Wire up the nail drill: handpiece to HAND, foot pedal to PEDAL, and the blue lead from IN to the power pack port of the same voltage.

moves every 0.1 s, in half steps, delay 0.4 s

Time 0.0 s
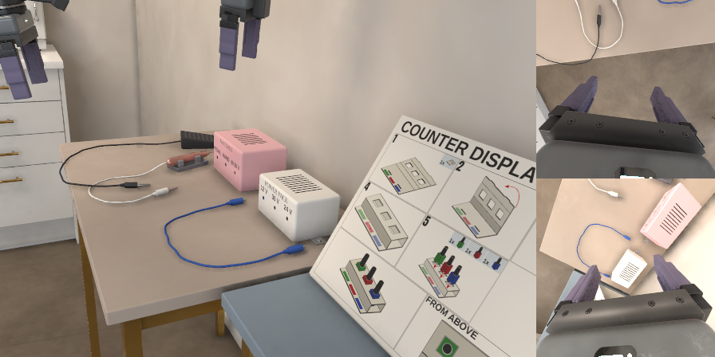C521 R486533483494599513533490594094e551430449 L394548470514599510515507401094e331461417

hold
B500500498
B500501493
B499502487
B499503480
B499504473
B499506467
B498507461
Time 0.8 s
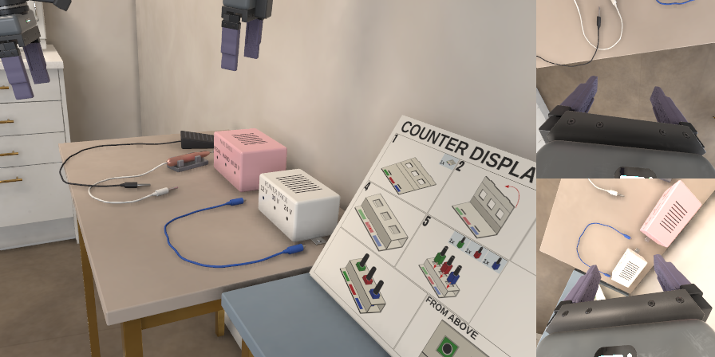C521 R488533482494599513535490593094e553430447 L396548471514599509513507401094e332461418

B498507455
B498507449
B498508444
B498510440
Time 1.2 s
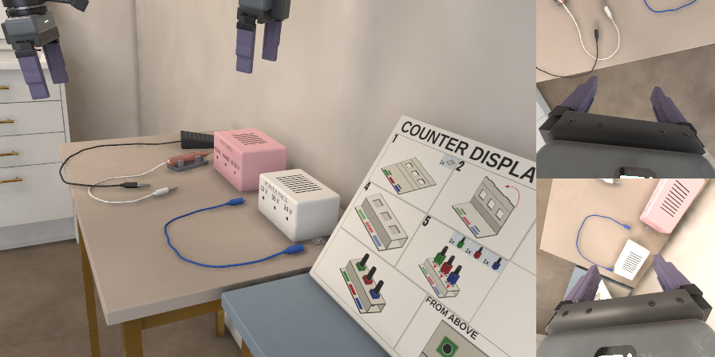C521 R497533476495599513542490590094e557430437 L403548472515599508505507400094e335461424

B498511436
B498511431
B498511428
B497512425
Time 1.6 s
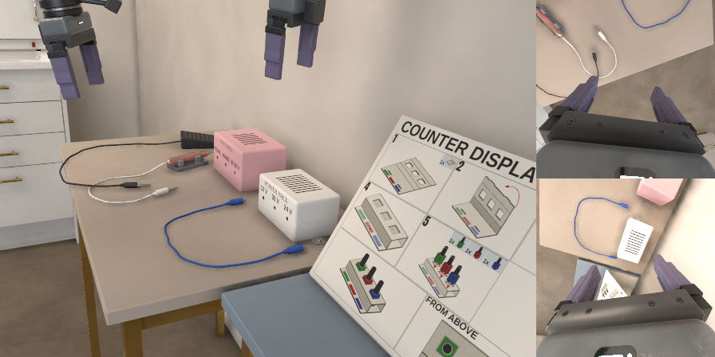C521 R512533462497599514557490582094e564430415 L419548474516599506488507401094e343461437

B497512422
B498512420
B498513419
B497513419
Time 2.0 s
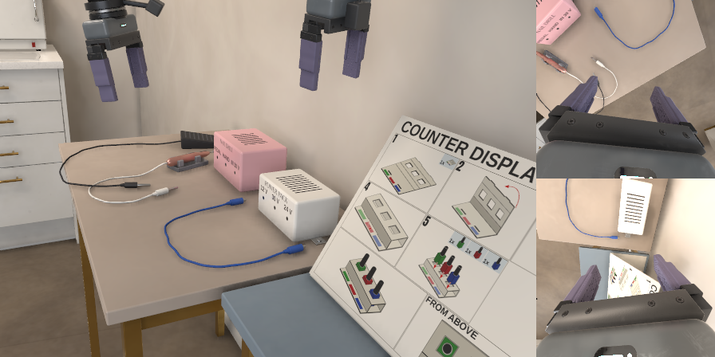C521 R529533437501599514575490565094e568430375 L442548471517599501464507407094e361461455

B497513418
B497513418
B498513419
B498513421
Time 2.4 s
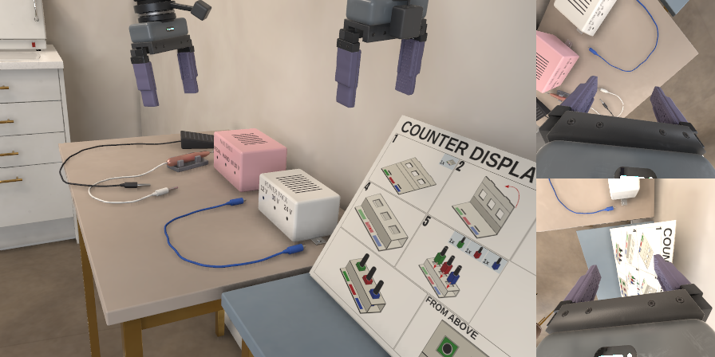C521 R538533411504599514588490547094e565430347 L461548464517599498445507417094e376461465

B497512423
B497511424
B498511427
B498511431
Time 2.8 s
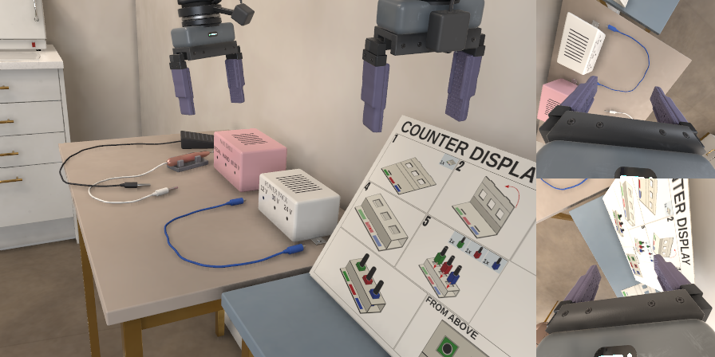C521 R542533380507599512597490524094e551430311 L481548450515599494426507433094e399461473

B498511435
B498510439
B498509444
B498508449
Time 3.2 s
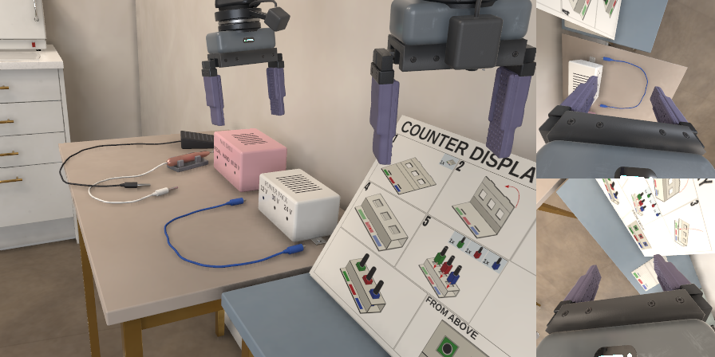C521 R539533351510599510600490501094e532430282 L495548434514599490412507452094e421461475

B498507454
B498506460
B499505467
B499504473
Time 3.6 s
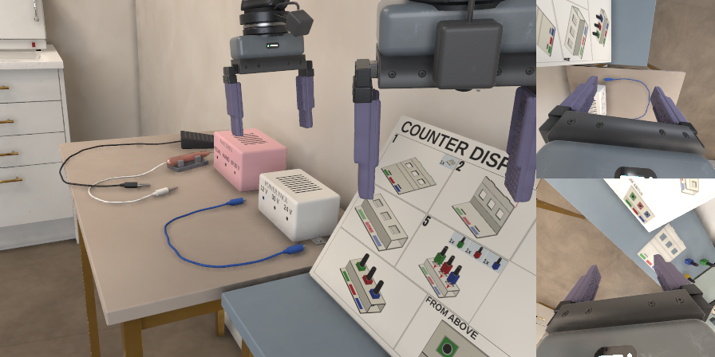C521 R532533330512599508598490482094e511430262 L504548419512599488405507469094e439461473

B499503479
B499502485
B500501492
hold
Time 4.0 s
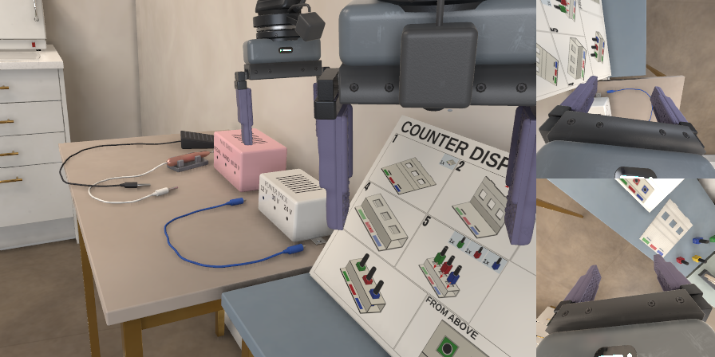C521 R524533316513599507595490470094e492430250 L508548408510599487402507482094e453461469

hold
hold
hold
L489506513498490497470
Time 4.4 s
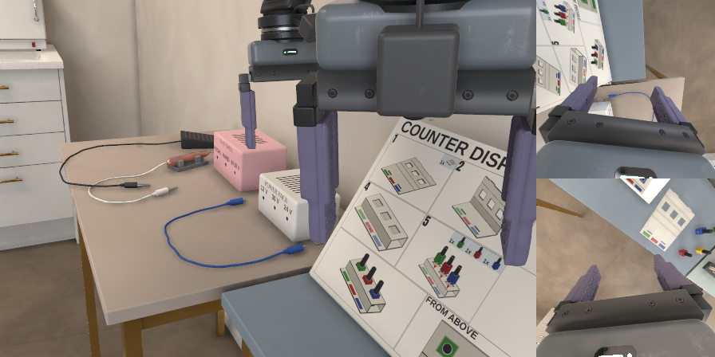C521 R523533313513599506594490467094e489430248 L509548405510599486401507485094e455461468

L478514525497478490500
L469520535496472489500
L466522537495470487500
L467520538494470485500
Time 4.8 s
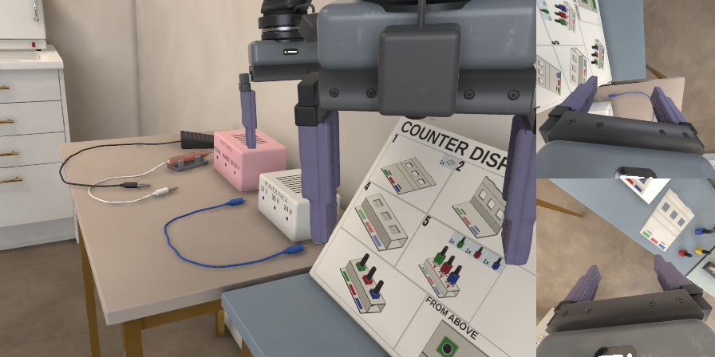C521 R523533313513599506594490467094e489430248 L509548406510599486402508484094e455461468

L465522539495470487500
L466522541493468488500
L467520538492468486500
L465522539495468487500
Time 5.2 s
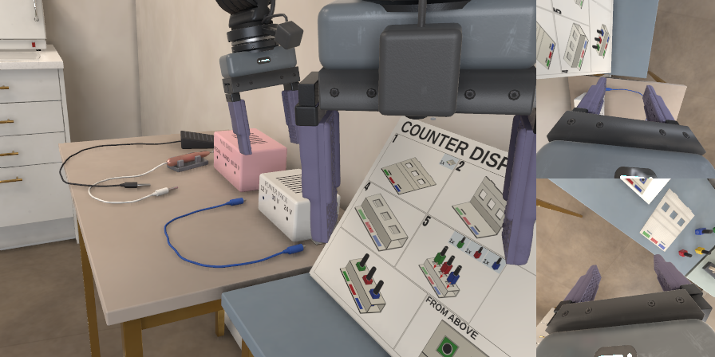C521 R523533313513599506594490467094e489430248 L502552413523596486409516462064e446466479

L466522541495468487500
L466520541495468487500
L465520542495470487500
L466520541495470487500
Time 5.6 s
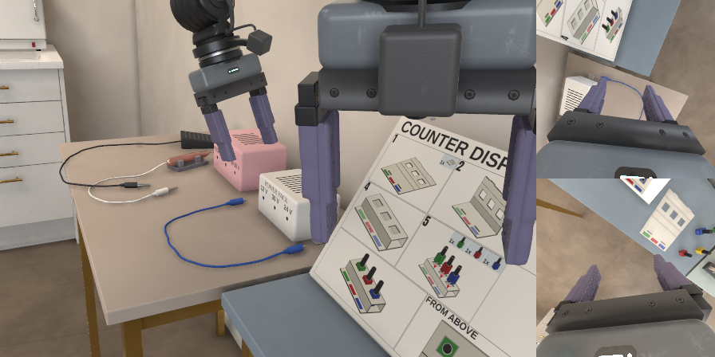C521 R522533313513599506594490467094e489430248 L493557424537592489425523438064e429473492

L466522541495468487500
L465522539494468485500
L466520541495470484500
L465520542495470487500
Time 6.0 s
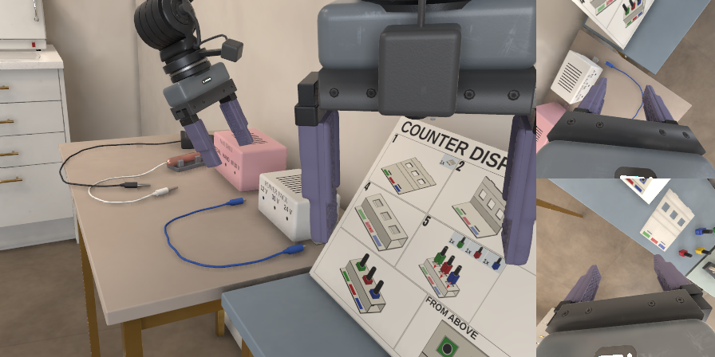C521 R522533313513599506594490467094e489430248 L486562433548588496445526421064e414477499

L465520542494468485500
L465520542494468485500e449502507
L465520542495468487500
L467518543495468484500
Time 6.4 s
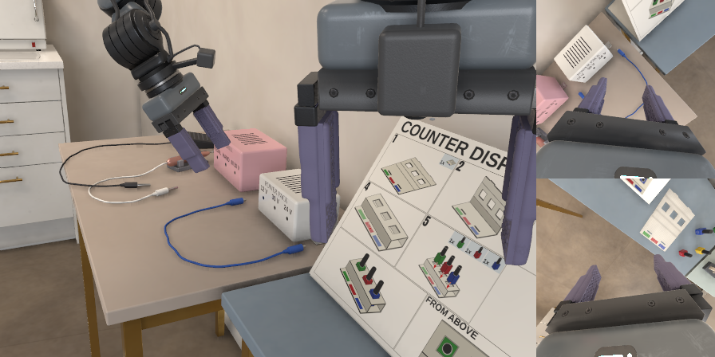C521 R522533313513599506594490467094e489430248 L478567442557582505469527409064e398480502

L466520544495468484500
L464520545494468485500
L464518545494468485500
L464518545496468486500
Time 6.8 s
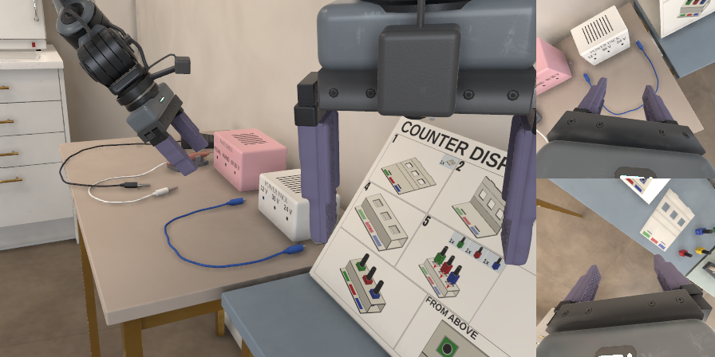C521 R523533313513599506594490467094e489430248 L471571450562577515492525404064e390481503

L465520542496468486500
L465520542494468485500
L463520543494468485500
L461520544496466486500
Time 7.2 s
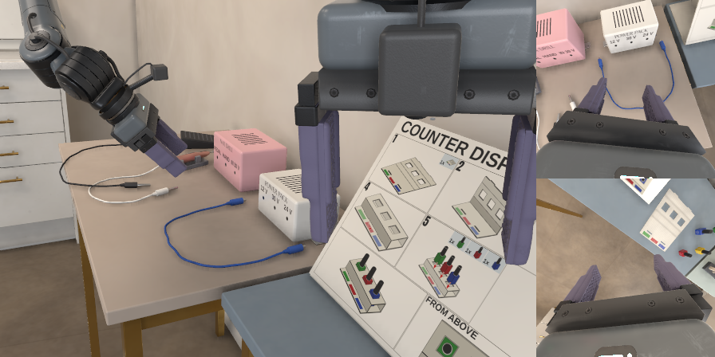C521 R522533313513599506594490467094e489430248 L461576461564571529521520404064e383486501

L463520543496468486500
L463520543495468487500
L459520545495468487500e477522486
L458522543495470487500
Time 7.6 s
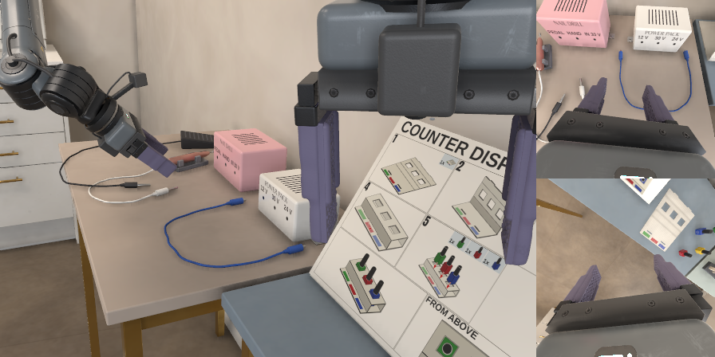C521 R522533313513599506594490467094e489430248 L452580471563565542546512412064e380492498

L457524544496474489500
L458522546499484494500
L458524543
L468518533
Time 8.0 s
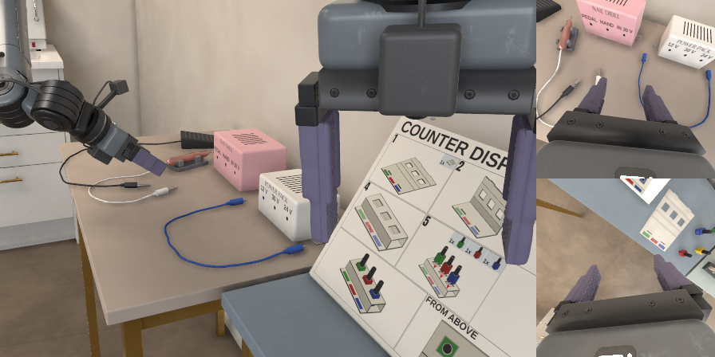C521 R523533313513599506594490467094e489430248 L445584479559562552564504423064e376495496

L481510518
L492506510
L496504505
hold
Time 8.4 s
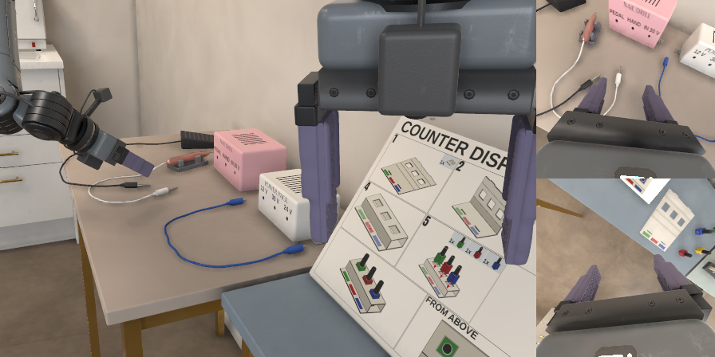C521 R522533313513599506594490467094e489430248 L435589489556560557571500430064e372495495

hold
L500500500
hold
L501502502500500500464
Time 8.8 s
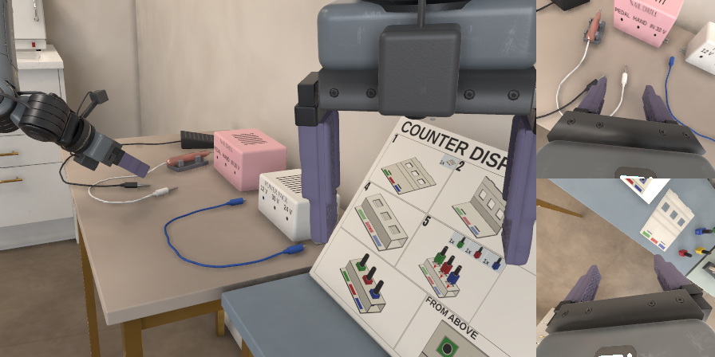C521 R523533313513599506594490467094e489430248 L433591491556560557571500430064e370494496

L507510508
L515520514
L525530522
L532538525
L533542527
L530544526
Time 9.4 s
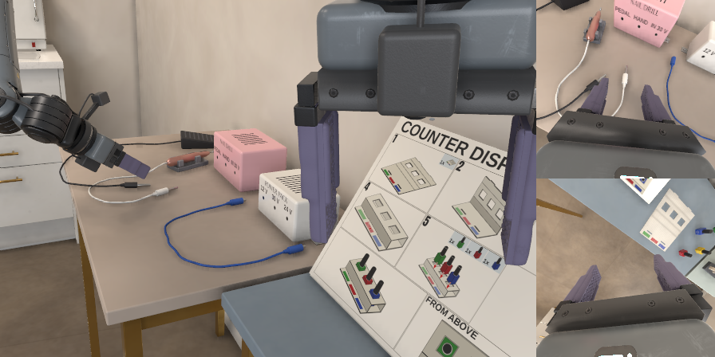C521 R522533313513599506594490467094e489430248 L435593493556560557571500430044e371494495

L522538522
L514528515498498501500e519510493
L507518508
L505510504
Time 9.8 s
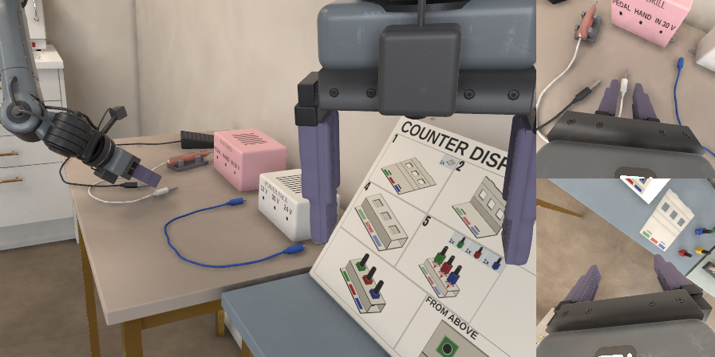C521 R523533313513599506594490467094e489430248 L441601498556560557571500430028e374497494

L501506502
hold
hold
L500500500500500500472
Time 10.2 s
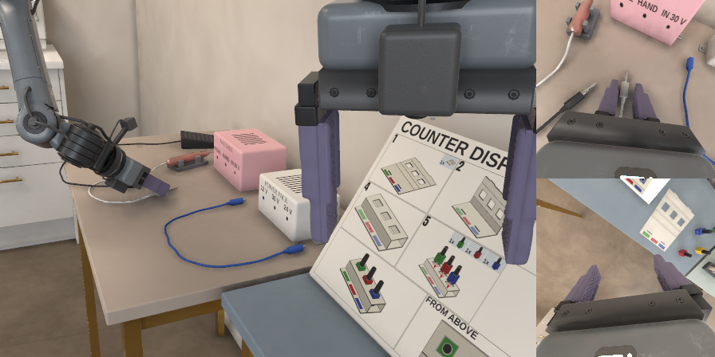C521 R523533313513599506594490467094e489430248 L444607501555560557572500431028e378500492

hold
hold
hold
hold
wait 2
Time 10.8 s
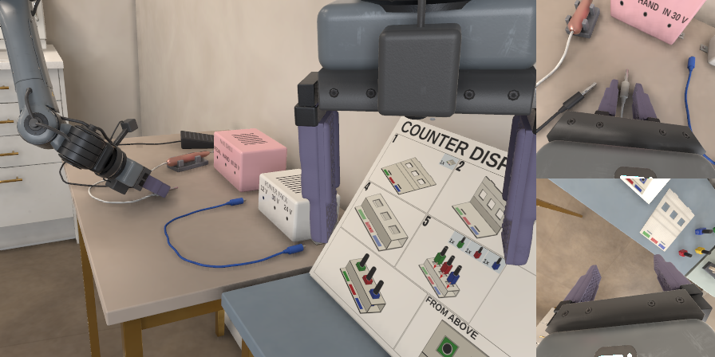C521 R523533313513599506594490467094e489430248 L444607501555560557572500431028e378500492

hold
L504488502
L508476509500502500500
L517468520500510500500
L527466530500518500500
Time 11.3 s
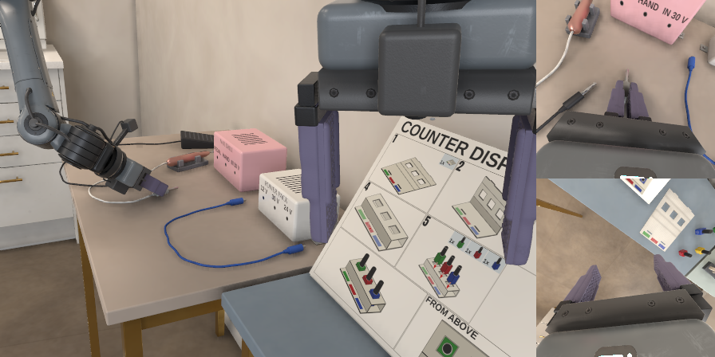C521 R523533313513599506594490467094e489430248 L444607501555560557572500431012e378500492

L540474544500524500500
L551484554499530498500
L553492557499532498500
L550496552500530500500
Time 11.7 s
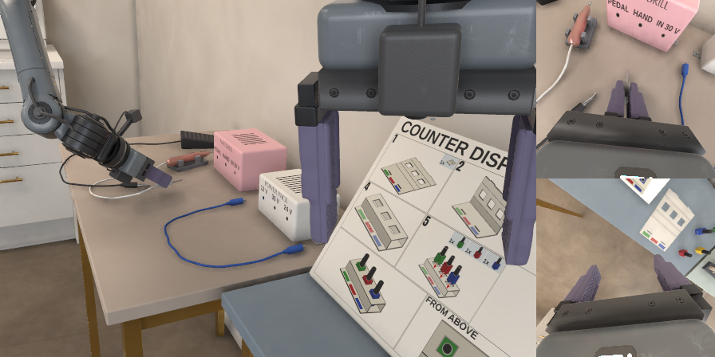C521 R522533313513599506594490467094e489430248 L448601505559560553567500426012e376494496

L542498540500518500500
L535500528500508500500
L525500515
L517500509
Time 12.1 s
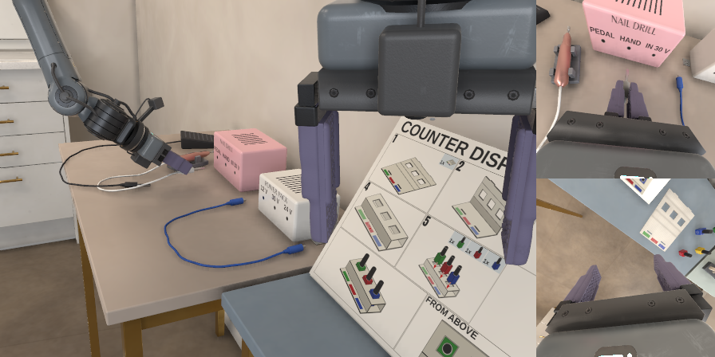C521 R523533313513599506594490467094e489430248 L458599516569560540550500414012e377489499

L508500505
L504500502
hold
hold
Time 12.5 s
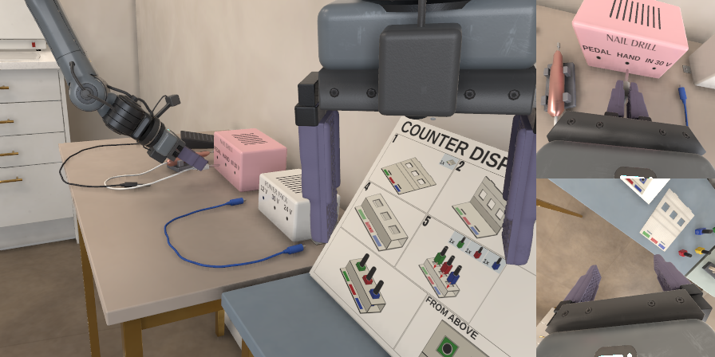C521 R523533313513599506594490467094e489430248 L465598522572560536545500411012e381489499

hold
L504500502
L507500508
L510500508499502503500
L509502504
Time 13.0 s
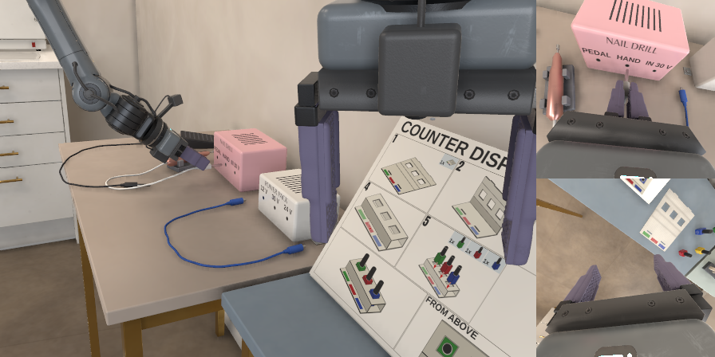C521 R523533313513599506594490467094e489430248 L466599522572560536545500411012e381489499

L510500506500500500500
L512500504
L514498508
L517496509
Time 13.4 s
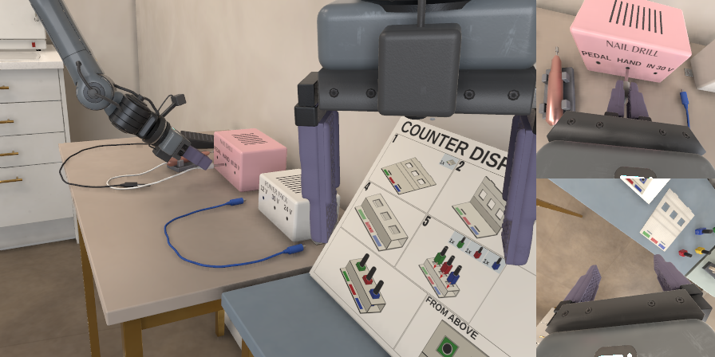C521 R523533313513599506594490467094e489430248 L468599524571561535544500410012e383489499

L520496509e517498501
L521494511
L526492512
L529490513
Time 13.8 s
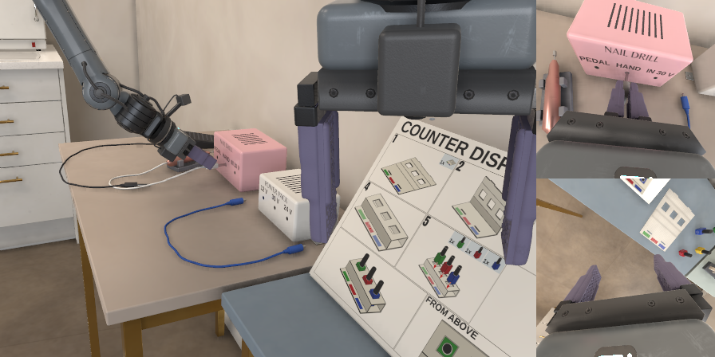C521 R523533313513599506594490467094e489430248 L470599525571561535544500410012e384490499

L530488515
L536488518
L540488520
L542486519
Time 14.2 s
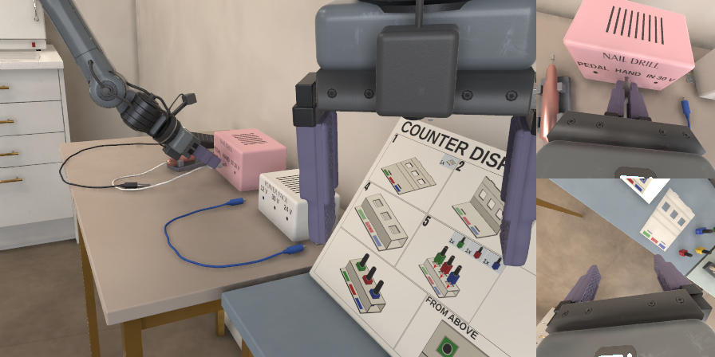C521 R522533313512599506594490467094e489430248 L472599526570562535544500410012e386489499

hold
L529486513
hold
hold
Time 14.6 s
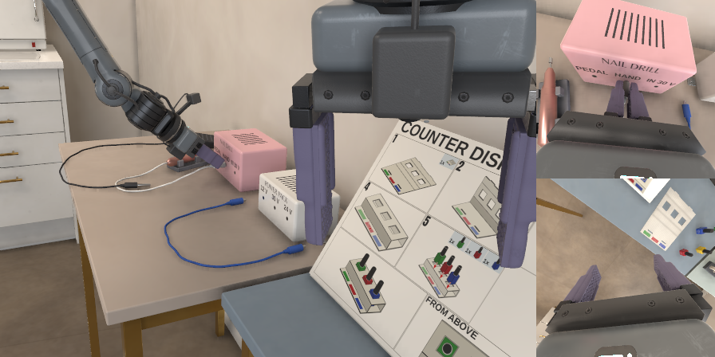C521 R522533313512599506594490467094e489430248 L475599527570563534544500410012e388489499

L519490508
L509494504
L503496501
L499498498
hold
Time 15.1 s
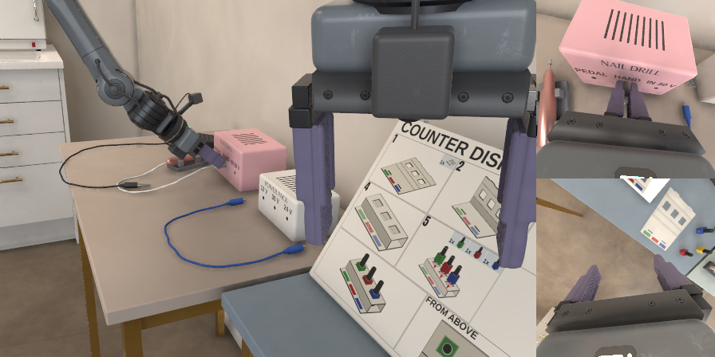C521 R522533313512599506594490467094e489430248 L475599527569563534544500410012e388489499

hold
L499500498
L499500498500500500516
hold
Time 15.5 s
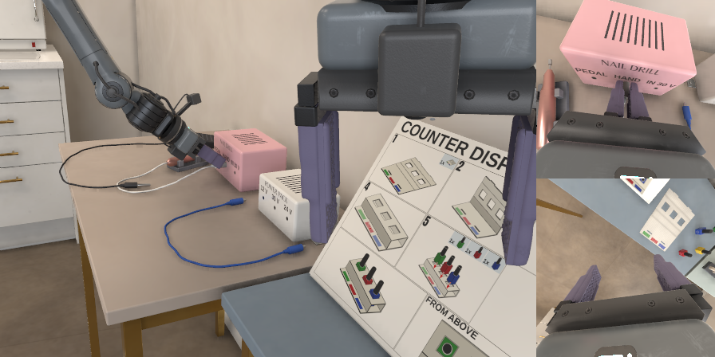C521 R523533313513599506594490467094e489430248 L475599527571561535544500410012e388490499

hold
hold
hold
hold
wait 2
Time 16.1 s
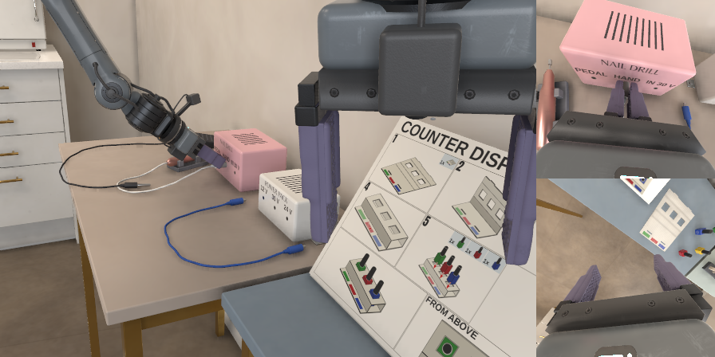C521 R523533313513599506594490467094e489430248 L475599527571561535544500410020e388490498

L485488495
L468478486
L447476481500506500500
L431480474500510500500
L418488472500512500500
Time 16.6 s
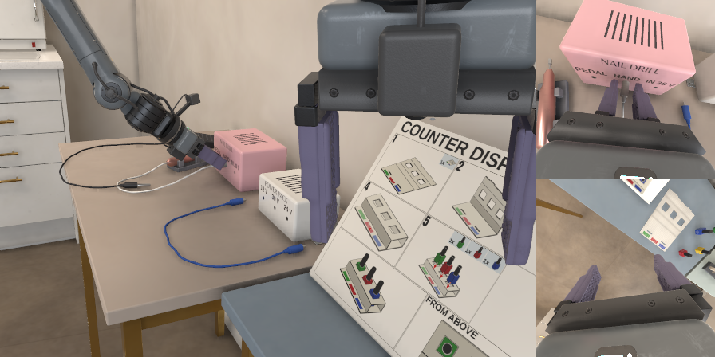C521 R523533313513599506594490467094e489430248 L473598526571561535544500410028e386489499

L412498469500514500500
L408504471499514498500
L406506472499514498500e464490498
L407508474500516500500e471490499
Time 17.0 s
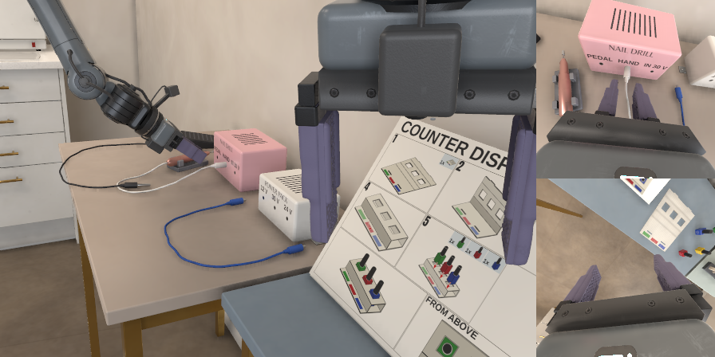C521 R523533313513599506594490467094e489430248 L459593521573561531539500408028e375483502

L409508473500516500500
L407508474500514500500
L412508473500512500500
L425506480500510500500
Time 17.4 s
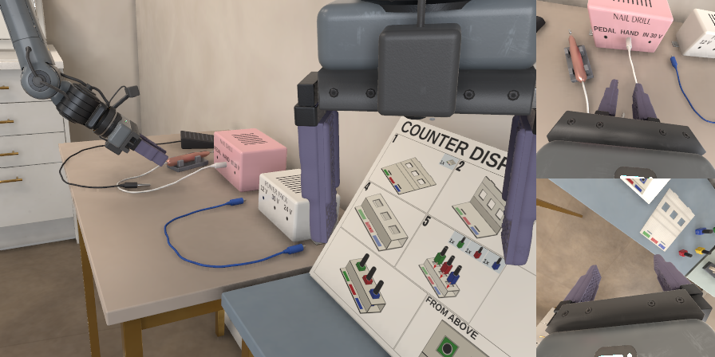C521 R522533313513599506594490467094e489430248 L440594515576561524530500405028e368480502

L441504484
L463502489
L480502493
L489502497
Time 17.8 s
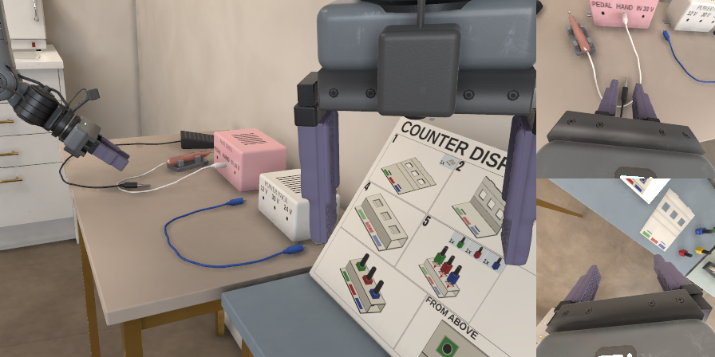C521 R522533313513599506594490467094e489430248 L419596509578561515519500402028e360479500

L492502498
hold
hold
hold
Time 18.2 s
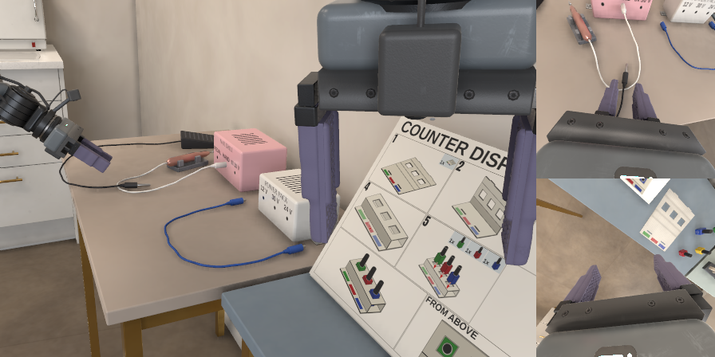C521 R523533313513599506594490467094e489430248 L413596507578561515519500402028e358480499

L514508503500500500495
L529518506
L541528506
L545532508
L536532506
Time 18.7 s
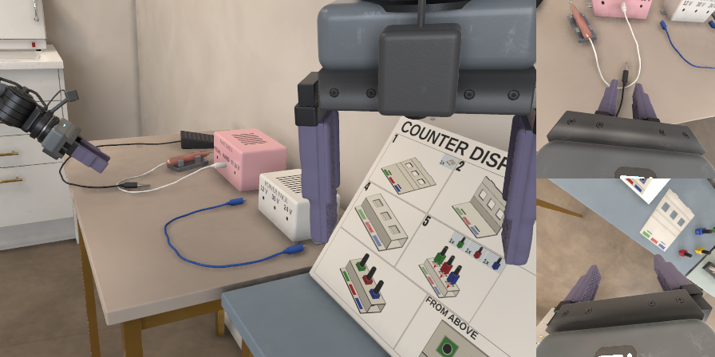C521 R523533313513599506594490467094e489430248 L412596507578561515519500402028e358480499

L526528505
L515520502
L507512500
L501506502
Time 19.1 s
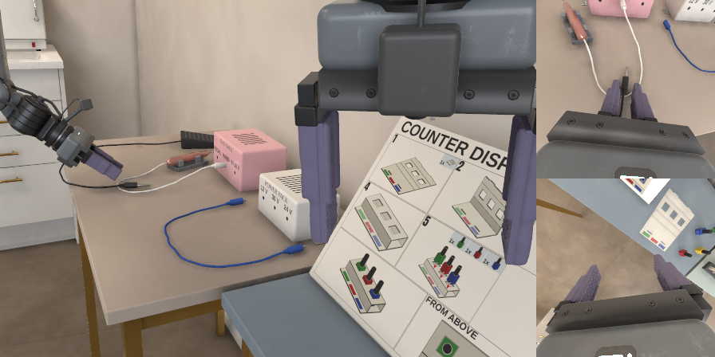C521 R523533313513599506594490467094e489430248 L420602508578561514518500402023e363486498

hold
L500500500
hold
L500500500500500500477
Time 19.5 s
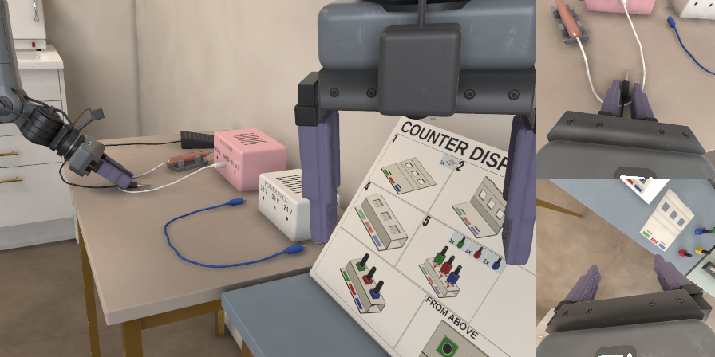C521 R523533313513599506594490467094e489430248 L424607509578561515519500402023e366490496

hold
hold
hold
hold
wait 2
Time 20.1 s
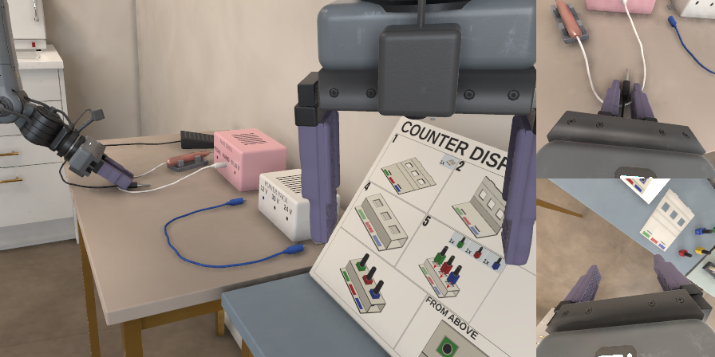C521 R523533313513599506594490467094e489430248 L424607509578561515519500402023e366490496

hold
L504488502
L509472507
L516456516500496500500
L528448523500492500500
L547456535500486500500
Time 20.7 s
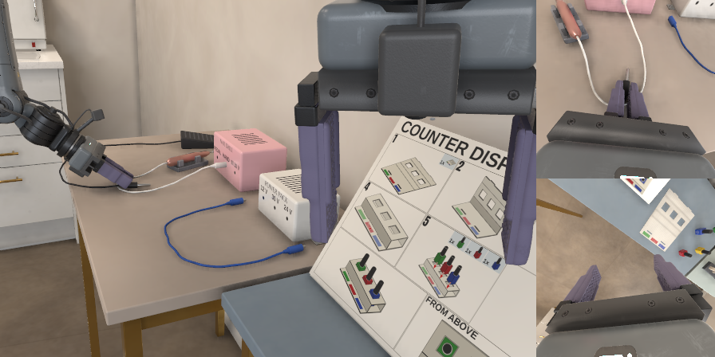C521 R523533313513599506594490467094e489430248 L424607509578561515519500402012e366490496

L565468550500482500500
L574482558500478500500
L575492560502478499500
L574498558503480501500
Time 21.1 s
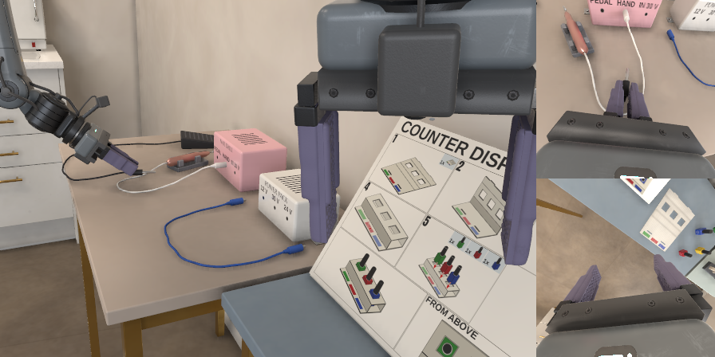C521 R522533313513599506594490467094e489430248 L428598512577561517522500402013e363482500

L570502554501480502500
L558512542
L545520529500496500500
L528520516
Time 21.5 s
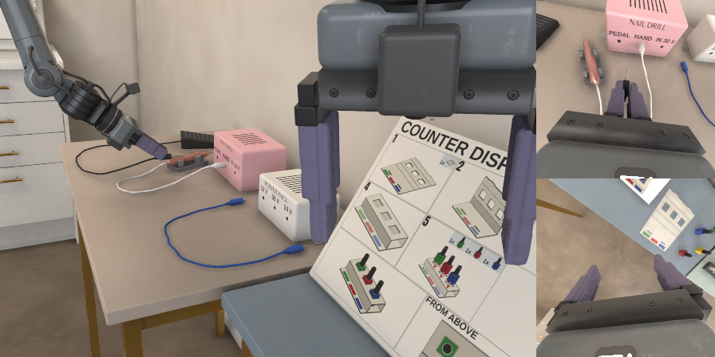C521 R523533313513599506594490467094e489430248 L443594525574561529537500407012e367481502

L516514507
L507508503
L504506502
hold
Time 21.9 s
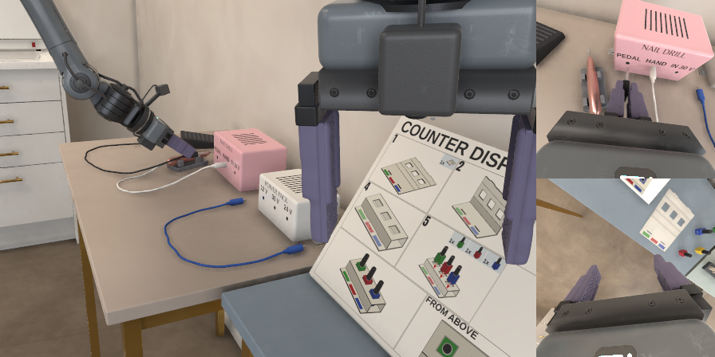C521 R523533313513599506594490467094e489430248 L457596534571561536545501411012e376486501

hold
hold
L504498502
L508498505
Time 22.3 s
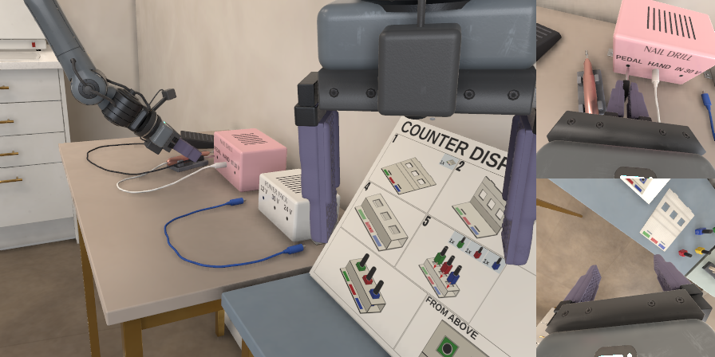C521 R523533313513599506594490467094e489430248 L459599536571561536545501411012e379488499

L510500506
L512500504
L515498505
L520496509
L526494512
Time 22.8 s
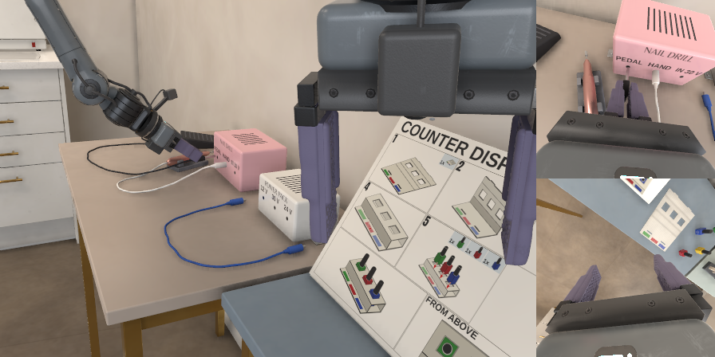C521 R523533313513599506594490467094e489430248 L460598536571561536545501411012e379488499

L521496511
L523492512
L530490515
L530490515
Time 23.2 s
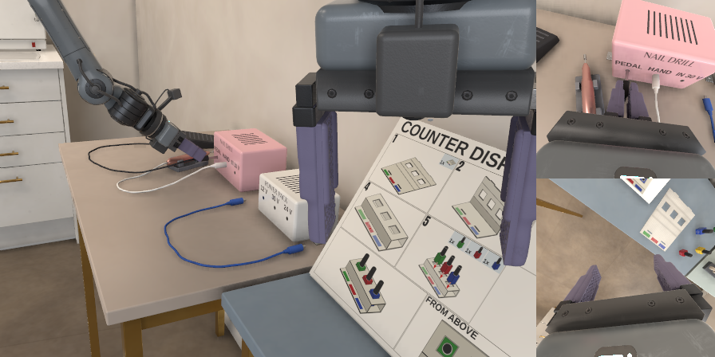C521 R522533313513599506594490467094e489430248 L463598537571561536545501411012e381489499

L534488517
L539488519
L542486519
L535486516
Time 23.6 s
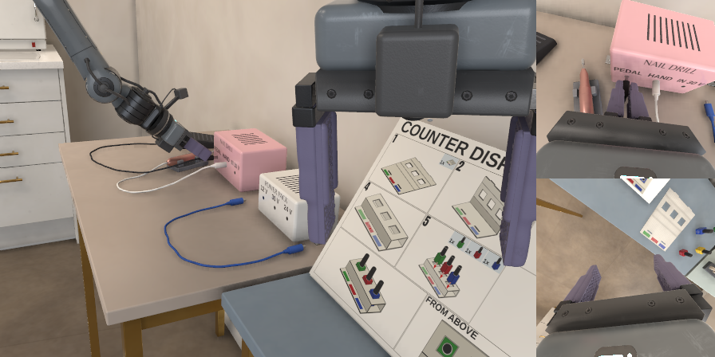C521 R522533313512599506594490467094e489430248 L465599539569563535545501411012e383489499

hold
hold
hold
L517490509
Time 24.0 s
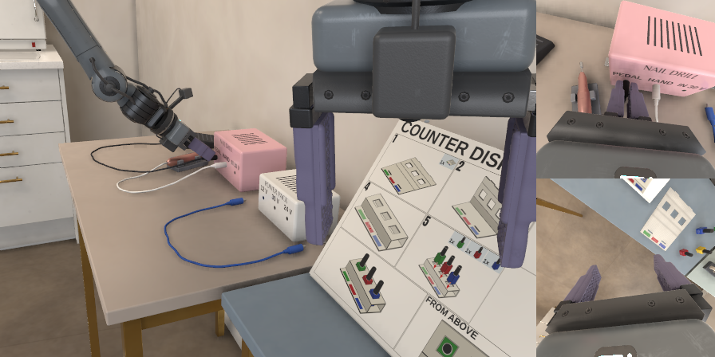C521 R522533313512599506594490467094e489430248 L467599540569563535545501411012e384490499

L507494503
L503496501
L499498498
hold
L499498498
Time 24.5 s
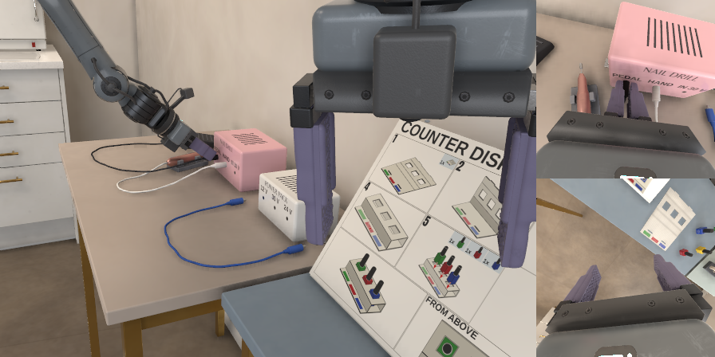C521 R522533313512599506594490467094e489430248 L468599540569563535545501411012e385490499

hold
hold
L500500500500500500500
hold
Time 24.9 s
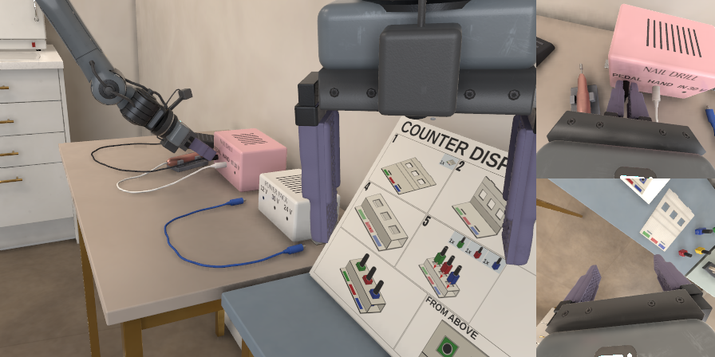C521 R523533313513599506594490467094e489430248 L468599540571561536545501411012e384491498

hold
hold
L498500501500500500516
hold
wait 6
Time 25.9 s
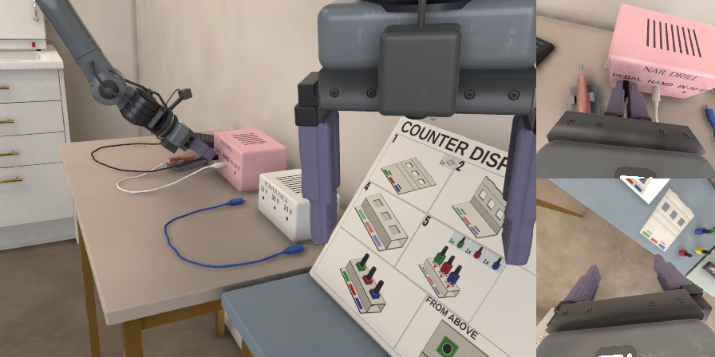C521 R523533313513599506594490467094e489430248 L468599540571561536545501411019e384491498

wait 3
L485488490
L471476475
L470474453500496500500
L484480426501492497500
L504492409501490497500
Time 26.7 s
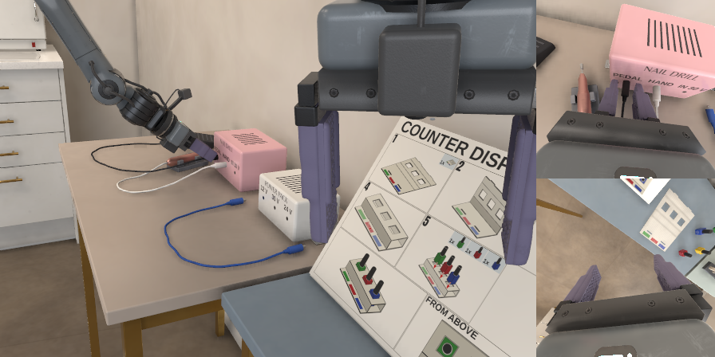C521 R523533313513599506594490467094e489430248 L467599540571561536545501411028e384491498

L519502403501488497500
L527508400501488497500
L528510402501490497500
L526510403501490497500e533540478
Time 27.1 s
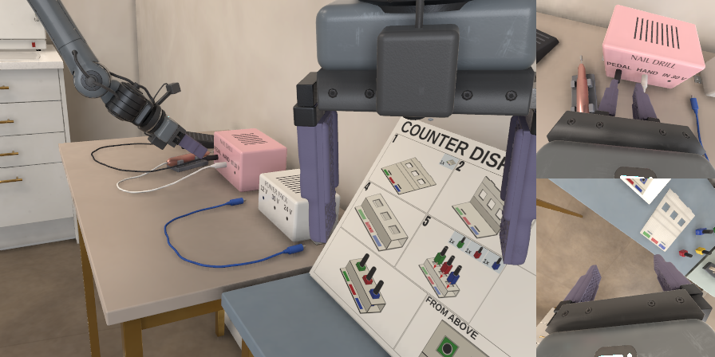C521 R522533313513599506594490467094e489430248 L462594529570560539548501412028e376485501

L525508406502490499500e538542475
L524506416502492499500
L519506430
L513504455500498500500
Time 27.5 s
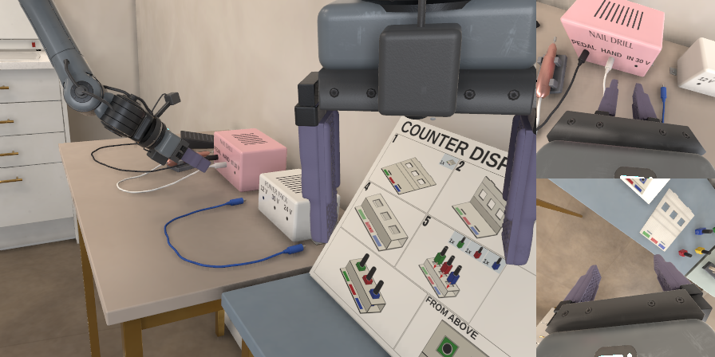C521 R522533313513599506594490467094e489430248 L468595505567559546556500417028e382494496

L508502474
L503502486
L500502493
hold
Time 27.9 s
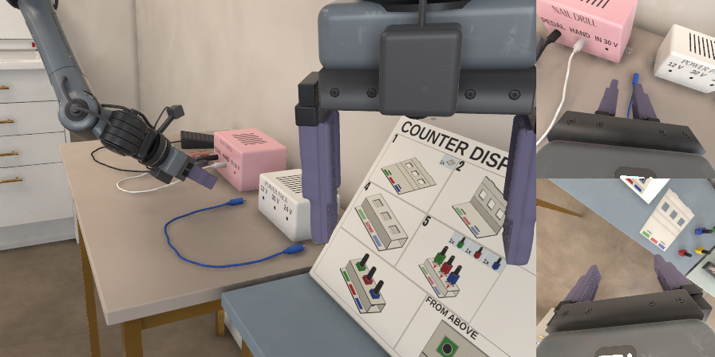C521 R523533313513599506594490467094e489430248 L473596488565558549560500420028e387501491

hold
hold
L510506506500502500500
L522512513500506500500
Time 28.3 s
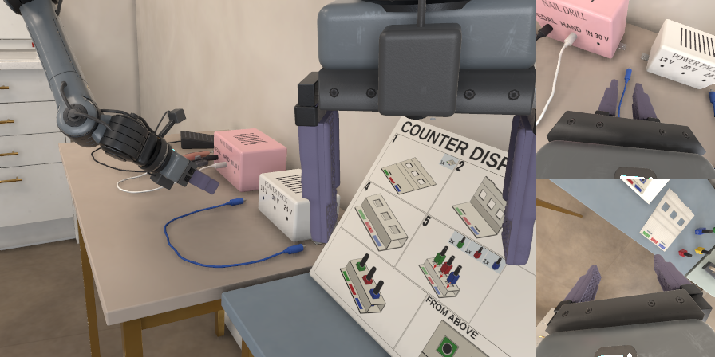C521 R522533313513599506594490467094e489430248 L473597485565558549560500420028e388503490

L532516518499510498500
L537520522499512498500
L539524523500510500500
L536526521500508500500
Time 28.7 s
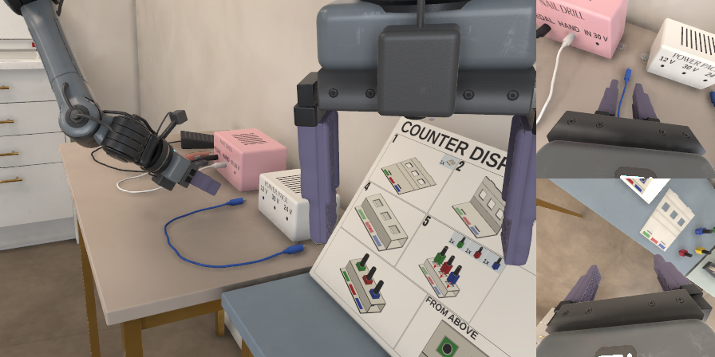C521 R523533313513599506594490467094e489430248 L476598486566558548559500419028e389503490

L527524514
L515522510
L508516505
L504510502
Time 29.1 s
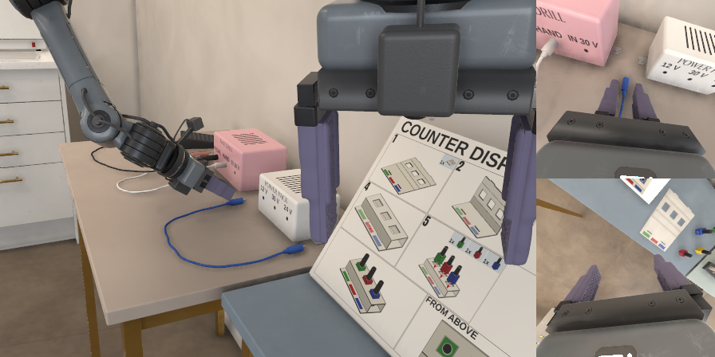C521 R523533313513599506594490467094e489430248 L483603491569558543553500415028e392504489

hold
hold
hold
hold
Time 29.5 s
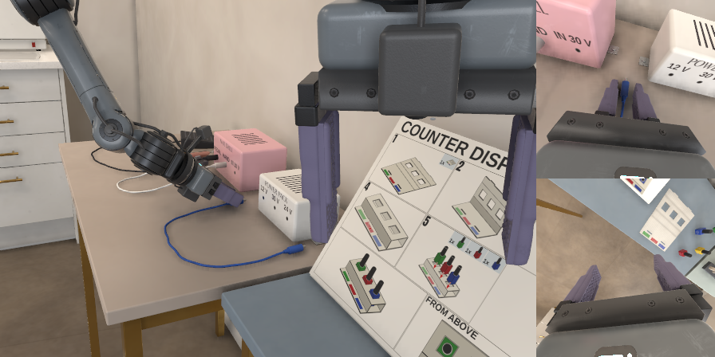C521 R523533313513599506594490467094e489430248 L486607493570558542552500415028e395506486

L500500500500502500472
hold
hold
hold
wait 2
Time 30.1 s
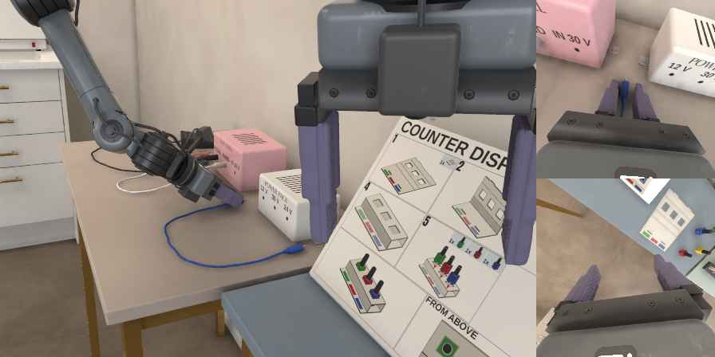C521 R523533313513599506594490467094e489430248 L486607492570558542551500414028e396506486

hold
hold
hold
hold
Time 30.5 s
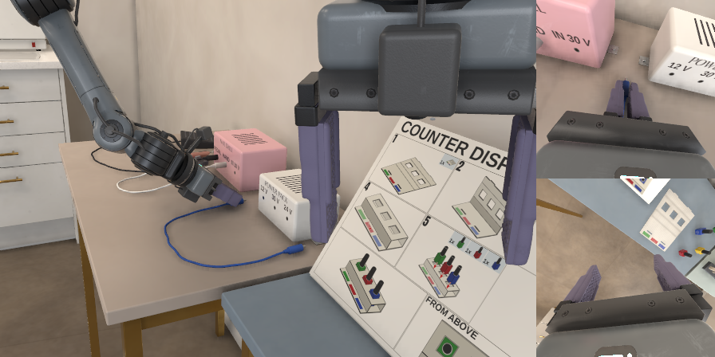C521 R523533313513599506594490467094e489430248 L486607493570558542551500414012e396506486

L498488504
L492474510
L479466524500502500500
L469466537500506500500
L456476552500510500500e465458535
L453486561500510500500e466460529
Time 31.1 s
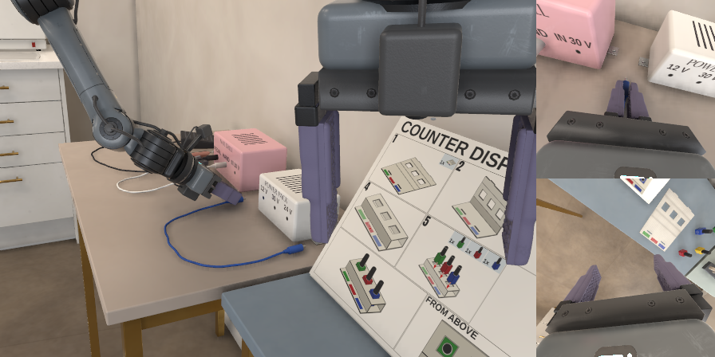C521 R523533313513599506594490467094e489430248 L486605493570558542551500414012e395506487

L465492558500508500500
L484498547
L501502530500502500500
L511502514
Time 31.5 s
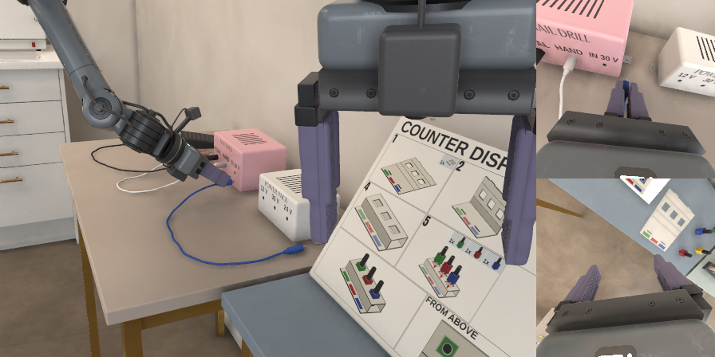C521 R523533313513599506594490467094e489430248 L478599502572558538547500412012e388498494

L510500506
L507500503
L504500502
hold
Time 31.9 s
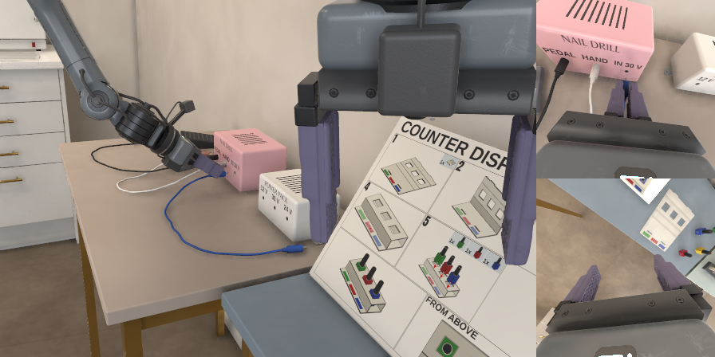C521 R523533313513599506594490467094e489430248 L475599511573558536544500410012e385494497

hold
hold
L504500502
L508500505
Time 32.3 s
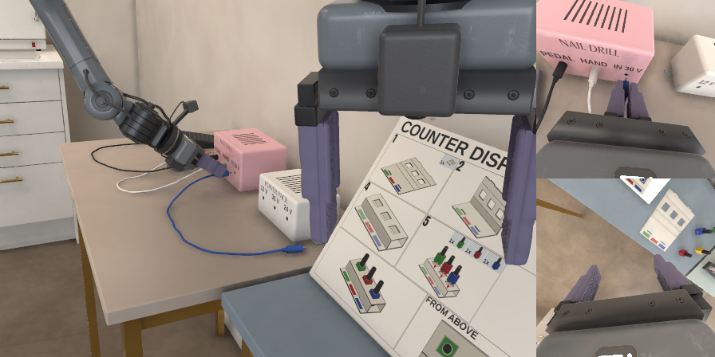C521 R523533313513599506594490467094e489430248 L477599512573558536544500410012e386494496

L510500506
L510500506
L513498506
L517496509
L522492510499500498500
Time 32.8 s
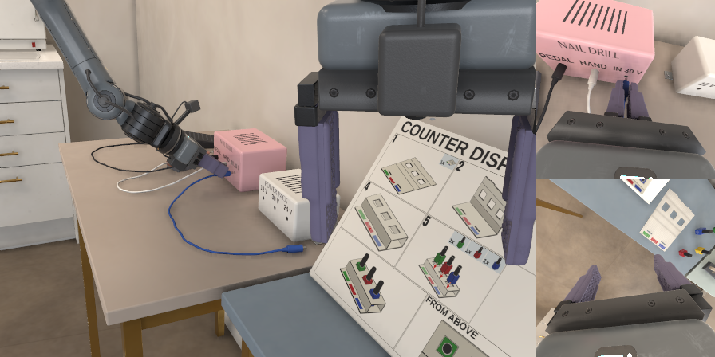C521 R523533313513599506594490467094e489430248 L478599513573558536544500410012e387494496

L529490513
L533490516
L535488516
L535486516
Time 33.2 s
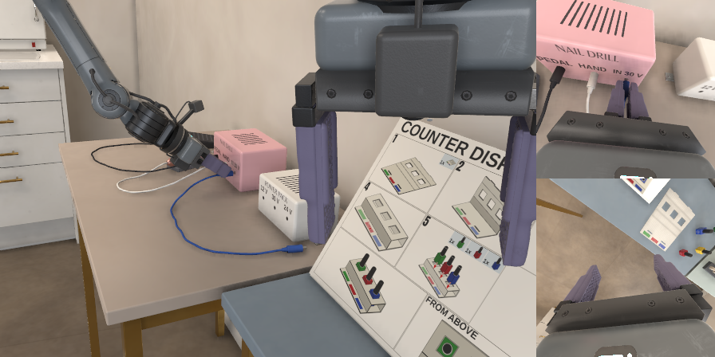C521 R522533313512599506594490467094e489430248 L479599513573559535544500410012e388494496

L535484516
hold
hold
L538482517
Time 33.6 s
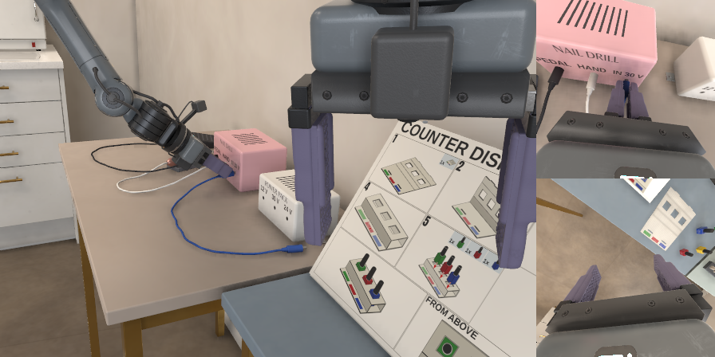C521 R522533313512599506594490467094e489430248 L480600514572561534544500410012e388494496

L540482520
L543482521
hold
hold
L543480521
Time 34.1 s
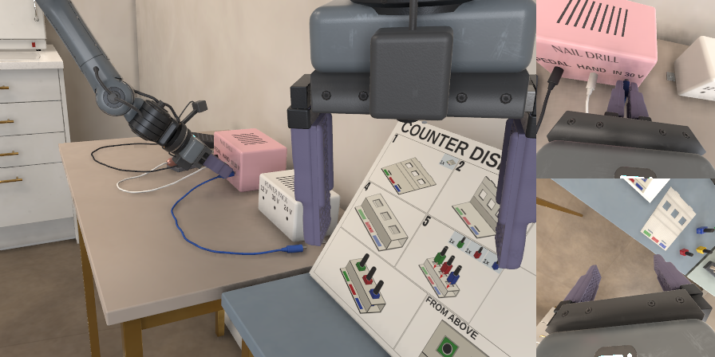C521 R521533312512599506594490467094e489430248 L480600514571561534544500410012e389494496

L544478523
L547478523
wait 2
L547476523
hold
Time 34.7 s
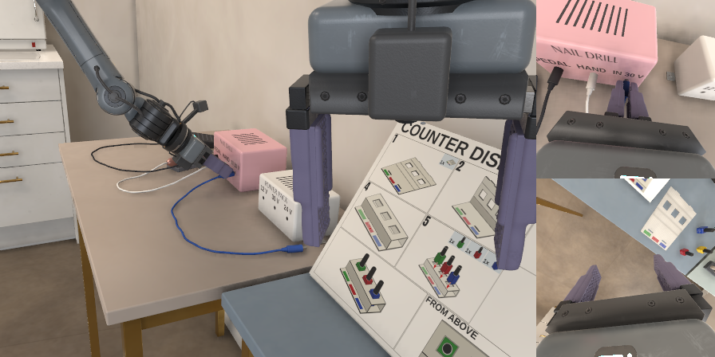C521 R521533312512599506594490467094e489430248 L480600514571562534543500410012e389494497

L547474523
L547472523
hold
L542478519
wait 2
L523486512
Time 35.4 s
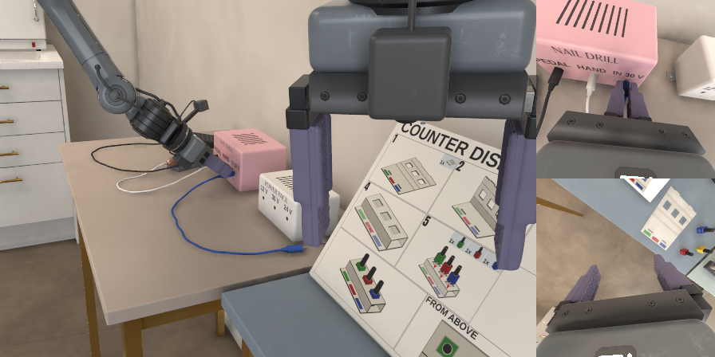C521 R521533312512599506594490467094e489430248 L481599514571562534543500410013e389493497

L510492506
L504496502
L499498498
L499498498
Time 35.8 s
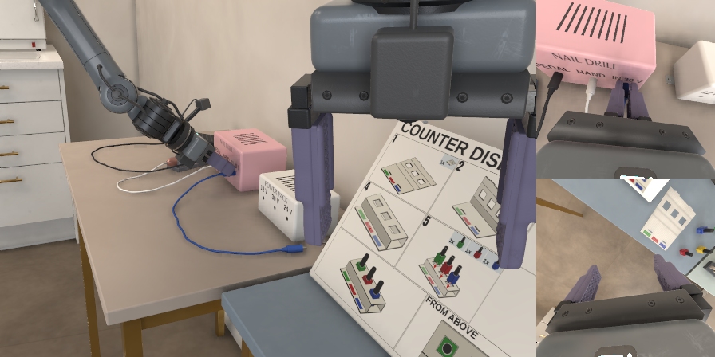C521 R522533312512599506594490467094e489430248 L481599514571561534544500410012e389494497

hold
hold
L500500500500500500500
hold
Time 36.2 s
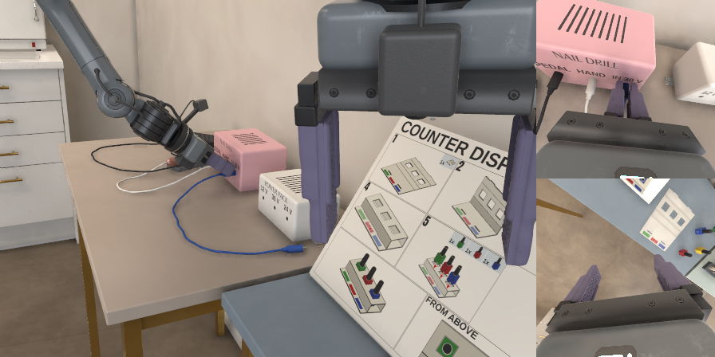C521 R523533313513599506594490467094e489430248 L481599514573558535544499410012e388495496

hold
hold
L498500501500500500516
hold
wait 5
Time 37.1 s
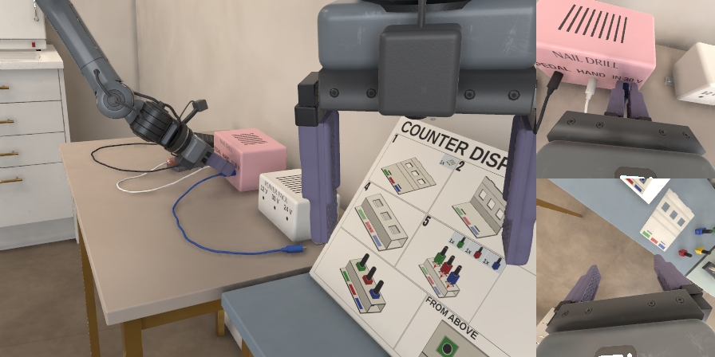C521 R523533313513599506594490467094e489430248 L481599514573558535544499410013e388495496

hold
hold
hold
L502500499
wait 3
L485486490
L471474475
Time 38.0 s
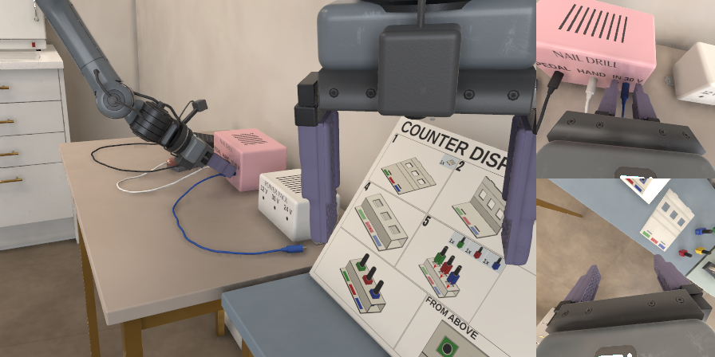C521 R523533313513599506594490467094e489430248 L481599514573558535544499410028e388495496

L476474449
L495480421502498499500
L521490406501496497500
L535502402
L542504403502496499500
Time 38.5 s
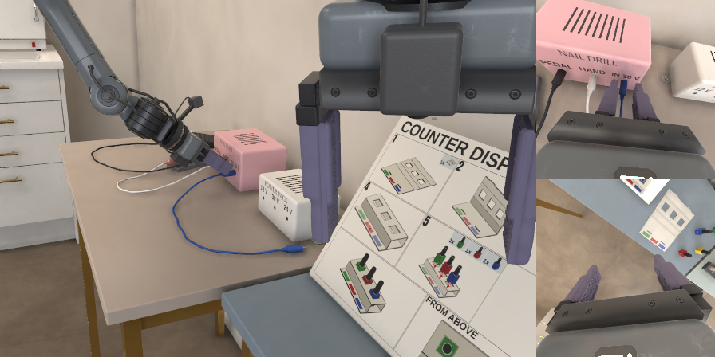C521 R523533313513599506594490467094e489430248 L478596512573558536544499410028e385492497

L542506403e549540466
L542506403500496500500
L544504406500496500500
L543506404500496500500
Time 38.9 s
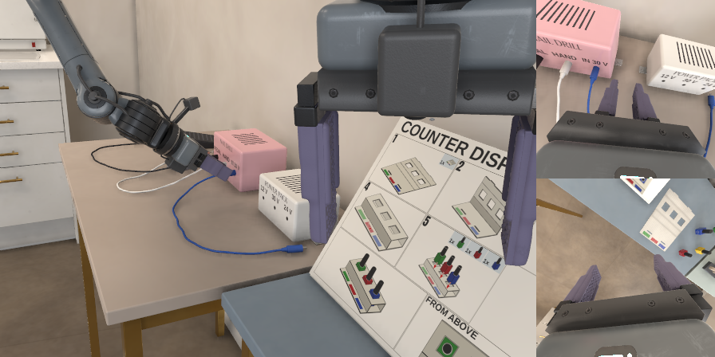C521 R523533313513599506594490467094e489430248 L482593490573557537546500411028e389499493

L542506403502496499500
L542506403502496499500
L541506405500496500500
L539504416
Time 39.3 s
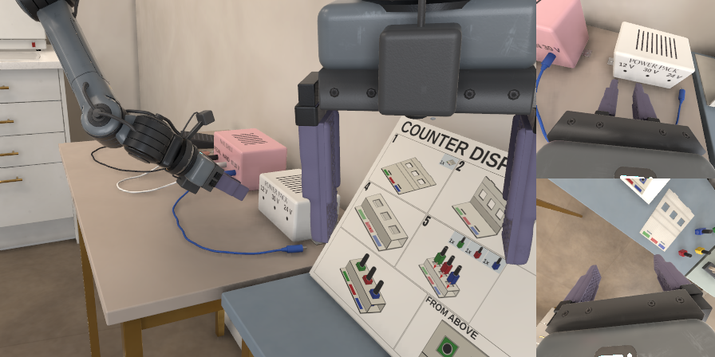C521 R523533313513599506594490467094e489430248 L492595468572557540549500413028e400508483

L532504429
L521502453
L511500472
L506502487
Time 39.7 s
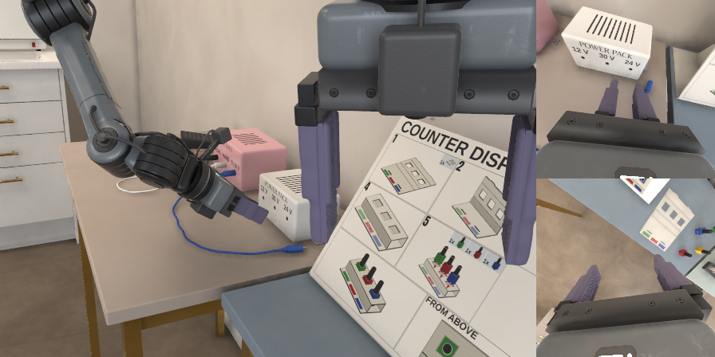C521 R523533313513599506594490467094e489430248 L502596447571557542551500414028e411516469

L504502491
hold
hold
hold
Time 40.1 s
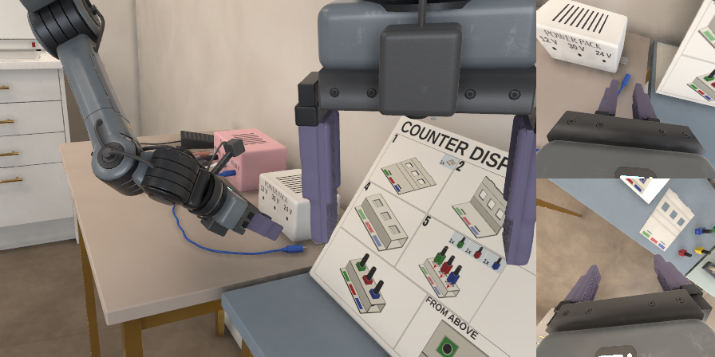C521 R523533313513599506594490467094e489430248 L506596438571557542551500414028e415518464

hold
L509506507500510500500
L518512515500520500500
L523516523502526499500
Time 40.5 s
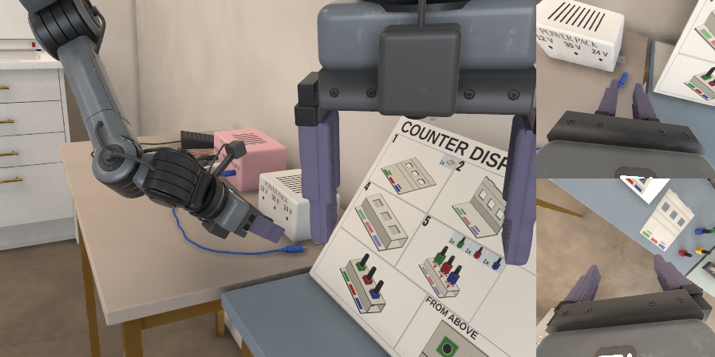C521 R523533313513599506594490467094e489430248 L506597437571557542551500414028e415518463

L524520521499530498500
L525524518500530500500
L523526519500526500500
L520524514498514501500
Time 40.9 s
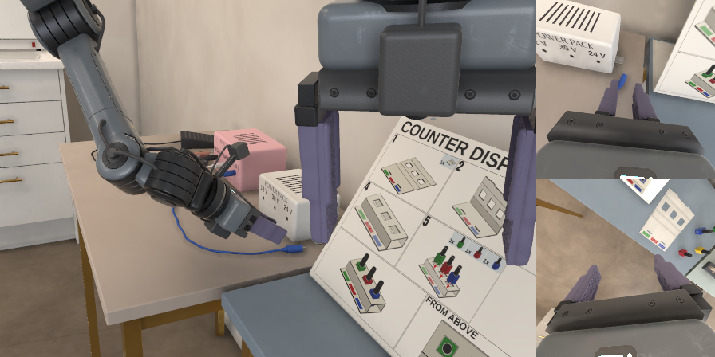C521 R522533313513599506594490467094e489430248 L509598439575556535542500409028e414516466

L514522508
L510516501
L505510501
hold
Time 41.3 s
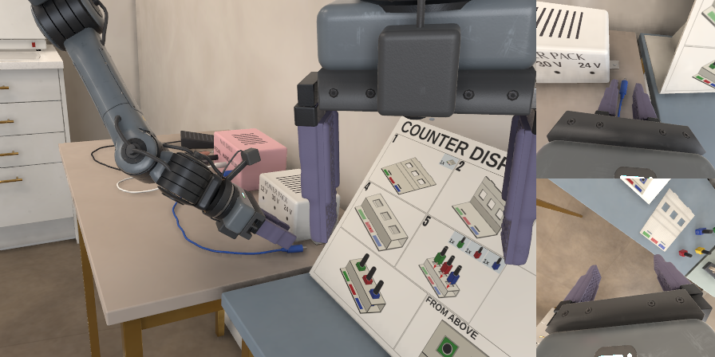C521 R523533313513599506594490467094e489430248 L514603443580556521525500403028e414515469

hold
hold
L500500500500500500472
hold
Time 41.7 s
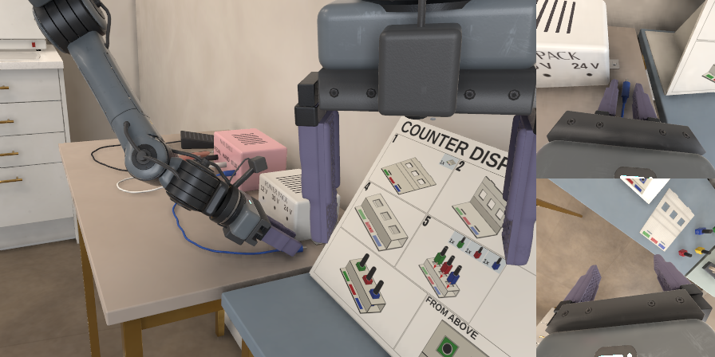C521 R522533313513599506594490467094e489430248 L516607444580557519523500403028e416515467

hold
hold
hold
hold
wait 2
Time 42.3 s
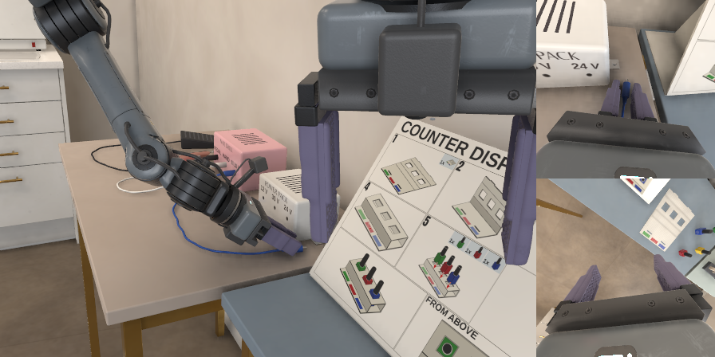C521 R523533313513599506594490467094e489430248 L516607444580557519523500403013e416515467

L497490502
L491478508
L481470518500494500500
L469468530500488500500
L454474544500482500500
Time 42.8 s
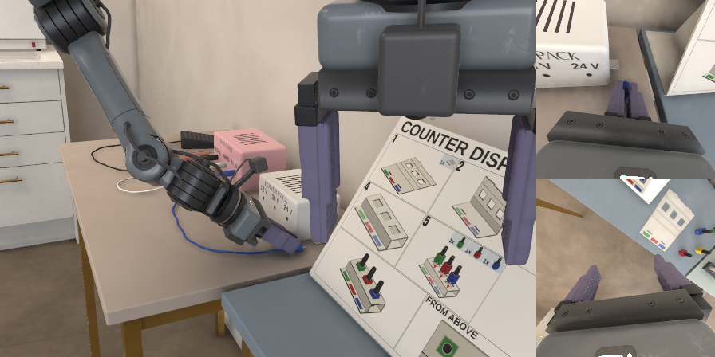C521 R523533313513599506594490467094e489430248 L516606444580557519523500403012e416515468

L444484554502478499500e469490530
L441492556502478499500
L448496554500478500500
L469500546500486500500
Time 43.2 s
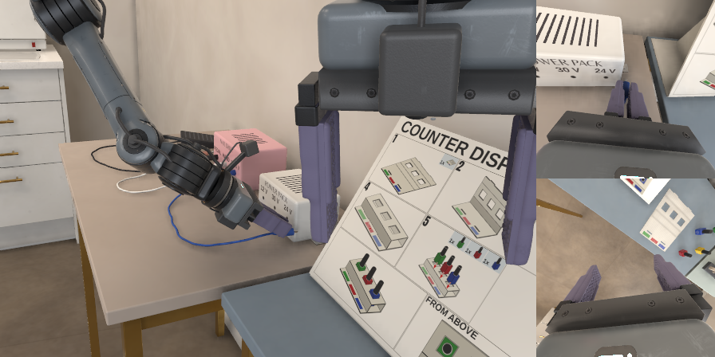C521 R523533313513599506594490467094e489430248 L511600449579557524529500404012e412513473

L491500536
L504500523
L511500510
L509502504
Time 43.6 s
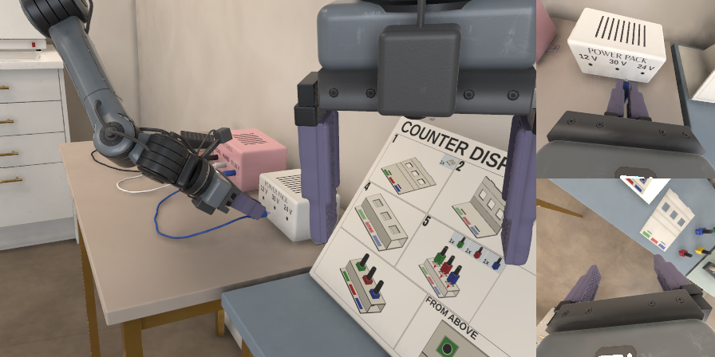C521 R522533313513599506594490467094e489430248 L498598461574557537544500410012e404511479

L505500501
L503500501
hold
hold
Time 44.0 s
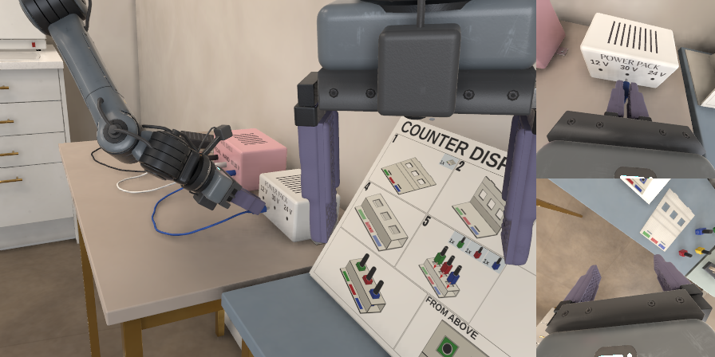C521 R523533313513599506594490467094e489430248 L499598466574556537545500411012e403510481

hold
L504500502
L509500504
L512500504
L512498504
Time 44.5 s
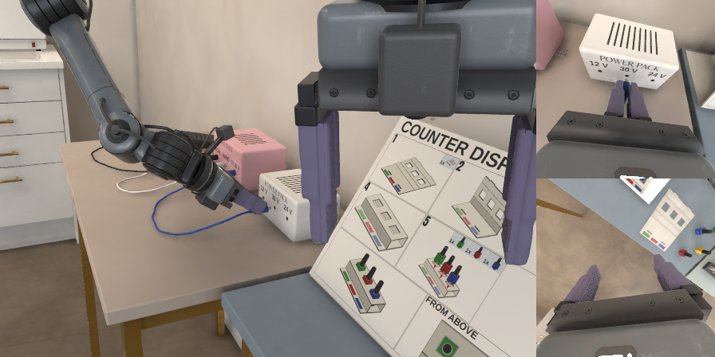C521 R523533313513599506594490467094e489430248 L500599466574556537545500411012e404510480

L514496508
L518494510
L524490513
L528488516
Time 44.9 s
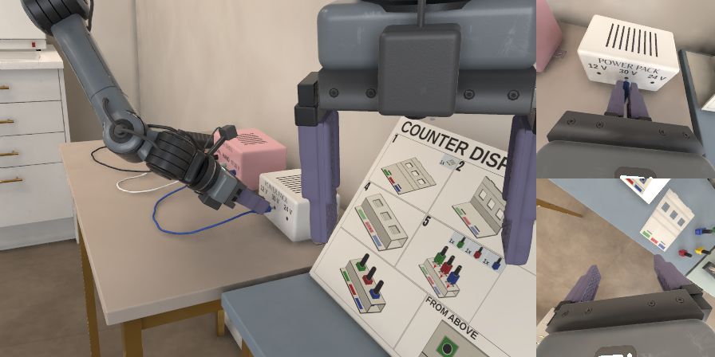C521 R523533313513599506594490467094e489430248 L502599466574556537545500411012e404510480

L534488517
L535486519
hold
L531486517503498493500
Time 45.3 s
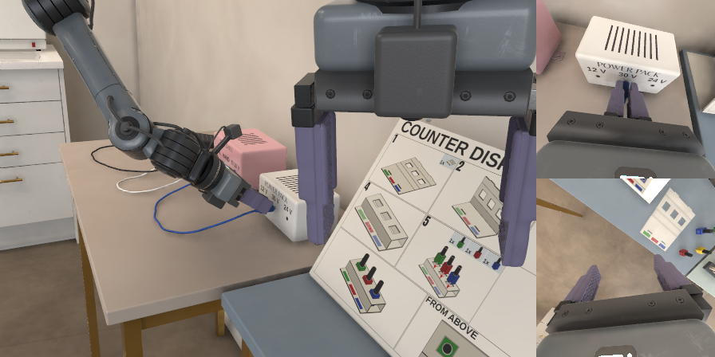C521 R522533313512599506594490467094e489430248 L503599467573558537545501411012e405509481

hold
hold
L520490509
L509494504
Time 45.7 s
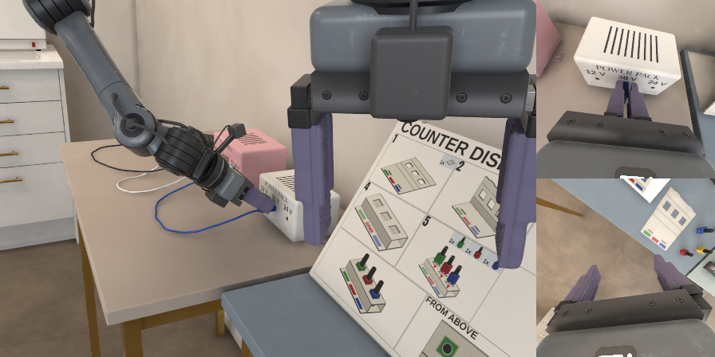C521 R522533313512599506594490467094e489430248 L504599468572559536544501410012e406509481

L503496501
L499498498
L496500498
hold
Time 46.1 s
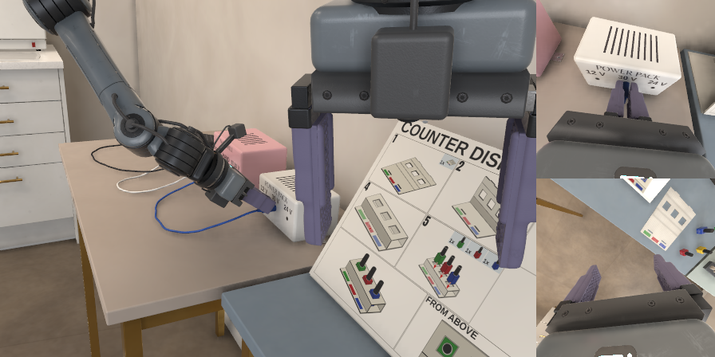C521 R522533313512599506594490467094e489430248 L504599468572559537545501411012e406509480

hold
L496500498500500500516
hold
hold
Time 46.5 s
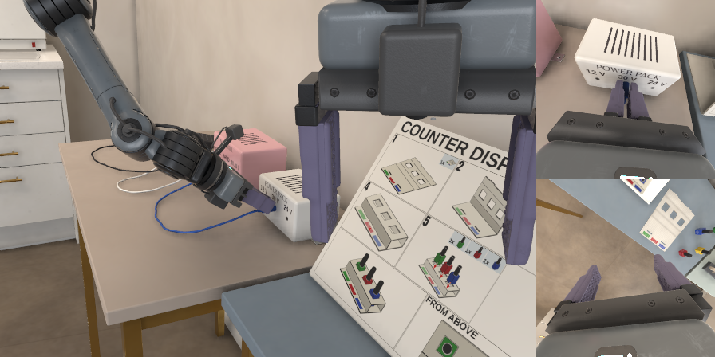C521 R523533313513599506594490467094e489430248 L504599468574556538545501411012e405510480

hold
hold
L497500499
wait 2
L488488496500500500540
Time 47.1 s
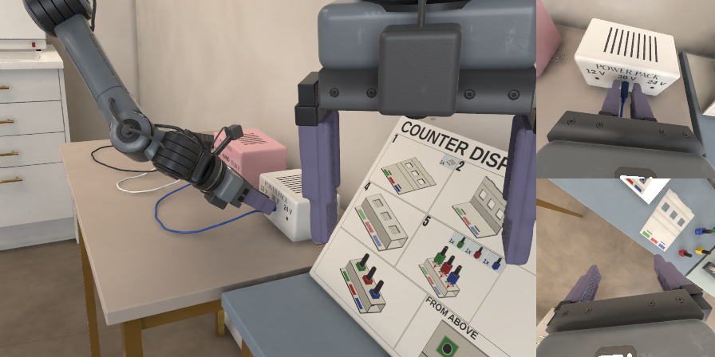C521 R523533313513599506594490467094e489430248 L504599467574556538545501411028e405510480

L474474488500500500540
L462460483500500500528
L454446478
L452432478
L454424478
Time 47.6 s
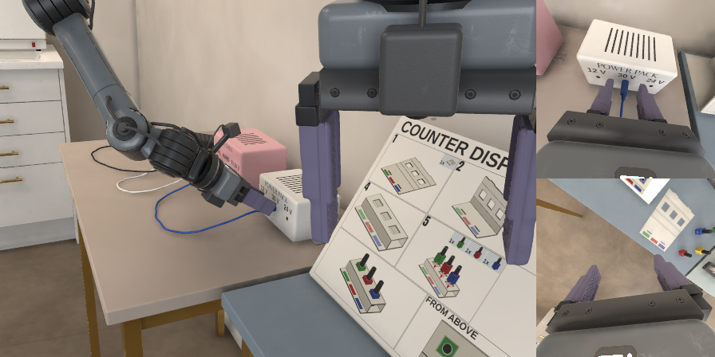C521 R523533313513599506594490467094e489430248 L501596466574556538545501411057e403509482

L460428480e486472527
L466438483
L477454488
L486470492
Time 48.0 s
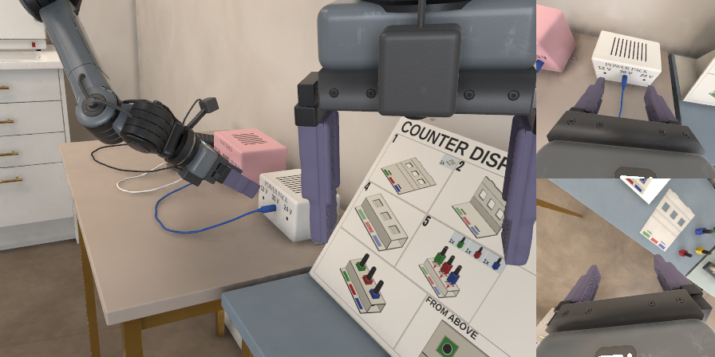C521 R522533313513599506594490467094e489430248 L490581461574556537545501411070e397503489

L494484494
hold
hold
hold
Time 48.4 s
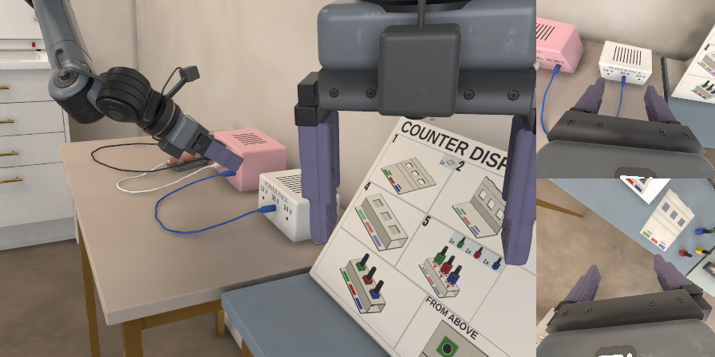C521 R522533313513599506594490467094e489430248 L485570458574556537545501411070e395500492

L500500500
hold
hold
hold
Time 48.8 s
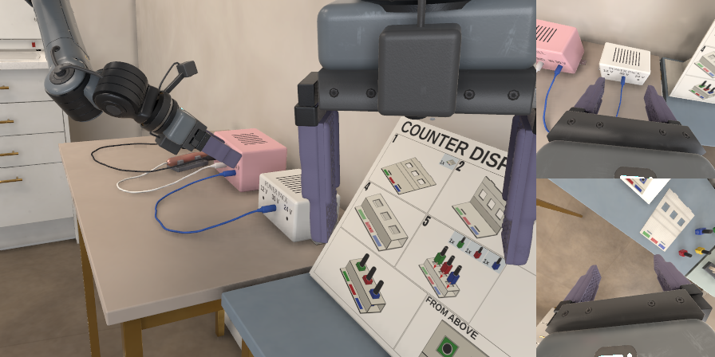C521 R523533313513599506594490467094e489430248 L484570458574556538545501411070e395500492

hold
hold
hold
hold
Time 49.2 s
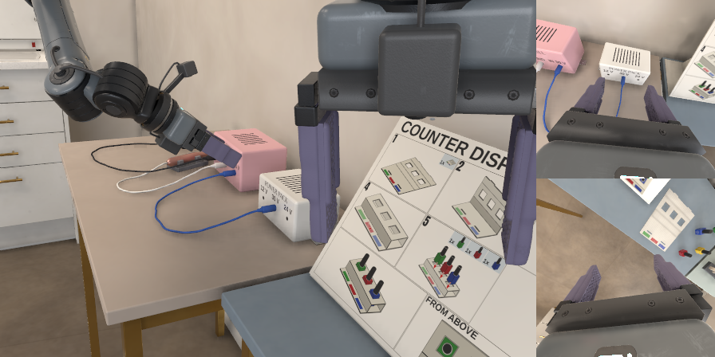C521 R523533313513599506594490467094e489430248 L484570458574556538545501411070e395500492

hold
hold
hold
hold
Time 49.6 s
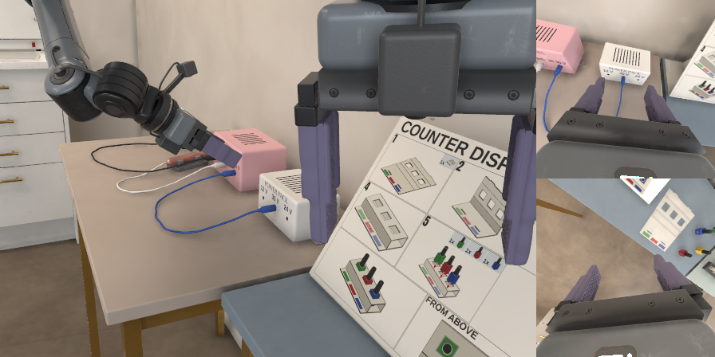C521 R523533313513599506594490467094e489430248 L484570458574556538545501411070e395500492

done
